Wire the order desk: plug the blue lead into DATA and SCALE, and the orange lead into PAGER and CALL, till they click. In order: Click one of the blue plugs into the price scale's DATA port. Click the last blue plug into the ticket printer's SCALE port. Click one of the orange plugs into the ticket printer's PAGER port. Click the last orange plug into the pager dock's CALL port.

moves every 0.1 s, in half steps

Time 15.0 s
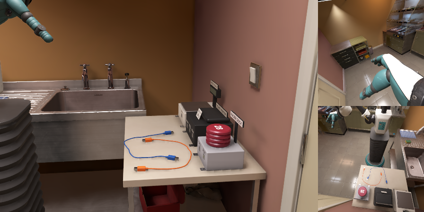C517 R437511384557568453439497421096t515488623i521606624m504606625r487607622l472604602e354467402

R499496504
Rm500498500
Ri498500500m500481499r500489501l500498501
R501498502i496500500m500456485r500458494l502476507
Ri495500500m502445462r502437467l506446496
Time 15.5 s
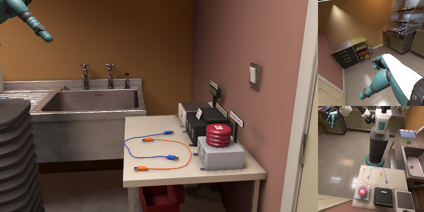C517 R437511384557568453439497421085t515488623i518605624m504571617r487576620l473588608e354467402

Rm502460457r503450448l507440468
Ri498500500m502483470l505463455
Rl501489465
Rm500499494l500500486
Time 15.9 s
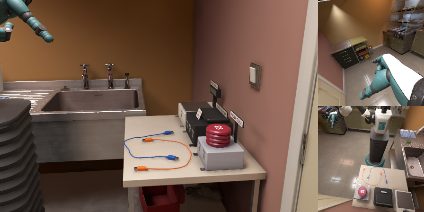C517 R437511384557568453439497421072t515488623i515605624m506543579r490539571l478538564e354467402

Rm500500495r500501495l500501494
B501501504
Rr500500498 B504504516
R501496504r500500499 B508508532
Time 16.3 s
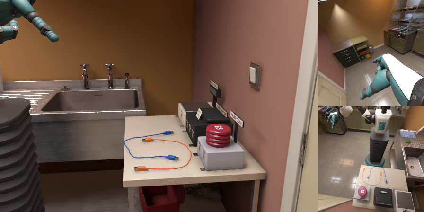C517 R441511387558568455441497419072t515488623i515606624m506543574r490540567l479539560e356467403

B512512546
B515516558
B516518566
B517520571
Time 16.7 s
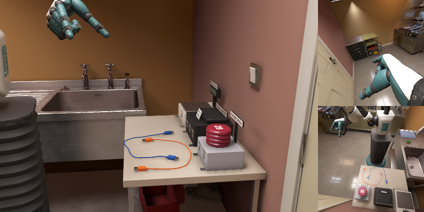C517 R466511417565568466457497410072t515488623i515606624m506543574r490540566l479539560e377467415

B517520571
B516518567
B514516561
B512513551
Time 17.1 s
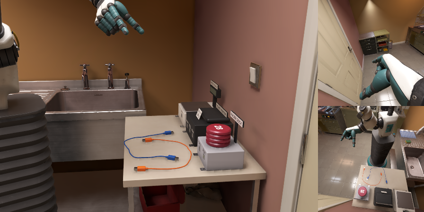C517 R485511452570568479475497403072t515488623i515606624m506543574r490540566l479539560e399467434

B509510537
B506506522
hold
hold
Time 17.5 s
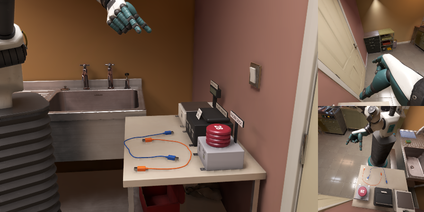C517 R489511463571568483480497402072t515488623i515606624m506543574r490540566l479539560e407468441

hold
hold
hold
hold
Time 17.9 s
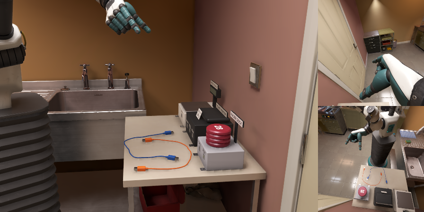C517 R489511462571568483480497402072t515488623i515606624m506543574r490540566l479539560e407467442

hold
hold
hold
Rt500509502i500492502
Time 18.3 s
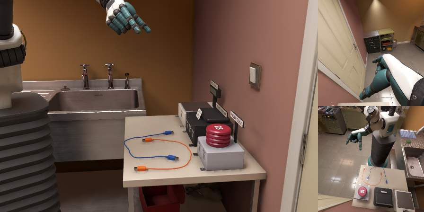C517 R489511462571568483480497402071t515488623i515605624m506543574r490540566l479539560e407468441

Rt500512501i500489501
Rt500513501i500487501
Rt500511500i500489500
Rt500511500i500488500
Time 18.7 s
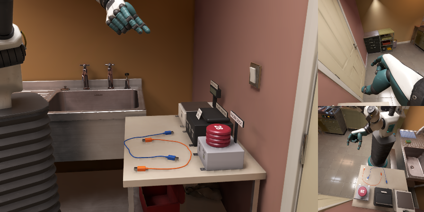C517 R489511462571568483480497402047t515504625i515589626m506543574r490540566l479539560e407467442

Rt500511500i500488500
Rt500511500i500488500
Rt500510500i500490500
Rt500508500i500495500
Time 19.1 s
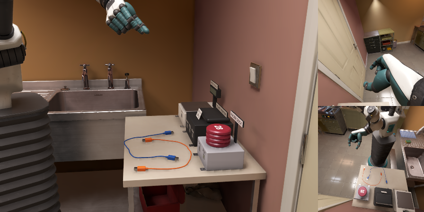C517 R489511462571568483480497402026t515517625i516574626m506543574r490540566l479539560e407467441

Rt500500499i500496500
Rt501513497i501483496m500500498r500501498l500500498
Rt500503499i500496499m500501500r500501500l501500500
Rt501514497i501489497m500500498r500500498l500500498
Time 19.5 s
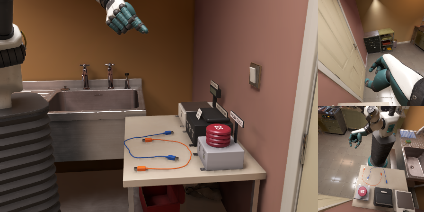C517 R489511462571568483480497402014t516525623i516565624m506544573r490541565l479539559e407468441

Rt499496502i499509502m500500501r500500501l500500501
Rt499495502
hold
Rt500497500m500500501
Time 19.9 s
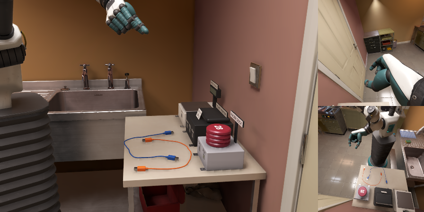C517 R489511462571568483480497402021t515522624i515572625m506543574r490541566l479539560e407468441

hold
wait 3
R499496504
R497494506
hold
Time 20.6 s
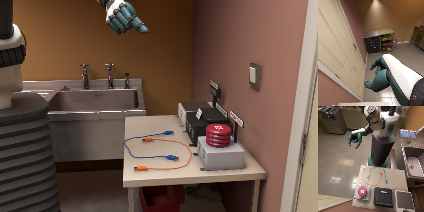C517 R489511463571568483480497402022t515521624i515572625m506543574r490541566l479539560e406467442

hold
R497496503
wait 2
R499500504
R499510507503500503500
R502528513510498507500
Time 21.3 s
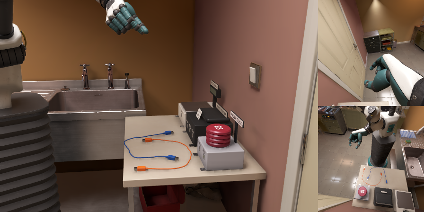C517 R489512463571568484480497402022t515521624i515572625m506543574r490541566l479539560e407467442

R503548520517498511500
R502568530523498514500
R498584537529498519500
R493598545536498523500
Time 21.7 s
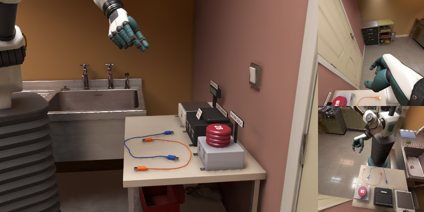C517 R489525469564576496481510402022t515521624i515572625m506543574r490541566l479539560e412472440

R485612554542500526500
R476622563547504528500
R464624570553510534500
R454624578556514539500
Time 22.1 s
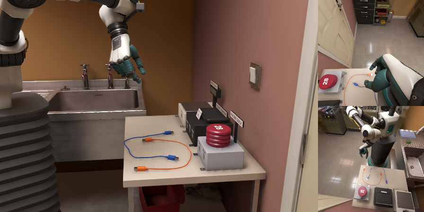C517 R484550481548585521473537411022t515521624i515572625m506543574r490541566l479539560e421484436

R444620582559520542500
R435612587561528546500
R429600587561534549500
R426588587561542555500
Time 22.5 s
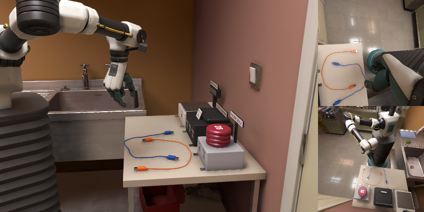C517 R471574499528582549444556439022t515521624i515572625m506543574r490541566l479539560e429501432

R427572583558548558500
R433558577554552559500
R441546571551556562500
R452538562546560565500
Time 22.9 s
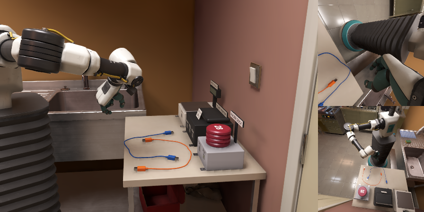C517 R457587516519569570409539486022t515521624i515572625m506543574r490541566l479539560e429525426

R465532552541564567500
R474530539536564570500e450610477
R484528529532562568500e446598482
R492530517526560566500e440582485
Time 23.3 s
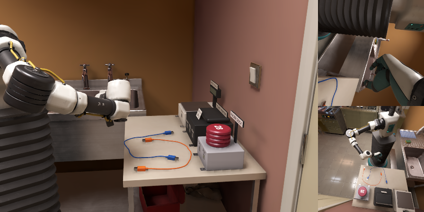C517 R452593524521559578406491533022t515521624i515572625m506543574r490541566l479539560e420545422

R497532509522556564500e436578486
R501534499519552562500e436564489
R503536491516548559500e436556492
R503536489514544552500
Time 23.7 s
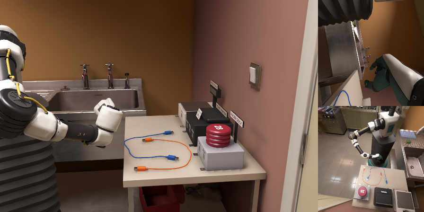C517 R452600524524559577438449559022t515521624i515572625m506543574r490541566l479539560e408559419

R501534484511538546500
R501532484508532541500
R500528486507526534500
R500522489505522527500
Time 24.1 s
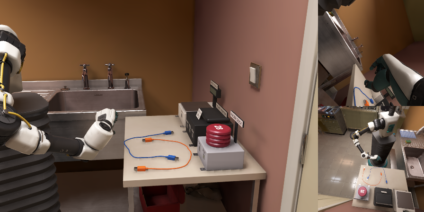C517 R453607520524561575471430566022t515521624i515572625m506543574r490541566l479539560e397566419

R498514493503514517500
R499508499502508510500
hold
hold
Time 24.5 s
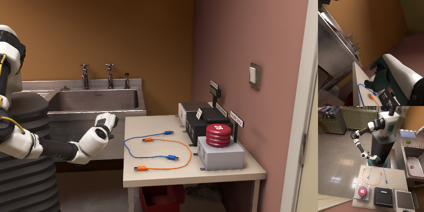C517 R452609519524562575482427566022t515521624i515572625m506543574r490541566l479539560e394568419

hold
hold
hold
R501498501
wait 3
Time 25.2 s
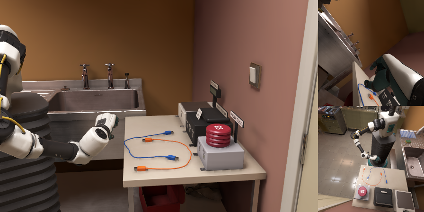C517 R453609519525562575482427566022t515521624i515572625m506543574r490541566l479539560e394568419

hold
R503498503499502499500
R513498504498504496500
R526496505498510493500
R538494506500516489500
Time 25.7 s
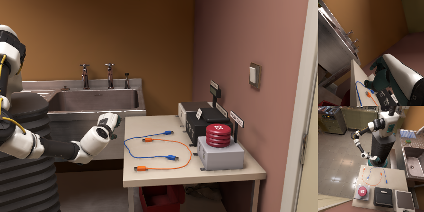C517 R456609519530561573483428567022t515521624i515572625m506543574r490541566l479539560e394569419

R551492507500520486500
R564492505498524484500
R574490504497530483500
R582490501495534482500
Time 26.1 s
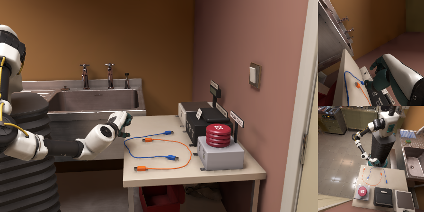C517 R471608519549558565487431571022t515521624i515572625m506543574r490541566l479539560e394573422

R588490498492536482500
R593490495490538482500
R593490492487540485500
R590494489484540488500
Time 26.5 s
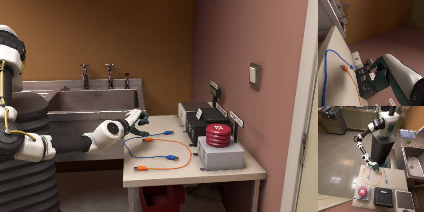C517 R490606516570555545500437578022t515521624i515572625m506543574r490541566l479539560e395580428

R586498491483540492500
R580500491481538493500
R572504497479534499500
R564508502479528505500
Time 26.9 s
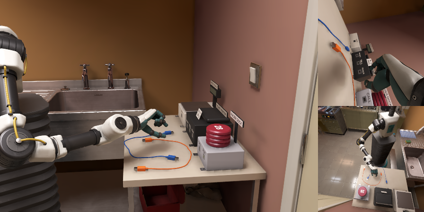C517 R506607513580558518518448583022t515521624i515572625m506543574r490541566l479539560e398590438

R548508513478520509500
R537508519476514513500
R526508530476506516500
R517506541475500518500
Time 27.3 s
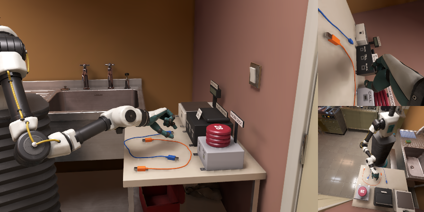C517 R514610517575567502529464589022t515521624i515572625m506543574r490541566l479539560e404597451

R506504549476492519500
R496498557478484518500
R488490563479478516500
R481486567481472515500
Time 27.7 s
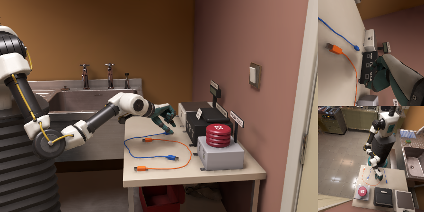C517 R513610528566575499522481596022t515521624i515572625m506543574r490541566l479539560e410601467

R476480569482468513500
R474476566485466510500
R472470562486466509500
R470468557489466506500
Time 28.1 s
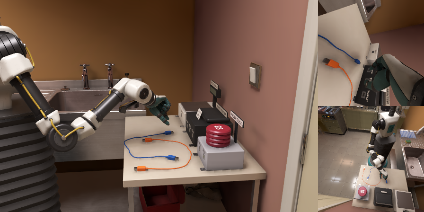C517 R508606542560579506499493600022t515521624i515572625m506543574r490541566l479539560e417601480

R470468552490466505500
R472470545492470503500
R474472539493472502500
R478476532494478500500
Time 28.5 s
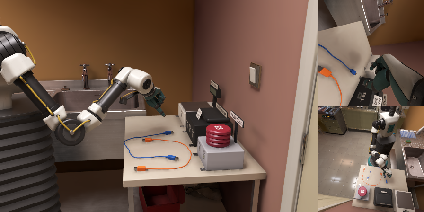C517 R502600551557581514478499598022t515521624i515572625m506543574r490541566l479539560e421599489

R484480523497482500500
R488484516497488500500
R492490509
R494494503500498500500
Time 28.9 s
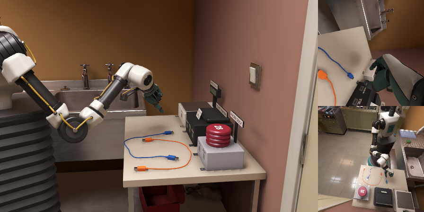C517 R500598554556581516472500596022t515521624i515572625m506543574r490541566l479539560e422597493

hold
hold
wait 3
R494496500
hold
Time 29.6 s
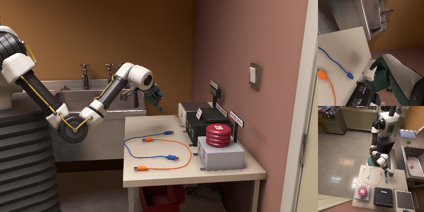C517 R500598554556581517471500596022t515521624i515572625m506543574r490541566l479539560e422597493

hold
hold
R507520501
R517542502
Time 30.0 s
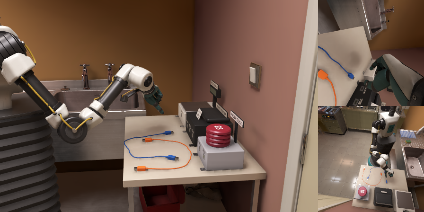C517 R501601554556581517471500596022t515521624i515572625m506543574r490541566l479539560e422598492

R523556502
R523556502
R521556504
R518550504
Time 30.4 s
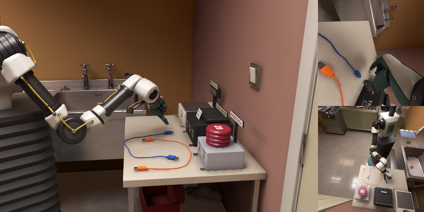C517 R506613554556581517471500596022t515521624i515572625m506543574r490541566l479539560e421598493

R510528501
R503508500
hold
R497496500
hold
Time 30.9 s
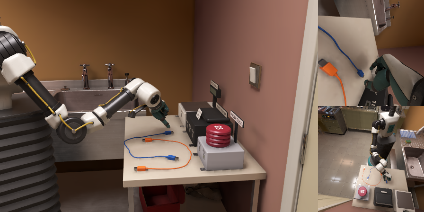C517 R508616554556581517471500596022t515521624i515572625m506543574r490541566l479539560e421598493

hold
R499516504t500505500i500495500
R499536507
R499544507500502500500t500505500i500495500
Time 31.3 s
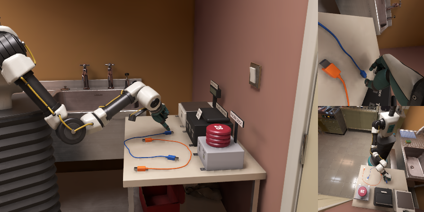C517 R508621555556581517471500596016t515525624i515568626m506543574r490541566l479539560e420599494

R499536504t500504500i500494500
R499522504t500504500
R499512501t500504500i500494500
R497504500t500504500i500494500
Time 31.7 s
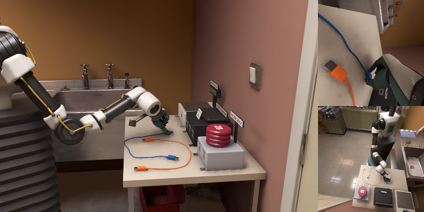C517 R508626556556581516472500596008t515530624i515562626m506543574r490541566l479539560e419600495

R497500500t500504500i501494500
Rt500504500i501493500
Rt500501500i501496499
Rt500506498i501492497m500500498r500500499l500500499
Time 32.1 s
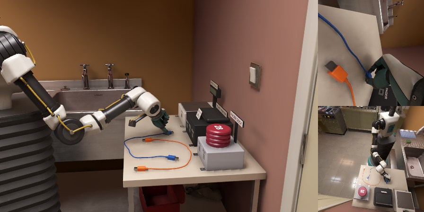C517 R508626556556581517472500596005t515531625i516559626m506543574r490541566l478539560e419600495

Rt501512496i502488495m500500497r500500497l501500497
Rt501514496i502487495m500500497
Ri502486495m500500497r500500497l501501497
R499480507m500500497r500500497l501500497
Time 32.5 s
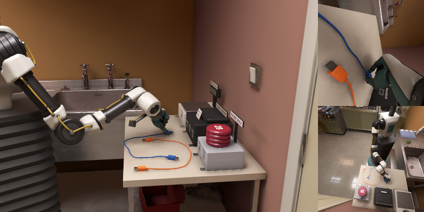C517 R508626556556581517472500596004t515532624i516558626m506544571r490540563l479540556e419600495

R501456520m500500497l500500498
R504440545500508500500t501510497i502489497m500500497r500500497l500500498
R503442569500518500500t501506498i501493498m500500497l500500498
R503462590499528501500i501494498m500500497r500501498l500501498
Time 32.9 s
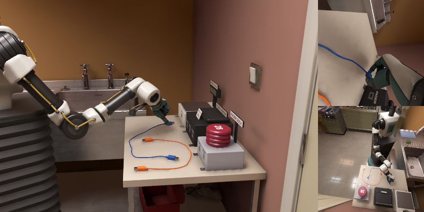C517 R509616566557581512480500598005t515532624i516558626m506544567r491540559l479540553e420598504

R504482600499534501500
R507498603499540501500t501508498i501493498r499501499
R510504603500540500500t501509498i501492498m500501499r499501499l500501500
R519508587500536497500t501511497i501490497m500501498r499501498l500501499
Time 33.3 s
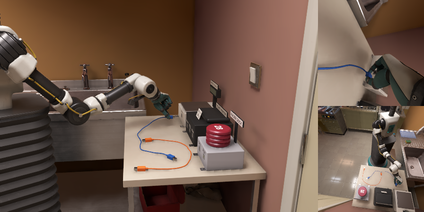C517 R511616585557582496506500600005t515532624i516559626m506545565r490542558l478541553e416591526

R532510566500530494500t501512497i502489496
R529508536500520494500t501513496i502487495r500501498
Ri502487495m500500499l500500499
Rt502513496i502488496
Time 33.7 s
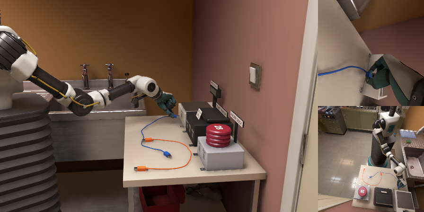C517 R516618592558581490518500598004t515532624i516558626m506545563r490543556l478541551e418585534

Rt501509498i501492498m500500499
Rt501506499i501494499m500500501r500500501l501500501
Ri501494498
Rm500499502r500500502l501500502
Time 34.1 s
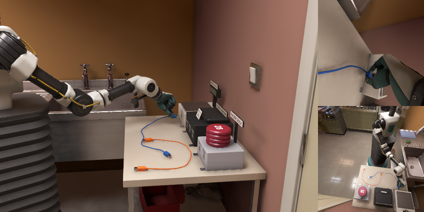C517 R516618592558581490517500598005t515532625i516559626m507545564r490543557l479541552e418585534

R500498500
hold
hold
hold
R505496510500502500500
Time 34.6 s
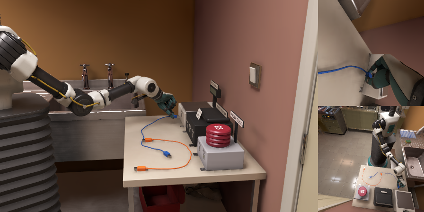C517 R516618592558581490517500598005t515532625i516559626m507544565r490543558l479541553e418585534

R510496521500504500500
R513494524
R510496518
R506496511500496500500e514474505
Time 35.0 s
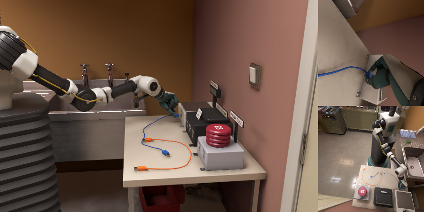C517 R519618595557581489519500598005t515532625i516559626m507544565r490543558l479541553e421580537

R503496506500492500500
R501494496500480500500
R498498487500468500500
R500496483501462499500t501508498m500500501r500499500l500499500
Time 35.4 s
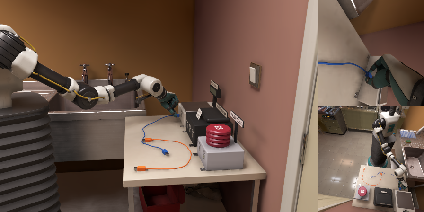C517 R520618595558581496507500600005t515532625i516558626m507544565r490543558l479541553e424578535

R501496484501466499500t501509497i501492498m500501500
R505494491500478500500t501510497i501491497m500501499r500500499l500500499
R507494498500492500500t501511497i501489497m500501498r500501498
Rt501512497i502487496l500501499
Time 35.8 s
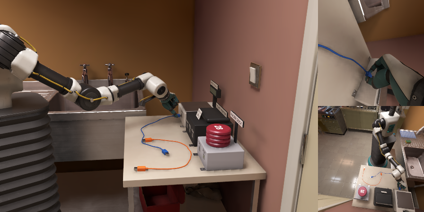C517 R521618594558581506490500600004t516533624i516559626m507545564r490542557l478541552e427578531

R504496498t500513496i502486495l500501499
Rm500500499
hold
Rr500500499
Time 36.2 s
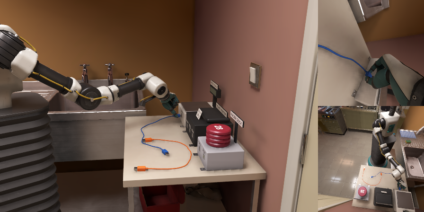C517 R521618594558581506490500600004t517533624i516558626m507545563r490543557l478542551e427578531

R504494498t501521492i504479491
R508494497500498500500t502529487i506471486
R511496497t502530487i506470485
R513496498
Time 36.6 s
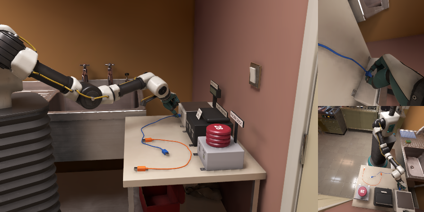C517 R522618594558581507489500599003t517534624i516558626m507545563r490543556l478542551e429576531

R513496498500498497500i506470485
R515494495500498497500
R518494495500498497500
R521494495500498497500
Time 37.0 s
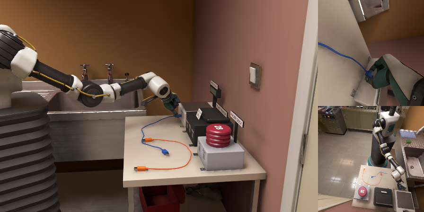C517 R522618594557582508487500599003t518534624i516558626m507545563r490543556l478542551e430575531

R522496494
R524496492500500497500
R524496492500500497500
R522496494
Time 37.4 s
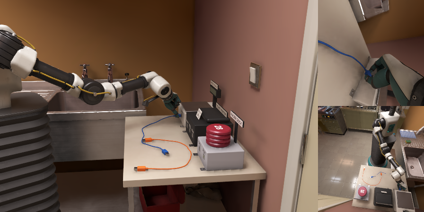C517 R523618594557582509485499599002t521535624i516559626m507545563r490543556l478542551e432572531

hold
hold
hold
R522496491500494497500t499534482i508462478
R525496488500488497500t499536481i508461476
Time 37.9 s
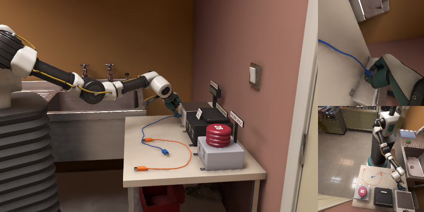C517 R523618594556582510483500599002t522535623i516559626m507545563r490543556l478542551e433571531

R527496487500486497500
R527498487501488496500i508459476
R525498488501492496500
hold
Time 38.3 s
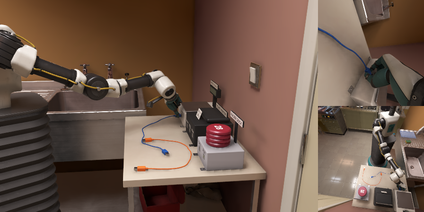C517 R525618593555582516473499596000t525541621i516563627m507545563r490543556l478542551e437567530

hold
hold
R510498498498504496500t497522489i506464483
R500498500t498508497i501487496
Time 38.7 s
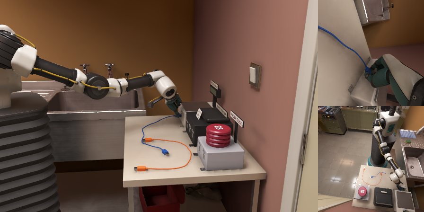C517 R525618593555582516473499596000t526542621i516564627m507545563r490543556l478542551e437567530

R500498500t500499500i500501500
R500498500t500497500i500503500
R492498500500506500500t500495500i500504500
R477498503500510500500t494490502i500503499m500498503r500500503l501498502
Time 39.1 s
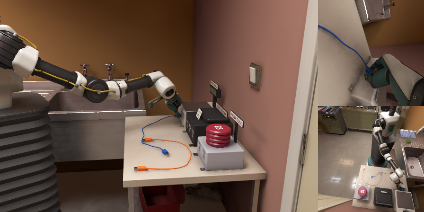C517 R525618593557581515475500597003t526539621i515568627m507545563r490543556l478542551e435571529

R468498505500516500500t492490503i500501499m500499506r500499504l500499503
R466498504499520499500t492493503i500499499m500500506r500498507l501498505
R469498504500518500500t495496501i500498499m500500506r500499504l500499503
R473500502500514500500t497498501m500500505r500501503
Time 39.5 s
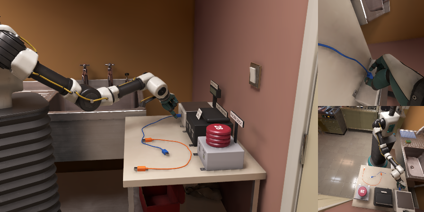C517 R519619593558581508487500599012t517529624i515568625m507544570r490541562l478540556e426579530

R484498502501508499500m500499504r500500502l500500502
R492498500t499499500m499500502
Ri500499500m499500501r500500502
Rm500500501r500500502l501500502
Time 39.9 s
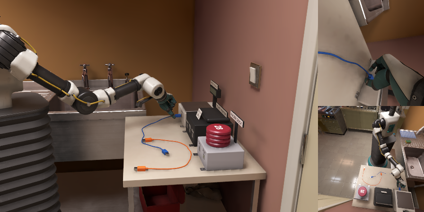C517 R517619593558581506490499600013t516527624i515567625m506543573r490541565l478540558e424582530

Rr500499501
Rr500499501
hold
R496496502
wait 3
Rt500504500i500496500
hold
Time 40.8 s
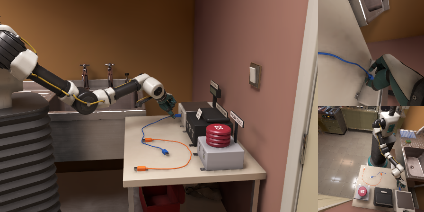C517 R517619594558581506490499599011t516528624i515566625m507543574r490540566l479539559e424582531

Rt500504500i500496500
Rt499504500i500496500
Ri500496500
Rt499504500i500496500
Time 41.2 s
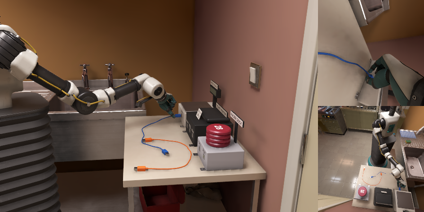C517 R517619594558581506490499599004t515533624i516560625m507543574r490540566l479539559e424582531

Rt500504500i500496500
Rt500504500i500496500
Rt500504500i500495500
Rt500504500i501495500
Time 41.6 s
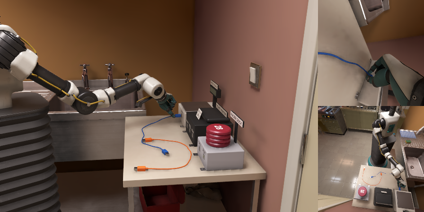C517 R517619594558581506490499599000t515537624i516556626m507543574r490540566l479539559e424582531

Rt501505498i501495498
Rt502517494i503482493m500500498r500500498l500500498
Rt503528487i505472486m500500497r500500497
Rt504531485i507469484m500500497l500500497
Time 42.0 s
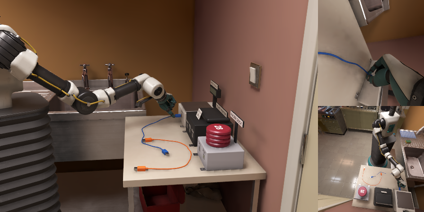C517 R517619594558581506490499599000t515538624i516553625m507543572r490540564l479540558e424582531

Ri506470484m500500497r500500497
R500494500m500500497r500500497l501501498
Rm500500497r500500497l501501498
Rt503528487i505474486m500500497r500500497l500501498
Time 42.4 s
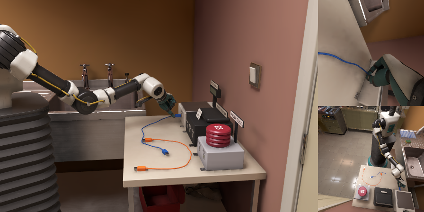C517 R517619594558581506490499599000t515539624i517553625m507543569r490540561l479540555e424582531

R503496497497498503500t503530486i505472485m500500497l500500498
R505492494495494506500t504531485i506471484m500500497r500501497l500500498
R510492493495494506500m500500497l500501498
R513492495497496503500m500501498
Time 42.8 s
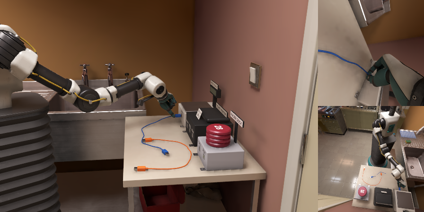C517 R517619593555583506487502599000t515539624i517553625m507543565r491541558l479541552e426579531

R515494495m500501498r499501499l500501499
R517492497500498497500
R520492497500498497500
R523492497m500501499r500501499l500500499
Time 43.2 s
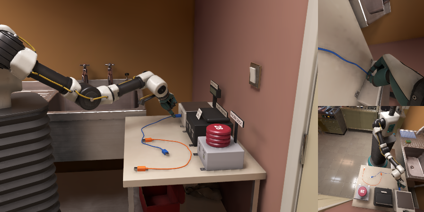C517 R518619593554584507485502599000t516539624i517553625m507544563r490542557l478542552e428577531

R525494496
R525496496500498497500
R524494495
hold
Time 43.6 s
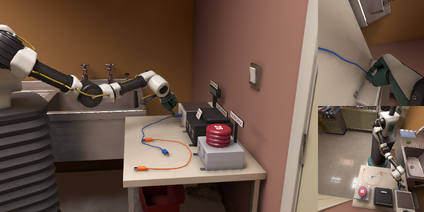C517 R519618593553584508483501599000t517539624i517553625m507545562r490542556l478542551e430575531

R524496492
hold
hold
R511496497t502527487i505474486m500499501l500500501
R500496500t500510495i502491495m500500502r500500503l500500503
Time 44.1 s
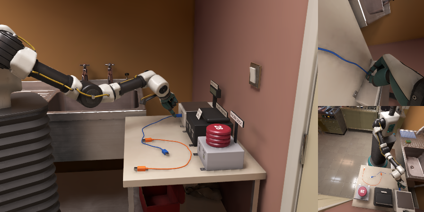C517 R519618593554584508483502599000t517539624i517553625m507545563r490542556l478542551e430575531

R499496501t499490500i499512500m500497507r500498508l501498506
R500496500t498483500i498519500m500499510r500498508
R499492501t498481501i498520500r500499503l500499503
R494490500t499489500i499511500r500500502l500500502
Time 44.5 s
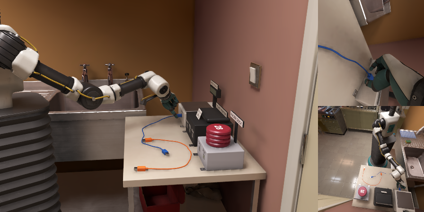C517 R519618593555583507484502599021t515522624i515572625m507544573r490540563l478540557e429577531

R490480502i500502500m500500502r500500502
R487474499t501500500l500500502
R482466499t500501500i500499500
R477462498r500500501
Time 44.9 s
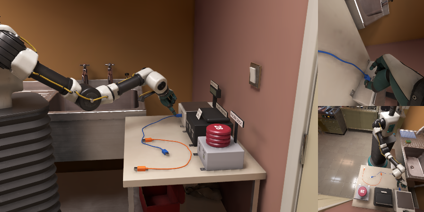C517 R517613593555583508484502599022t515521624i515573625m507543574r490540566l478540559e427578531

R474464498500500497500l501499501
R477472498
R483484498
hold
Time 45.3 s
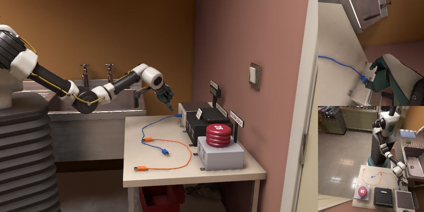C517 R513609593556583508484502599022t515522624i515573625m507543574r490540566l479539560e424581531

hold
hold
hold
R477496481
R456496459500502500500
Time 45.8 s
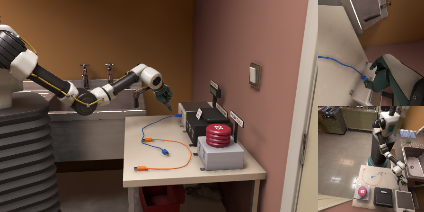C517 R511609590556583507484502599022t515522624i515573625m507543574r490540566l479539560e423583530

R445498439502516504500
R448496429503530508500
R458498422503538511500
R472498416500540511500
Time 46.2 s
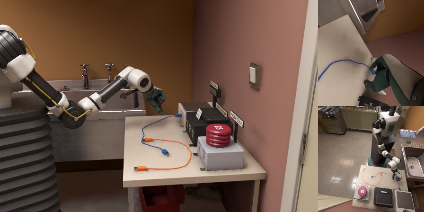C517 R501609575552586499504499600022t515522624i515573625m507543574r490540566l479539560e412594524

R489500413500542508500
R499500411499542507500
R506500412499542504500
R507498413497542503500
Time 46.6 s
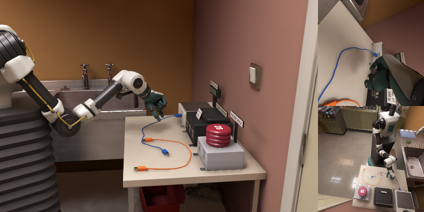C517 R502609557545588484533500595022t515522624i515573625m507543574r490540566l479539560e409599515

R509500412497542503500
R509500412497542500500
R509500412496542499500
R509500412494542497500
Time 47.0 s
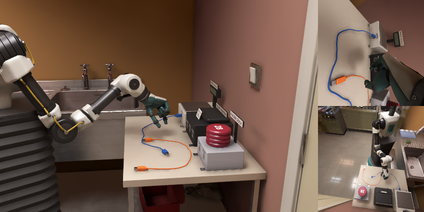C517 R504610538538588470559502581022t515522624i515573625m507543574r490540566l479539560e409602506

R509502412493540496500
R507504413494540495500
R505510414493540493500
R502514416493540490500
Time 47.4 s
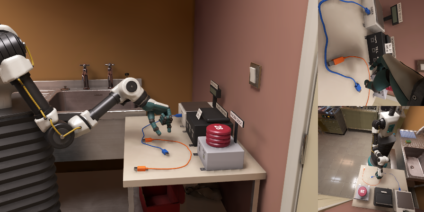C517 R505612520531585457579502561022t515522624i515573625m507543574r490540566l479539560e408604497

R499522425491540489500
R497522439491536489500
R496514466493524493500
R497502489
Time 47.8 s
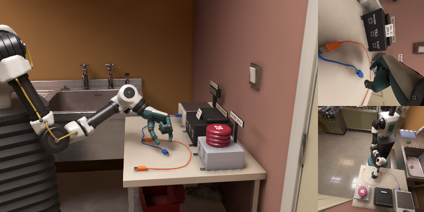C517 R505616509526581447590500543022t515522624i515573625m507543574r490540566l479539560e405605492

hold
hold
R497518500t500504500i500496500
R497536500500498500500
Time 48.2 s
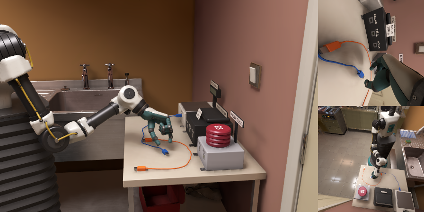C517 R505619509525581447590500543019t515524624i515571625m507543574r490540566l479539560e405605492

R497544500i500496500
R499536501500498500500t500503500i500496500
R499524501i500496500
R497514500t500503500i500496500
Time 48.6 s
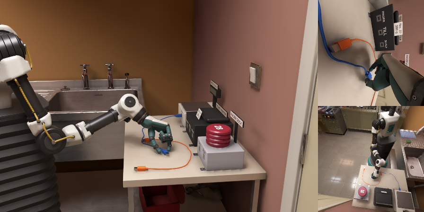C517 R505626509526581447590500544013t515527624i515566625m507543574r490540566l479539560e403606491

Rt500503500i500496500
Rt500503500i500496500
Rt500503500i500495500
Rt500503500i501495500
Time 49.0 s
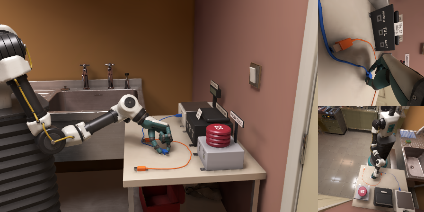C517 R505626509526581447590500544008t515530624i515562626m507543574r490540566l479539560e402607491

Rt500503500i501494500
Rt500501501i501493500
R497500500t500498500i501493499
R500494503t500504499i501494498r500500499
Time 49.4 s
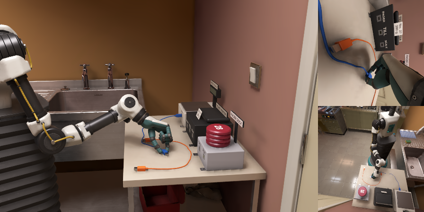C517 R505626509526581447590500544006t515530625i516559626m507543574r490540566l479539560e402607491

R504482507t501510497i502491496m500500497r500500497l500500498
R509470514501492501500t501514496i501491496
R510466518504480504500t501508498i501495498m500500497r500500497l501500497
R512470519506468505500t501506499i501496499m500500497r500500497
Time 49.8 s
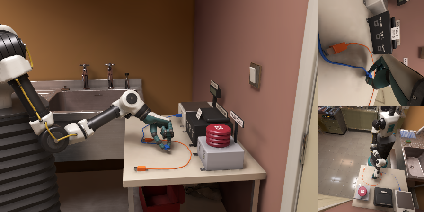C517 R507621512529582451586501552004t515532624i516559625m507544571r490540563l479539557e405606491

R515472522507462504500t501505499i501495499m500500497r500500497l501500498
R515478525506460503500m500500497r500500497l500500498
R515484528506460503500m500500497r500501498
R515490528504458501500t501506498i501493497r500501498l500501498
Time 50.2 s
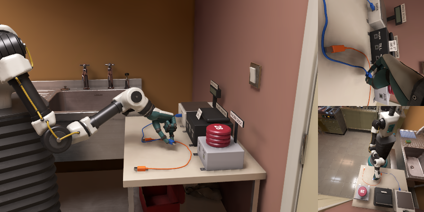C517 R511618517539585464568500573005t515532624i516559626m507544567r490541560l479539555e410604486

R515494528504458498500t500505498i500494498
R516496526503460497500t501507498i501493498m500501499r499501499
R518498525501460496500t501509498i501493498m500501498r499501499l500501499
R521498525501458496500i502491497m500501498r500501498l500501498
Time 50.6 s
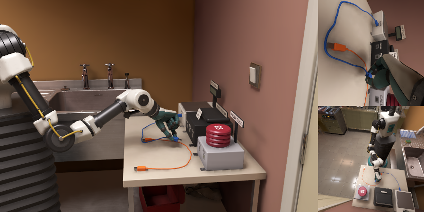C517 R515618523549584477544499590005t516532624i516559626m507545565r490542558l478541553e414601481

R523496522500460494500t501511497i502489496m500500498r500501498
R526496516500462492500t501512496i502488496
R527498512498464490500t501513496m500500499r500501499l500501499
R523498508497472492500
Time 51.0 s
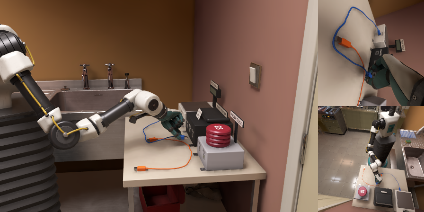C517 R522618527558581490519498598004t515533624i516559626m507545564r490543556l478542551e419598478

R510496504498484496500t501510497i501490496m500500499
R501496501t501506498i500494498
R497496500t501505499i500495499m500500501r500500501l501499501
hold
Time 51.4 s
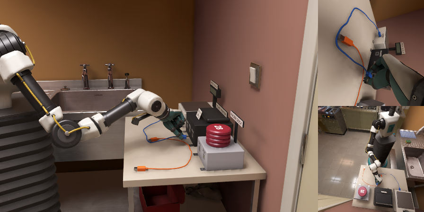C517 R523618527559580493515498599005t516532624i516559626m507545564r490543557l478541552e421596478

Rm499500502r500499502l501499502
Rt500505499i501494498
R499496504
R507496513499496501500
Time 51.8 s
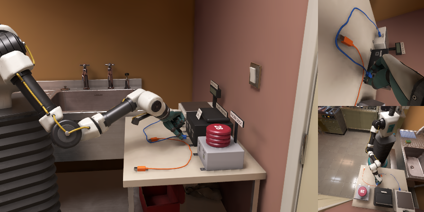C517 R523618527559580493515498599005t516532624i516559626m506545565r490542558l479541553e421596478

R512494519497492500500
R513494521
R509496517500496500500
R507496513500496500500
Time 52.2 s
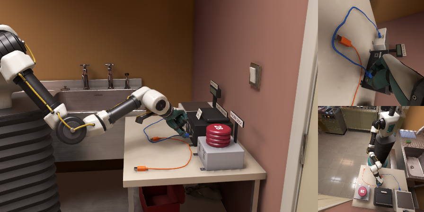C517 R526618531559581494510499599005t516532624i516559626m506545565r490542558l479541553e424595483

R504496504500490500500
R501496496500476500500
R500494486500466500500
R500494483500464500500t499507498i501494498m500499501
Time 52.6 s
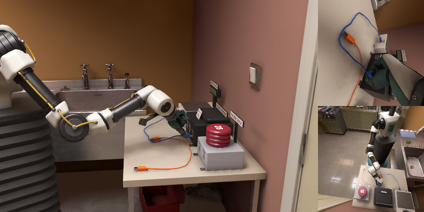C517 R526618530559581504493500600005t516532624i516559626m506545565r490542558l479541553e428592480

R502496486501468499500t499508498i501492498m501500500l500500499
R505494494t500509497i501491497m500500499r499501498l500501499
R507494498t500510497i502490497m500501498
Rt500511496i502488496l500501499
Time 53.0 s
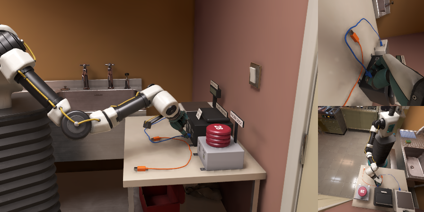C517 R527618529558580512482499598004t517533624i516559626m506545564r490543557l478542552e431588477

Rt499512497l500500499
Rm500500499
Rr500500499
Rt499512496i502487495
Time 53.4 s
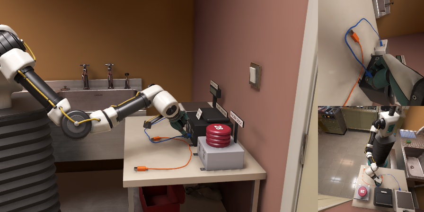C517 R527618529558580512482499598004t517533624i516559626m506545563r490543556l478542551e431588477

R504496501500500500500t500521492i504478491
R508496500500498500500t501529487i505471486
R511496500i506471486
R513496501499498499500t501529487i506470485
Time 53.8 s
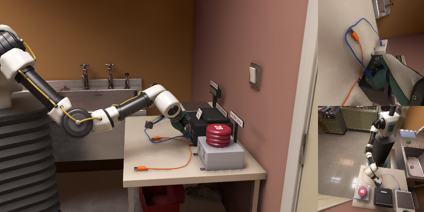C517 R528618529558581513481499598003t517534624i516559626m506545563r490543556l478542551e432587478

R513496501499498499500
R516496501
R518496498500498497500
R520498499500498497500
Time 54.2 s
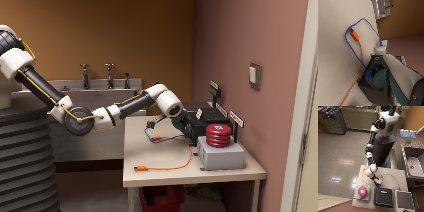C517 R529618529558581514478499598002t518535623i516559626m506545563r490543556l478542551e434586479

R523498499500498497500t500527488i506469485
R520498499500498500500
R520498499
hold
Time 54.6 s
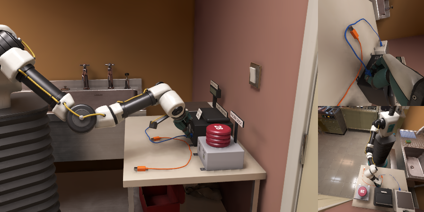C517 R531618529556581515476498597002t521536623i516559626m506545563r490543556l478542551e436584480

hold
R507498501t498524490i505471486
R499498501t499511496i502486495
R499498501t500499500i499500500
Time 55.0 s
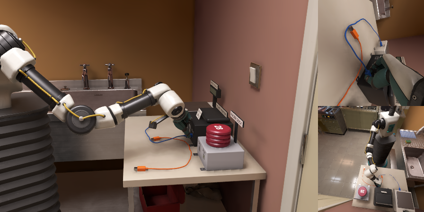C517 R530618529557581515476499597003t521535623i516560626m506545563r490543556l478542551e435585479

R499494501t500498500i499502500
R499484501t500496500i500504500
R493474502t498487501i500513499m500500502r500498502l500499502
R483462500t496486501m500498507r500498506l500499503
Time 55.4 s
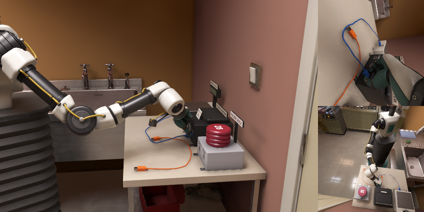C517 R530615529557581515477499597016t520526624i515569626m506545564r490541557l478541552e435585479

R474460498t496492501i500507500m500499505r500500505l501497504
R473464497499500501500t497498500i500501500m500500506r500500503l501499505
R474472498t498501500m500500505r500500502
Rm500500505r500500502l500501503
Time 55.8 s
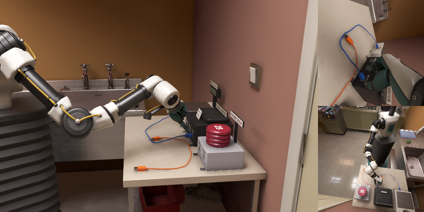C517 R525609529557581514477499597022t516521624i515573626m506544572r490541562l478539557e433586474

R493492502t499500500r500500502l500500502
Rr500500502
R497496500r500500502
Rl501500501
R489496503496498507500r500499501
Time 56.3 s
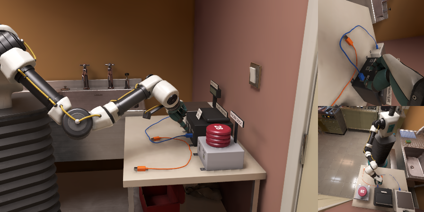C517 R525609529557581514477499597022t515521624i515573626m506544574r490541565l478539559e433586474

R478494512491496521500r500499501
R468494519485494533500
R464494521484494537500
R462494519484494537500
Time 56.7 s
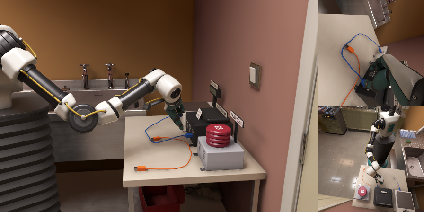C517 R520609531540591509473502596022t515521624i515573626m506544574r490540566l479539560e437583482

R461496518484494537500
R462498519486492539500
R462502519486492539500
R472502515488494530500
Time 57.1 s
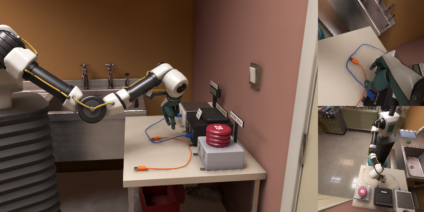C517 R511610535514599500467504594022t515521624i515573626m506544574r490540566l479539560e442578493

R483500509493496516500
R493496502
hold
hold
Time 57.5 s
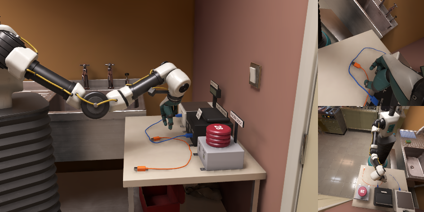C517 R509610536507600497465505594022t515521624i515573626m506544574r490540566l479539560e443576496

hold
R499496499500502500500 B500500501
R497496494 B500499503
R497496489500502500500 B500498506
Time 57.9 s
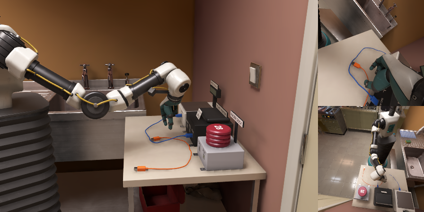C517 R509610536507600497466505594022t515521624i515573626m506544574r490540566l479539560e443576496

R497498483500504500500 B500498508
R497498480 B500498510
R495496476500506500500 B500497512
R496494473500506500500 B500496514
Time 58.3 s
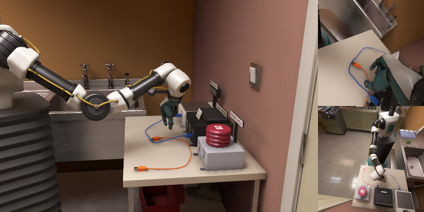C517 R510610536506600497466505594022t515521624i515573626m506544574r490540566l479539560e444577494

R496496467500508500500 B500496516
R495498466500508500500 B500496518
R493496463500508500500 B500496520
R493496460500508500500 B500495521
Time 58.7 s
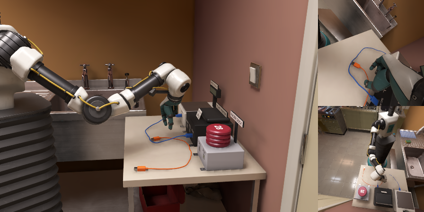C517 R509610536506600497466505594022t515521624i515573626m506544574r490540566l479539560e446579490

R494496457500508500500 B500495522
R496496456500510500500 B500494522
R496496454500510500500 B500494523
R494496454500510500500 B500494524
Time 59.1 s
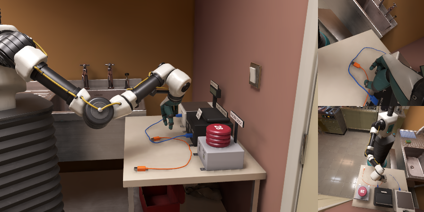C517 R510610536506600497466505594022t515521624i515573626m506544574r490540566l479539560e448580483

R493498452500510500500 B500494524
R492496453499510498500 B500494524
R493496453500510500500 B500495523
R494496456500510500500 B500495523
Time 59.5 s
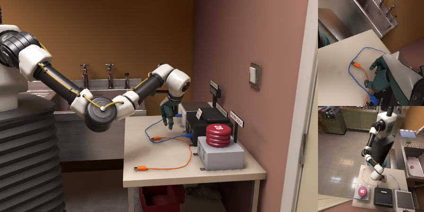C517 R510610536507600497466505594022t515521624i515573626m506544574r490540566l479539560e452578475

R493496457500510500500 B500495523
R495496458500508500500 B500494522
R496498460500508500500 B500495520
R496498463502508499500 B500495519
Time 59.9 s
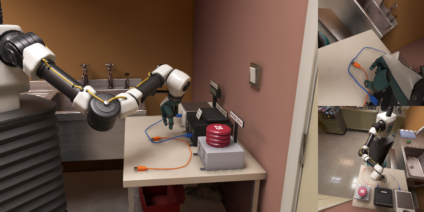C517 R510610536507600497466505594022t515521624i515573626m506544574r490540566l479539560e456573468

R493496465502508499500 B500496518
R494494469500506500500 B500496516
R496496472500506500500 B500497514
R497496477500506500500 B500497512
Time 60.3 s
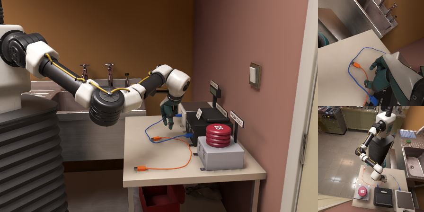C517 R510610536507600497466505594022t515521624i515573626m506544574r490540566l479539560e460566461

R497496481 B500498510
R497496486500502500500 B500498508
R497496490500502500500 B500498505
R497498493 B500499503
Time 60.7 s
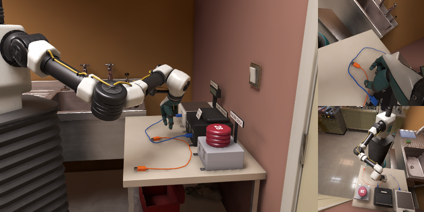C517 R510610536507600497465505594022t515521624i515573626m506544574r490540566l479539560e462561458

hold
hold
hold
E495500
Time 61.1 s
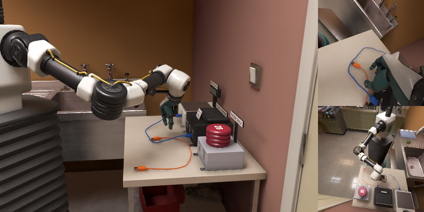C517 R510610536507600497465505594022t515521624i515573626m506544574r490540566l479539560e463560458

E478500
E448500
E414500
E384500
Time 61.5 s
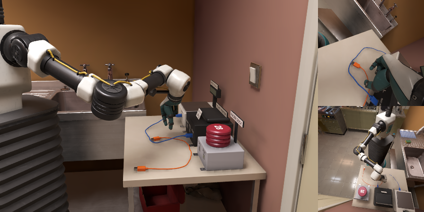C517 R510610536507600497465505594022t515521624i515573626m506544574r490540566l479539560e463560458

E363500
E351500
E353500
E366500
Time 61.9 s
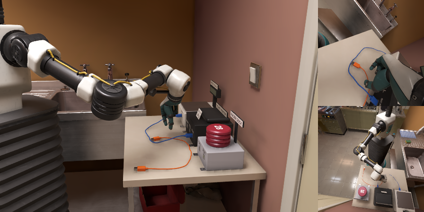C517 R510610536507600497465505594022t515521624i515573626m506544574r490540566l479539560e463560458

E391500
E424500
hold
hold
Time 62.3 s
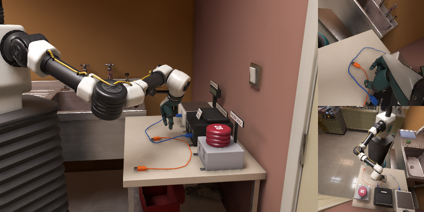C517 R510610536507600497465505594022t515521624i515573626m506544574r490540566l479539560e463560458

hold
hold
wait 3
R486504505495498514500
R475512512490496529500
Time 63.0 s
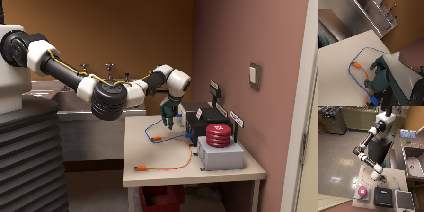C517 R509611536504600496465505593022t515521624i515573626m506544574r490540566l479539560e463562460

R467516518489492539500
R465516520489492539500
R467516518489492539500
R467516514489494537500
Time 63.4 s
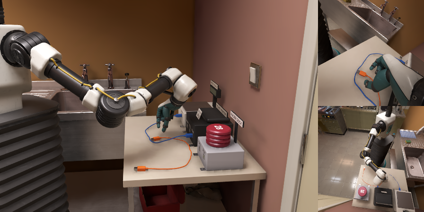C517 R502615539477597488459502591022t515521624i515573626m506544574r490540566l479539560e462574477

R477508510494496522500
R490500503497498508500
hold
hold
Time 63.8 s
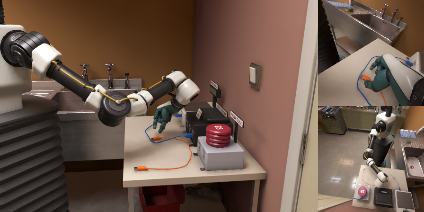C517 R499616540467593485457500590022t515521624i515573626m506544574r490540566l479539560e462576483

hold
R496516500t500504500i500495500
R496534500
R496542498t500504500i500495500
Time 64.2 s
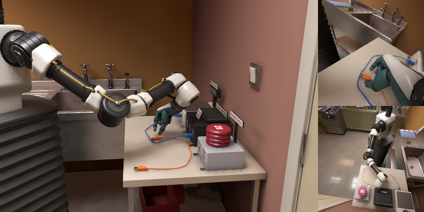C517 R499619540467593485457500590017t515524624i515569626m506544574r490540566l479539560e461577484

R498536498t500504500i500495500
R496526498i500495500
R496514500t500504500i500494500
Rt499504500i500494500
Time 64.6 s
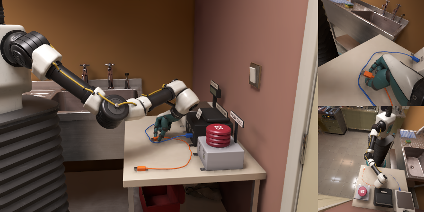C517 R499626540467593485457500590011t516528624i516563626m506544574r490540566l479539560e460579486

R498498500t499504500i500494500
Rt499504500i500494500
Rt500504500
Rt500504499i501494498l500500499
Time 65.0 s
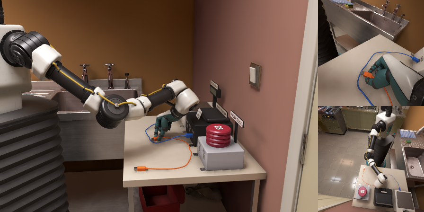C517 R499626541468593485457500590006t515531625i515559627m506544574r490540566l479539560e460579486

Rt501509497i502490496m500500497r500500498l500500498
Rt501513496i503486495r500500497l501500497
R498496498i502487495m500500497r500500497
R498490500i502487495m500500497r500500497l501500497
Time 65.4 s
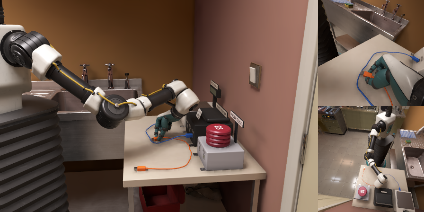C517 R499626540468593484457500590004t516532624i516557626m506544571r490540563l479539557e460579486

R500484502498508496500t500511497i501489496m500500497r500500497
R500480502495520490500t500508498i501493498m500500497r500500497l500500498
R500480502493532488500t500506498i500494498m500500497r500500497l500500498
R498480502493536486500i501494498m500500497r500501498l500501498
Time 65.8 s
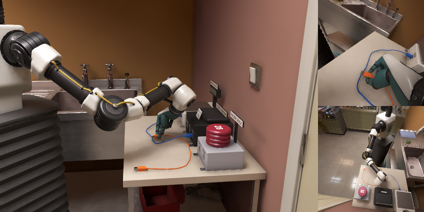C517 R500623541471595486472506596005t515531624i516558626m507544567r490540559l479540554e459578480

R498482504493538486500
R500482504493538486500r500502500
R500482504495538486500
R502482506495538486500
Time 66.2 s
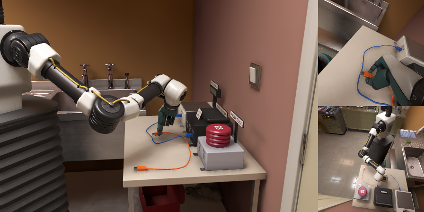C517 R500620542477597488499512599005t515531624i516558626m507544566r490542559l479540553e458575468

R500484506495538488500
R501484508495538488500
R501486508495538486500
R501486508495538486500
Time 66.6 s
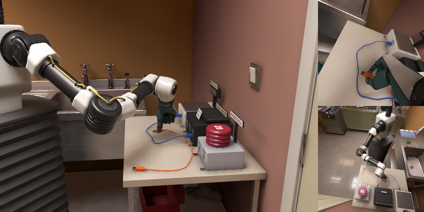C517 R501617543483598490526514595005t515531624i516558626m507544566r490542559l479540553e457573461

R503486508497540488500t502507499
R503488510497540488500
R503490512497540488500
R503490514497540488500
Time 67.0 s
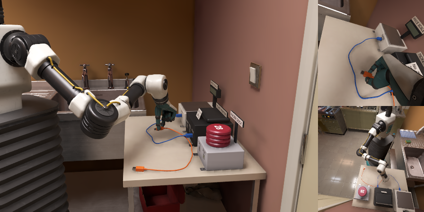C517 R502616545488599493553513584005t516531625i516558626m507544566r490542559l479540553e454576461

R503492514499540488500
R503494514499540490500
R501496514499540490500r500500499
R501496514499540490500
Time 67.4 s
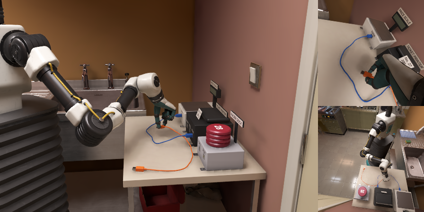C517 R503615548493600495575508566005t516531625i516558626m507544566r490542559l479540553e448587468

R503498514501540488500t500508498i501493498
R503500514501540488500t500509497i501491497m500500499r499501499l500501499
R503500514501540490500t501511497i502490497m500501498r499501498
R503500512501540490500t502512496i502489496l500501499
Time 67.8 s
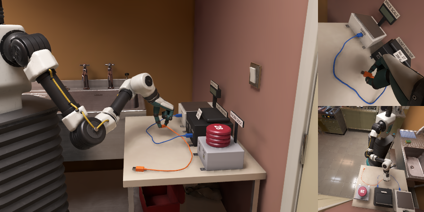C517 R505615551499600498591502542005t515532624i516558626m507545564r490542557l478541552e439597481

R505498512503540490500t502510497i502490497
R507500512503540490500t501508498i501491497m500500499l500500499
R507498512503540490500t501507498i501492498
R507500510503540490500i501493498m500499500l501500500
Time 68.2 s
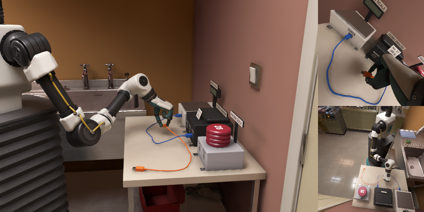C517 R507616553506600500599494515005t516532624i516558626m507545563r490542557l478542551e432602493

R509500507505540492500t501506498m500499502r500500501l501500501
R509500507507540491500
R509498507507540491500r500500501l500499501
R509498507507540491500i500494498r500500501l500499501
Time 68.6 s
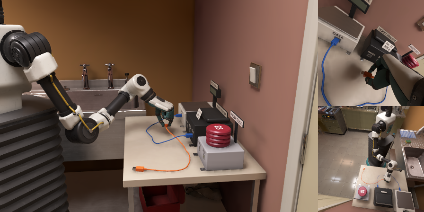C517 R509616555512599502598489486005t516531624i516558626m507544565r490542558l478541552e428603503

R511498507507540491500m500500501
R510500505508540493500
R510500503510540493500
R510500503510540493500
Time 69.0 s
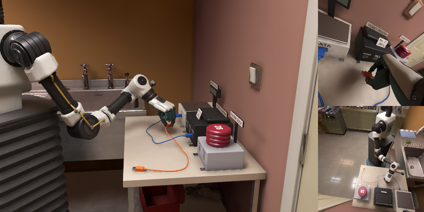C517 R512617556517598504590486458005t516531624i516558626m507544566r490542558l478541553e427602511

R510498503510538493500
R510498503510538493500
R510498503512538493500
R510498503512540493500
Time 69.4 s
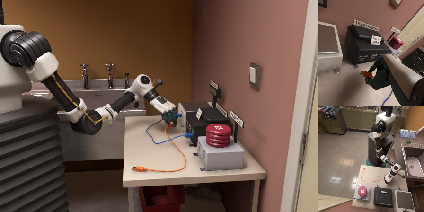C517 R515617557523597506574487435005t516531624i516558626m507544566r490542558l478541553e429600517

R510500501512538493500
R510498501514538495500
R510498501514536495500
R512498499514538495500
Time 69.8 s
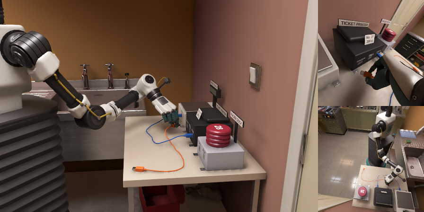C517 R518618557529595508554491416005t516531624i516558626m507544566r490542558l478541553e432596522

R512498499516536495500
R512498501516536495500
R508498501512528497500
R502496500506516500500
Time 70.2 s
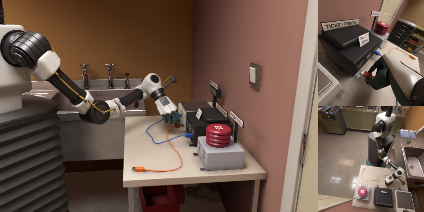C517 R520618558533594510534498406005t516531624i516558626m507544566r490542558l478541553e435592526

hold
hold
hold
R506496494498500498500
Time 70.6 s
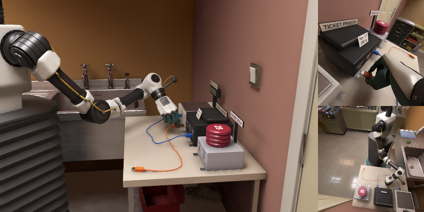C517 R520618557533594510533498406005t516531624i516558626m507544566r490542558l478541553e436592527

R513496489496500498500
R517496487
R515496487498500498500
R509496489500504498500
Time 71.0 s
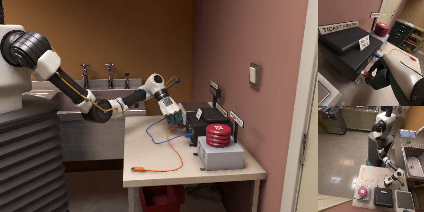C517 R524618555534594508533496406005t516531624i516558626m507544566r490542558l478541553e438591526

R504496496500510498500
R500496504500522500500
R499496510500532500500
R497494514500536500500
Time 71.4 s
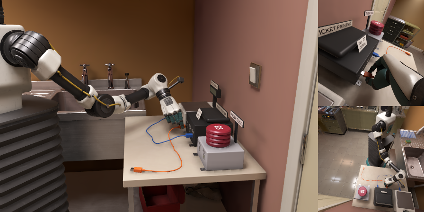C517 R525618556535594502517496401005t515531624i516558626m507544566r490542558l478541553e440587530

R497494514500534500500
R503494510
R506496502t501507499i501492498
Rt501508499i501490497m500500499r500500499
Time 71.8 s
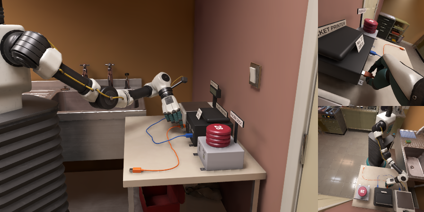C517 R525618557535594498504496400005t514532624i516559626m507544566r490542558l478541553e443580536

R504496500t502509498i502488496m500501498l500501499
R502496500t503511497r500501498
Rt504512496i502486495m500501498l500501499
Rt504512496
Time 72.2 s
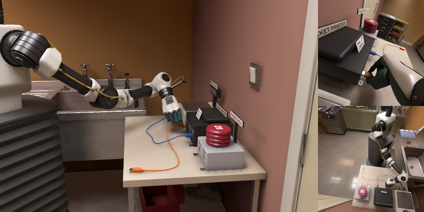C517 R525618557535594498505496400004t514532624i516558626m507545564r490543557l478542552e443580536

R504496500t505520493i504478491l501500500
R506496502500502498500t506529488i506470485m500499500
R510494501500504498500i506469484
R510494501t506529488l500500499
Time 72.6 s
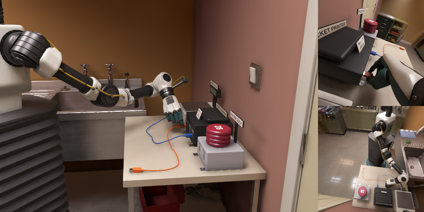C517 R526618557535594497502496400003t513533624i516558626m507545563r490543557l478542552e444578537

R512496501502502500500m500500499r500500499
R514496501502502500500
R516494503502502498500
R518496503500502498500
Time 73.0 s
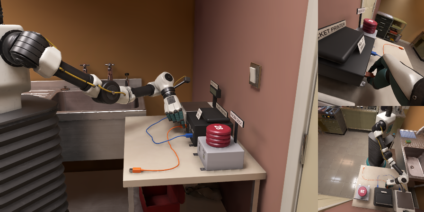C517 R527618557534594496500496400002t511534623i516558626m507545563r490543556l478542551e445575539

R520496505
R520496505502502498500t512528488
R518498503t508528488
hold
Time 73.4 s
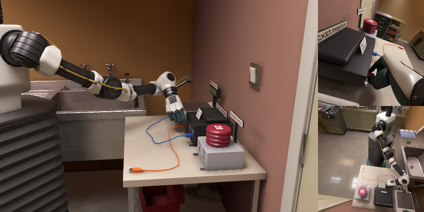C517 R529618558534594496498496400002t508535623i516558626m507545563r490543556l478542551e447571541

R512498501
hold
hold
R504498500t508521492i504475489
R500498500t503507498i501491497
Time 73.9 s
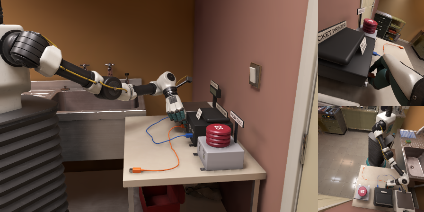C517 R529618558534594496498496400002t508535623i517558626m507545563r490543556l478542551e447572540

R500496500t500499500i499501500
R502492500t500497500i499503500
R498484498t500495500i499504499
R490474499500498498500t504486501i499514499m500499505r500498504l501499504
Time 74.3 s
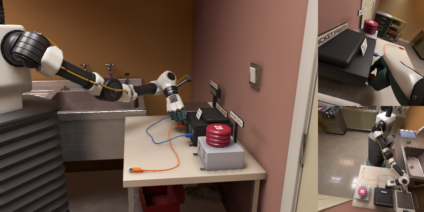C517 R530616558535594496499496400009t507530623i515563626m507545563r490543556l478542551e447573540

R478464498499500492500t506488501i499512499m500499504r500499504l500499503
R472460498499500486500t506493501i500507500m499499508r500498507l501498506
R470466496499500484500m499500506l500499503
R474474498501500486500m500500506r500500503l500500503
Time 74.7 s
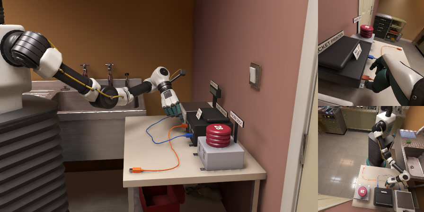C517 R525610557543590496498496400023t514520624i515573625m506543571r490540563l478540557e443580537

R484484497t501501500m500500502r500500502l500500502
R492492499500500496500m500500502r500500502
hold
Rr500500501l501500501
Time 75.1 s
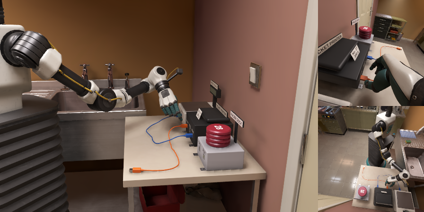C517 R524609557545589496498496400022t514521624i515573626m506543574r490540565l478539559e441582536

Rr500500501
R490488499500490502500
R474476496500476504500
R461468493500464506500
R455464491500460504500
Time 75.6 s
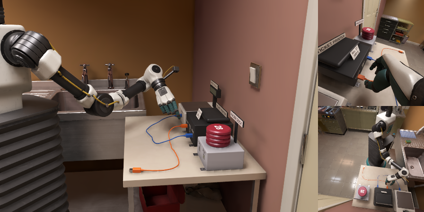C517 R520605557543590503513497401022t514521624i515573626m506543574r490540566l479540559e437588532

R457464493500458504500
R457466493500458502500
R457466493502460502500
R457466493502460500500
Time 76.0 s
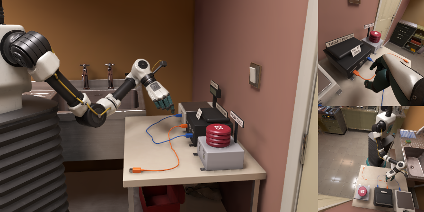C517 R511599556539591516541498409022t514521624i515573626m506543574r490540566l479540559e431596524

R457466493502458498500
R457466493504458496500
R457466493506460496500
R457464493506460496500
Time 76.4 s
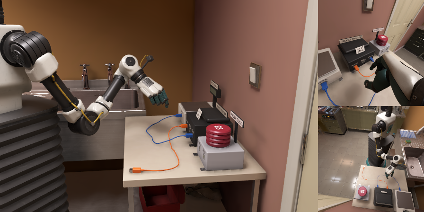C517 R503593555534589529565499424022t514521624i515573626m506543574r490540566l479540559e426601517

R457466493504460494500
R457466493505460492500
R466474494503468492500
hold
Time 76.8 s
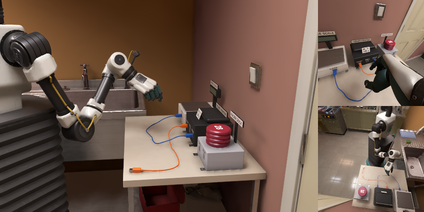C517 R495586554530587540583497444022t514521624i515573626m506543574r490540566l479540559e422605510

hold
R498498502
hold
R496496500502500500500
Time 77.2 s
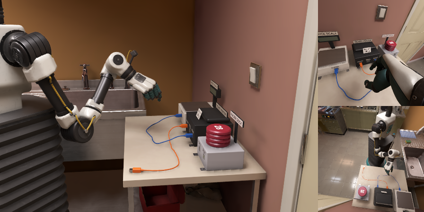C517 R494586554529587540584497446022t514521624i515573626m506543574r490540566l479540559e422605509

hold
B500500497
B500500487
B500500472
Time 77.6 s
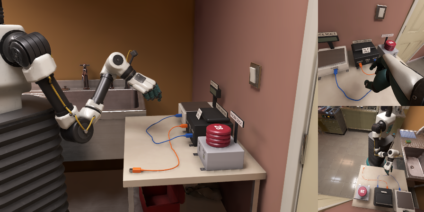C517 R495586552530586541583497444022t514521624i515573626m506543574r490540566l479540559e422605508

B500500457
B500500444
B500500436
B500500429
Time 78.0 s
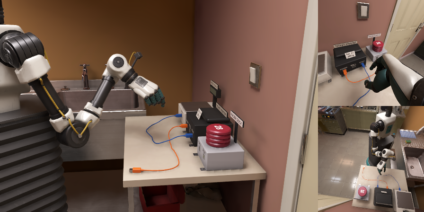C517 R499586530536586535573497432022t514521624i515573626m506543574r490540566l479540559e420605498

B500500427
B500500427
B500500432
B500500440
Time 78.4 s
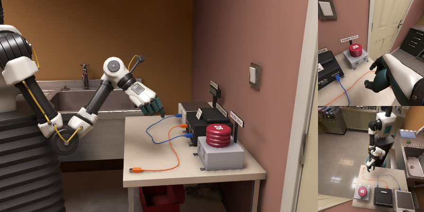C517 R499586498542586527557498418022t514521624i515573626m506543574r490540566l479540559e415605484

B500500451
B500500462
B500500477
hold
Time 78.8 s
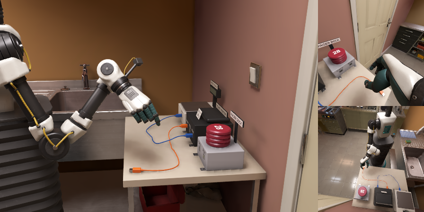C517 R496586482545586522547498412022t514521624i515573626m506543574r490540566l479540559e411605477

hold
hold
hold
hold
E505500
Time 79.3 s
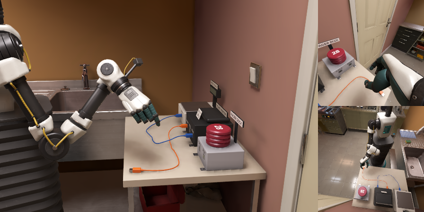C517 R496586482545586522547497412022t514521624i515573626m506543574r490540566l479540559e411605477

E524500
E555500
E588500
E612500
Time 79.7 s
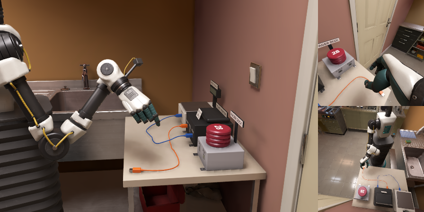C517 R496586482545586522547497412022t514521624i515573626m506543574r490540566l479540559e411605477

E618500
E604500
E573500
hold
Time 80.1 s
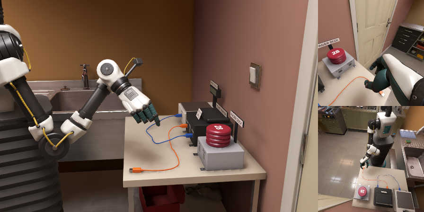C517 R496586482545586522547497412022t514521624i515573626m506543574r490540566l479540559e411605477

hold
hold
hold
hold
hold
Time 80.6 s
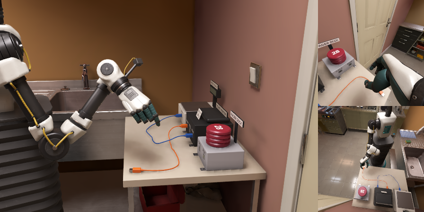C517 R496586482545586522547497412022t514521624i515573626m506543574r490540566l479540559e411605477

R498498502498498500500
R500502500492488501500
R502506500483476504500
R502510498479470505500
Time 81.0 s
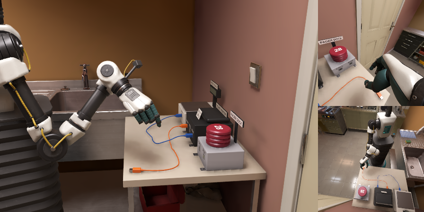C517 R496588481542589520557492418022t514521624i515573626m506543574r490540566l479540559e410605475

R502510498479468505500
R502510498479466505500
R502510498481466508500
R502510498481464508500
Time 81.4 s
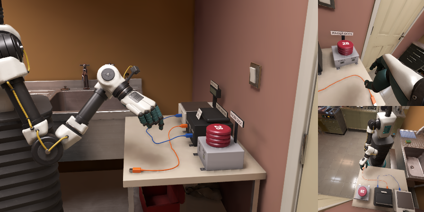C517 R497591480533593516575485435022t514521624i515573626m506543574r490540566l479540559e409605468

R504510499481464508500
R504510499483464508500
R502510500483464508500
R502510500485462508500
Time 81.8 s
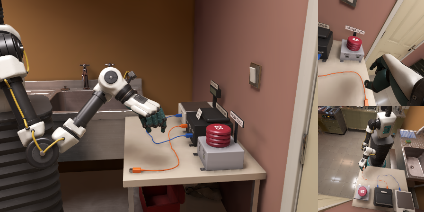C517 R498594480524597511589483459022t514521624i515573626m506543574r490540566l479540559e409603457

R502512498485462510500
R504510499487462510500
R504510499487462510500
R504510500489462511500
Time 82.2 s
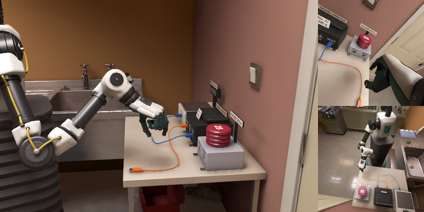C517 R498597479514599506598487486022t514521624i515573626m506543574r490540566l479540559e411598445

R504510500491464511500
R502510500491464511500
R502512498491464511500
R504510499493464511500
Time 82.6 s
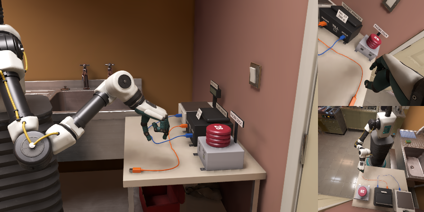C517 R499600478505600502599495512022t514521624i515573626m506543574r490540566l479540559e413591434

R504510499495464511500
R496510498497466510500
R486510496499466510500
R480508496501466510500
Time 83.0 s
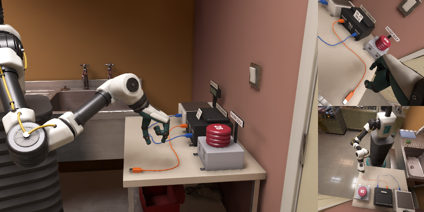C517 R497602477497600500593503536022t514521624i515573626m506543574r490540566l479540559e415581424

R480506496503466510500
R480508496503464510500
R482508496505464511500
R482508496505462511500
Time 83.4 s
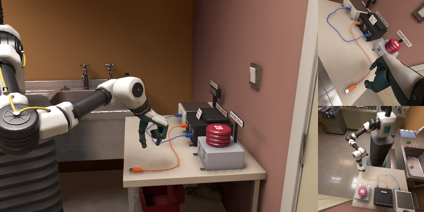C517 R493604476489599500581509558022t514521624i515573626m506543574r490540566l479540559e416566412

R482508496505462511500
R482510496507462511500
R482510498509460511500
R482508496509460511500
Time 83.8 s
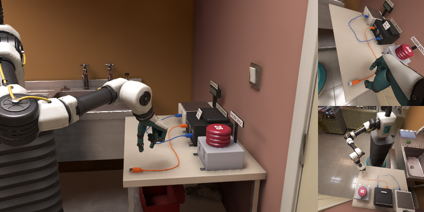C517 R490607474482598500561511578022t514521624i515573626m506543574r490540566l479540559e418559410

R482510496509460511500
R482512496509462511500
R482512496509462511500
R484512496509462509500
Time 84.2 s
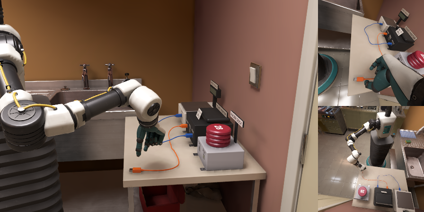C517 R486610473474597501537509592022t514521624i515573626m506543574r490540566l479540559e420564414

R484514496509464509500
R486516496511464511500
R488518499511466511500
R490518499511466509500
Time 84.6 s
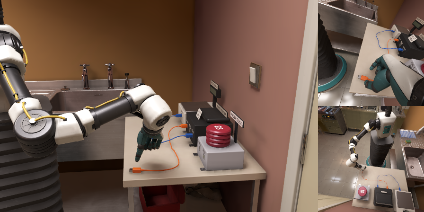C517 R484614472467594501513504599022t514521624i515573626m506543574r490540566l479540559e423572422

R492518499509470507500
R496510500505482505500
hold
hold
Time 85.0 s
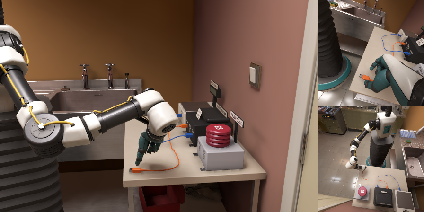C517 R483616472464593501502500600022t514521624i515573626m506543574r490540566l479540559e426576428

R496496501500500500500
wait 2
R498516502t501504501i500495500
R500536502
R498544502t500504500i500494500
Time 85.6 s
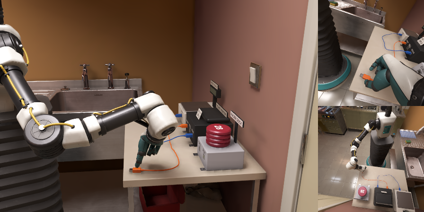C517 R483620472464593501502500600017t515524625i515569626m506543574r490540566l479540559e426578429

R498536500t500506500i500494500
R498524500i500494500
R498512500t500505500i500494500
R498504502t500505500i501494500
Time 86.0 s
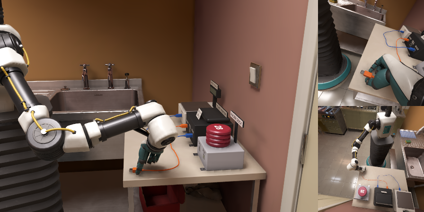C517 R483626472464593501502500600009t515529625i515563626m506543574r490540566l479540559e425581432

Rt500505500i501494500
Rt500506500i501494500
Rt500504499i500496499
Rt500509497i501492497m500500499r500500499l500500499
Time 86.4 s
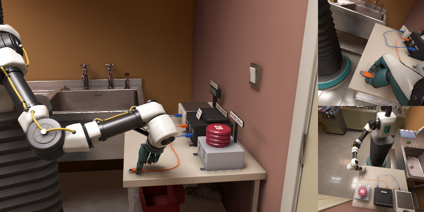C517 R483626472464593500502500600005t516531625i516559626m506543574r490540566l479540559e425581432

Rt500514495i502488495m500500497r500500497l500500497
Rt500515495i502487495
R500494504t500515495m500500497r500500497
R501486504m500500497r500500497l501501498
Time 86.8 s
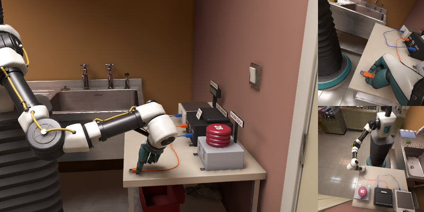C517 R483626472464593500502500600004t516532624i516558625m506544571r490540563l479540556e425581432

R503476506498508498500t501513496i502489496m500500497l501501498
R505472507493520495500t500508498i501492498m500500497r500500497l501501498
R505472507491530493500t500507498i501493498m500500497l500500498
R507472507489536491500m500500497r500501498
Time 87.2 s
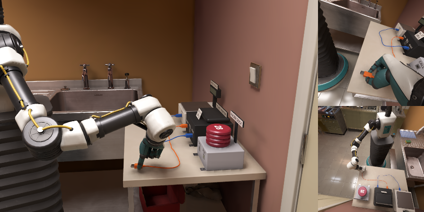C517 R485621473467594501513504599004t515532624i516559626m506544567r490540560l479541554e424578427

R507474509491538489500l500500499
R509478511491538489500t501507499
R510480513491536491500
R514482516491538491500
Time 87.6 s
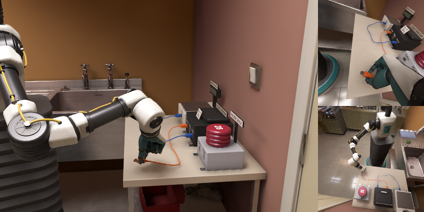C517 R487617475474597502539509592005t515531625i516558626m506544565r490541559l479541553e419573419

R514484516493538491500
R514486516493538489500
R516488516493538489500
R516492518495540491500
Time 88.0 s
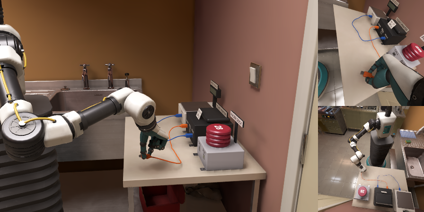C517 R491615478481598503563509577005t515532625i516558626m506544565r490541559l479541553e417573418

R516494518495540491500
R516498520495540491500
R516498520495540491500
R516498518497540492500i501493498m500500501
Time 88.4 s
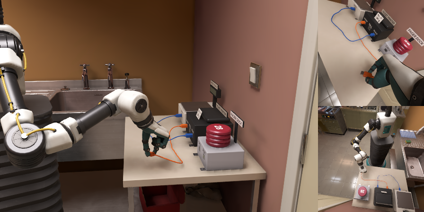C517 R495615482488599505582507556005t515532625i516558626m506544565r490541559l479541553e414583425

R516498518497540490500
R516500518497540490500t502509497i502492497
R516498518499540492500t502510497i502490497m500501499r499501499
R516498518499542492500t502511496i502489496m500501498l500501499
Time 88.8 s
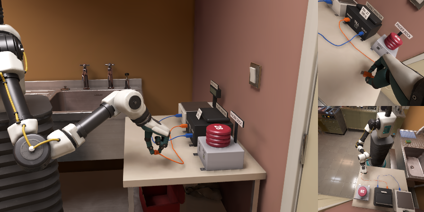C517 R498615485496600506595502531004t516532625i516558626m506544566r490541558l479541553e411595439

R516500518499542492500t501510497i501490497m500501497r500501498
R516500518501540492500t501511497i501489496r500501498l500501499
R518498516501540492500t501512497i501488496
R516498516501540490500t501511497i501489496l500500499
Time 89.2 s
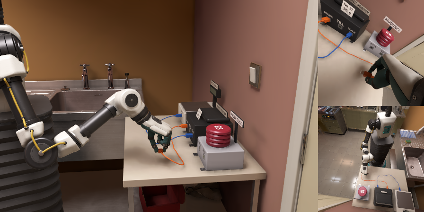C517 R502615488503600508600497503005t516532624i516558626m506545563r490543556l478542551e410603456

R516498518503542490500t501510498i501491497
R516500518503540492500t502511497i502489496
R518498516505540493500t501507498i501493498
R518500514505540493500m500499501r500500501l501500501
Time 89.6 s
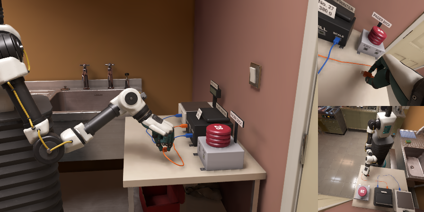C517 R507616492511599509596492474005t516532625i516558626m506545563r490543556l478542551e409605472

R518500514507540493500m500499502r500500502l501499502
R518498514507540493500
R518498514507540493500
R519498512507538493500
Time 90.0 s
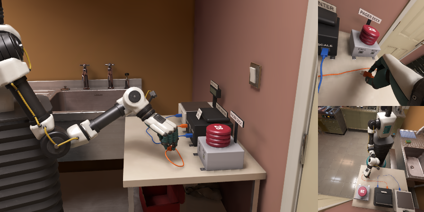C517 R511616494518598510584490448005t516532624i516558626m507544565r490543558l479541553e411605482

R519500510509538493500
R519500508511538493500
R519500508511538493500
R519500508511538493500
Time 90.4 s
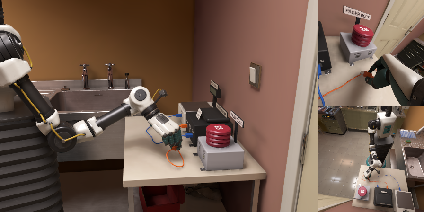C517 R516617496525596511567491426005t516532624i516558626m507544565r490543558l479541553e414602489

R521500509511538493500
R521500507511536493500
R522500505513534494500
R520500504515536494500
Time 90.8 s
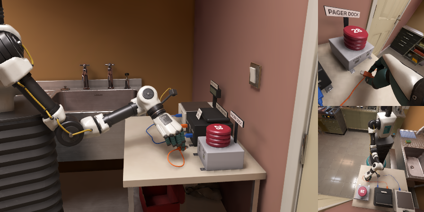C517 R521618498532594511546495411005t516532624i516558626m507544565r490543558l479541553e420598494

R522500505511528495500
R522500505506514499500
R518498502
hold
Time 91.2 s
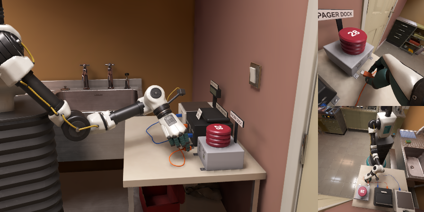C517 R526618498535593512534499406005t516532624i516558626m507544565r490543558l479541553e425595496

R500496500
hold
hold
R507496495496502498500
R515494490494502497500
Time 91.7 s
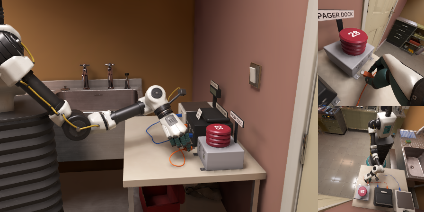C517 R526618498535593511534498406005t516532624i516558626m507544565r490543558l479541553e425594496

R518494486
R514494488
R509496489500504500500
R506496497500510498500
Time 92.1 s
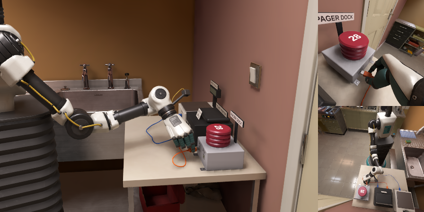C517 R530618495536593509532497405005t516532624i516558626m507544565r490543558l479541553e428593495

R501496504500522498500
R497496512500532500500
R498494516500536500500
R498496516500534500500
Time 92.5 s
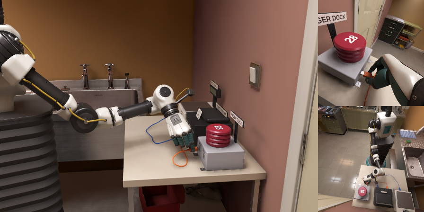C517 R530618496538593502514497401005t515532624i516558626m507544565r490543558l479541553e432588499

R502496512500522500500
R505494505t501508498i502491497
R506494501t501509498i502490497r500500499
Rt502511497i502488496m500501499l500501499
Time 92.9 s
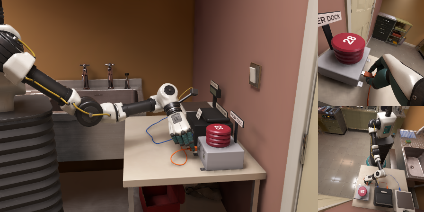C517 R531618497537593498504497400004t514532624i516558626m507544565r490543558l479541553e435584502

Rt503512497i502487495m500501498r500500498
Rt504513497i502486495l500501499
Ri502485495r500501499l500500499
R504498502t505521493i504478491
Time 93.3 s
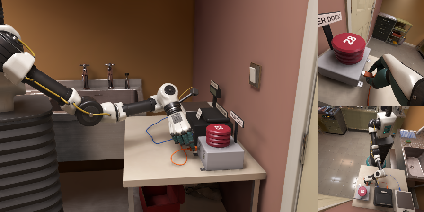C517 R531618497537593498504497400004t514533624i516558626m507545563r490543556l478542551e435584502

R508498503t506530487i506470484
R510496503500502498500t506531487i506469484
R512496503i506468484
R512496503500502500500t507530487i506469484
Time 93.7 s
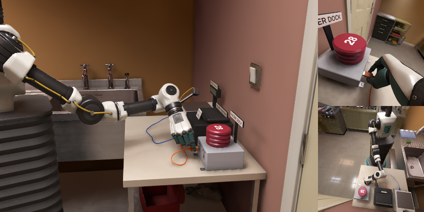C517 R532618498537593498502496400003t513534624i516558626m507545563r490543556l478542551e437582503

R514496504
R516496504500502498500
R519496506
R521496507500502498500
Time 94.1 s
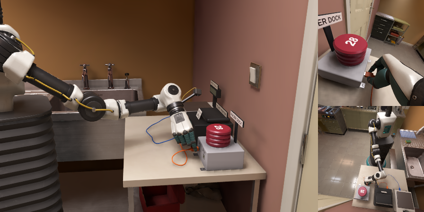C517 R533618498537593496500496400002t510535623i516559626m507545563r490543556l478542551e439579504

R521496507t508529487
R519496506502500498500
hold
hold
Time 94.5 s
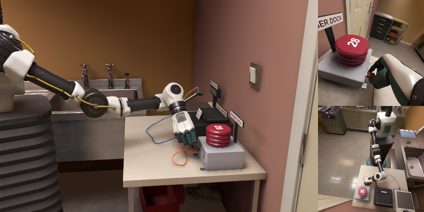C517 R534618498536593496498496400000t506537622i516559626m507545563r490543556l478542551e441577504

R513498506
hold
hold
R506498503t510521492i505474489
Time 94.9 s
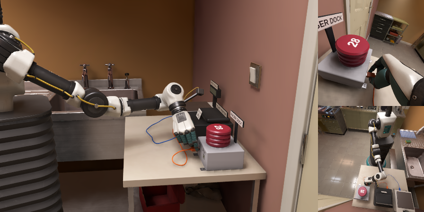C517 R534618498536593496498496400000t505537622i516560626m507545563r490543556l478542551e441576504

R500498502t503507498i501491497
Rt500499500i500501500
R500498502t500497500i500503500
R486500498502492500500t501495500i500504499
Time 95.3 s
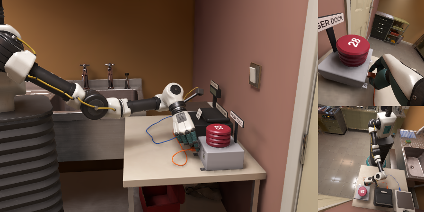C517 R535618498537593497499497400005t505534622i515563626m507545563r490543556l478542551e440578504

R470500494504488500500t506491501i500506499m500498503r500498503l501498504
R459498493504484500500t507494502m500499504r500499503l500499503
R461496493504486502500t507496502i500502500m500499508r500498506l501498506
R474498497502490502500r500499503
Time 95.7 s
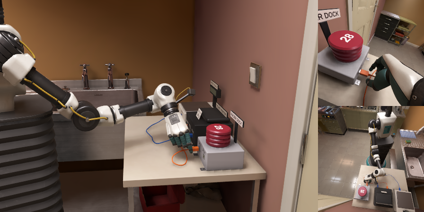C517 R528618497536593503509500400014t512527624i515568625m507543569r490541561l479539556e432587500

Rt503500500i500498500m500501504l501499504
Rm500500502r500500502
Rm500500502
Rr500500502l500500501
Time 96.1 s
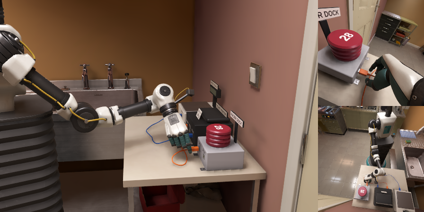C517 R527619497535593503510500401013t514527624i515566625m507543573r490541564l479539559e431588500

Rt501504500i500495500m500500502r500499503
hold
Ri500495500
Rt500503500i500494500
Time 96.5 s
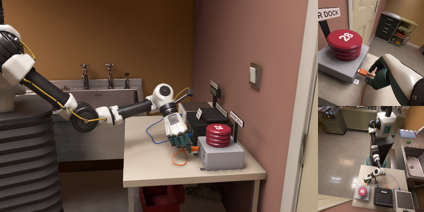C517 R527618497536593503510500400006t515531624i515561626m507543574r490540566l479539559e431588500

Rt500503500i501495500
Rt500503500i501494500
Rt500503500i501494500
Rt500503500i501494499
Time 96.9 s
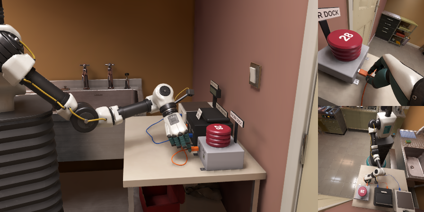C517 R527618497535593503510500400000t515535624i516555626m507543574r490540566l479539559e431588500

Rt500504500
Rt500503499i501494498
Rt501513495i502484494m500500498r500501498l500501498
Rt502522491i504475489m500500497r500500497l501500497
R500496502m500500497r500500497l501500497
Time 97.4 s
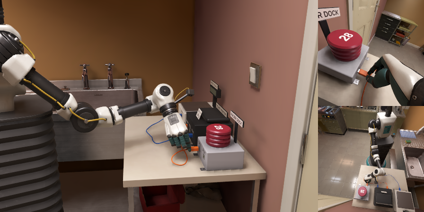C517 R527618497535593503510500400000t515537624i517552626m507543573r490540564l479539558e431588500

Rt501513496i503485494m500500497r500500497l501501497
Rt501512497i502487495m500500497r500500497l501500498
Rt500506498i500492497m500500497r500500497l500500498
R503498504500502498500t500507498m500500497r499501498l499501499
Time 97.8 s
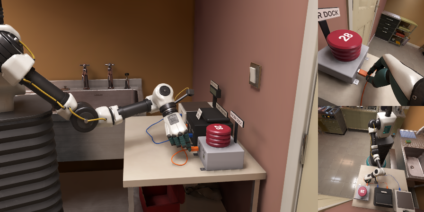C517 R527618497535593503510500400000t515536624i517552626m507544569r491540561l479539555e431588500

R503498508500506498500m500500499r499501500l500501500
R505496511498508498500i502490497m500500501l500500501
R509496509t501508497i502489496
R513498506500502500500t501509497i502487495
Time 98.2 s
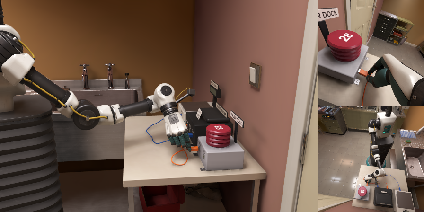C517 R528618497536593501505499400000t514537624i516553626m507543568r490541561l478540555e433586501

R515498506t502510497i503485495
R517496506502502498500t503511497i503484494
R521496507t503512497i503483494
R525496507t503512496i503481493m500500499
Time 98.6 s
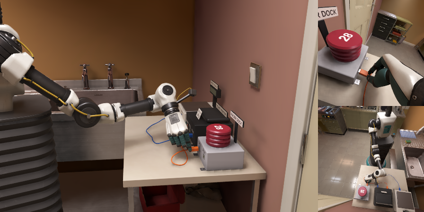C517 R528619497535594500504499400000t513538624i516554626m507544569r490541561l478540555e434585502

R527496507500500496500t503514495i504480492r500501499
R529496508t503510497i503484494
Rt503505498i502488496
Rm500500501r500500501
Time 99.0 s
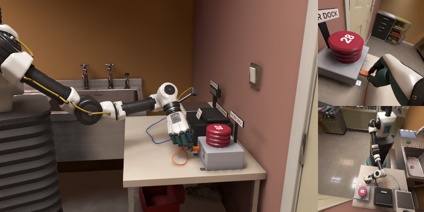C517 R529618497535594500502499400000t513539623i516555626m507544568r490542560l478540555e436583502

Rt503506498i502486495l501500501
Rt503507498i503484495
R519500508
R509500505t503500500i501494498m500500501r500499501l500500501
R502500502t502485501i499512500m500500504r500500502l500500502
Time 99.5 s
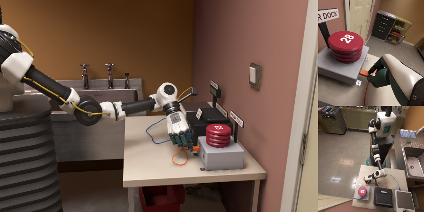C517 R529618497535594500503499400000t513538623i516555627m507544569r490541562l479540556e436583502

R500500500t502476501i499525500m499500505r500500502
Rt501476501i499526499r500500502l500500502
R498496500t501487500r500500502
R494488501t500495500i500504499m500500501l500500501
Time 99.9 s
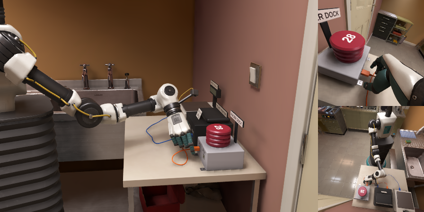C517 R530619498536593501504499400033t515514624i515581626m506544574r490541565l478540558e435585502

R490480501r500500501
R488472500500500498500r500499501l501499501
R480462500501500494500
R468452498500500486500
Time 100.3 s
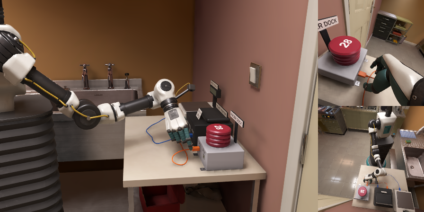C517 R527613497539592501504500400034t515513624i515580626m506543574r490540566l479539560e433586501

R450444496500500480500
R438442496501500478500
R434446496501500478500
R438452494500502480500
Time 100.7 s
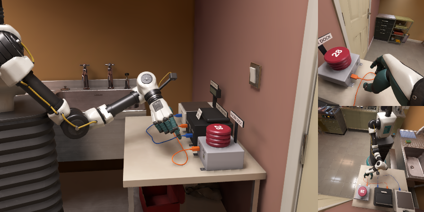C517 R516602496552585502504500400034t515513624i515580626m506543574r490540566l479539560e422595501

R448464496500502486500
R462474497499500490500
R480486500
hold
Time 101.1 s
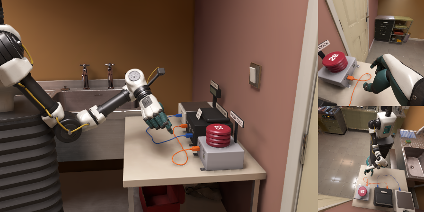C517 R510598496557582501503499400034t515513624i515580626m506543574r490540566l479539560e415599501

R498496500
hold
hold
hold
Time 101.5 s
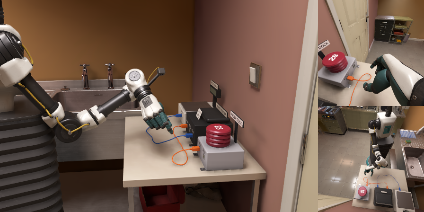C517 R510598495557582501503499400034t515513624i515580626m506543574r490540566l479539560e415599501

hold
hold
hold
hold
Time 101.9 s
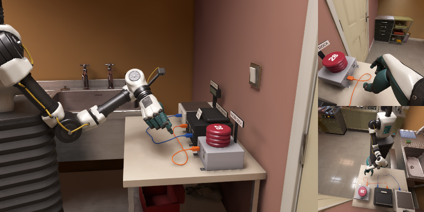C517 R510598495557582501503499400034t515513624i515580626m506543574r490540566l479539560e415599501

done
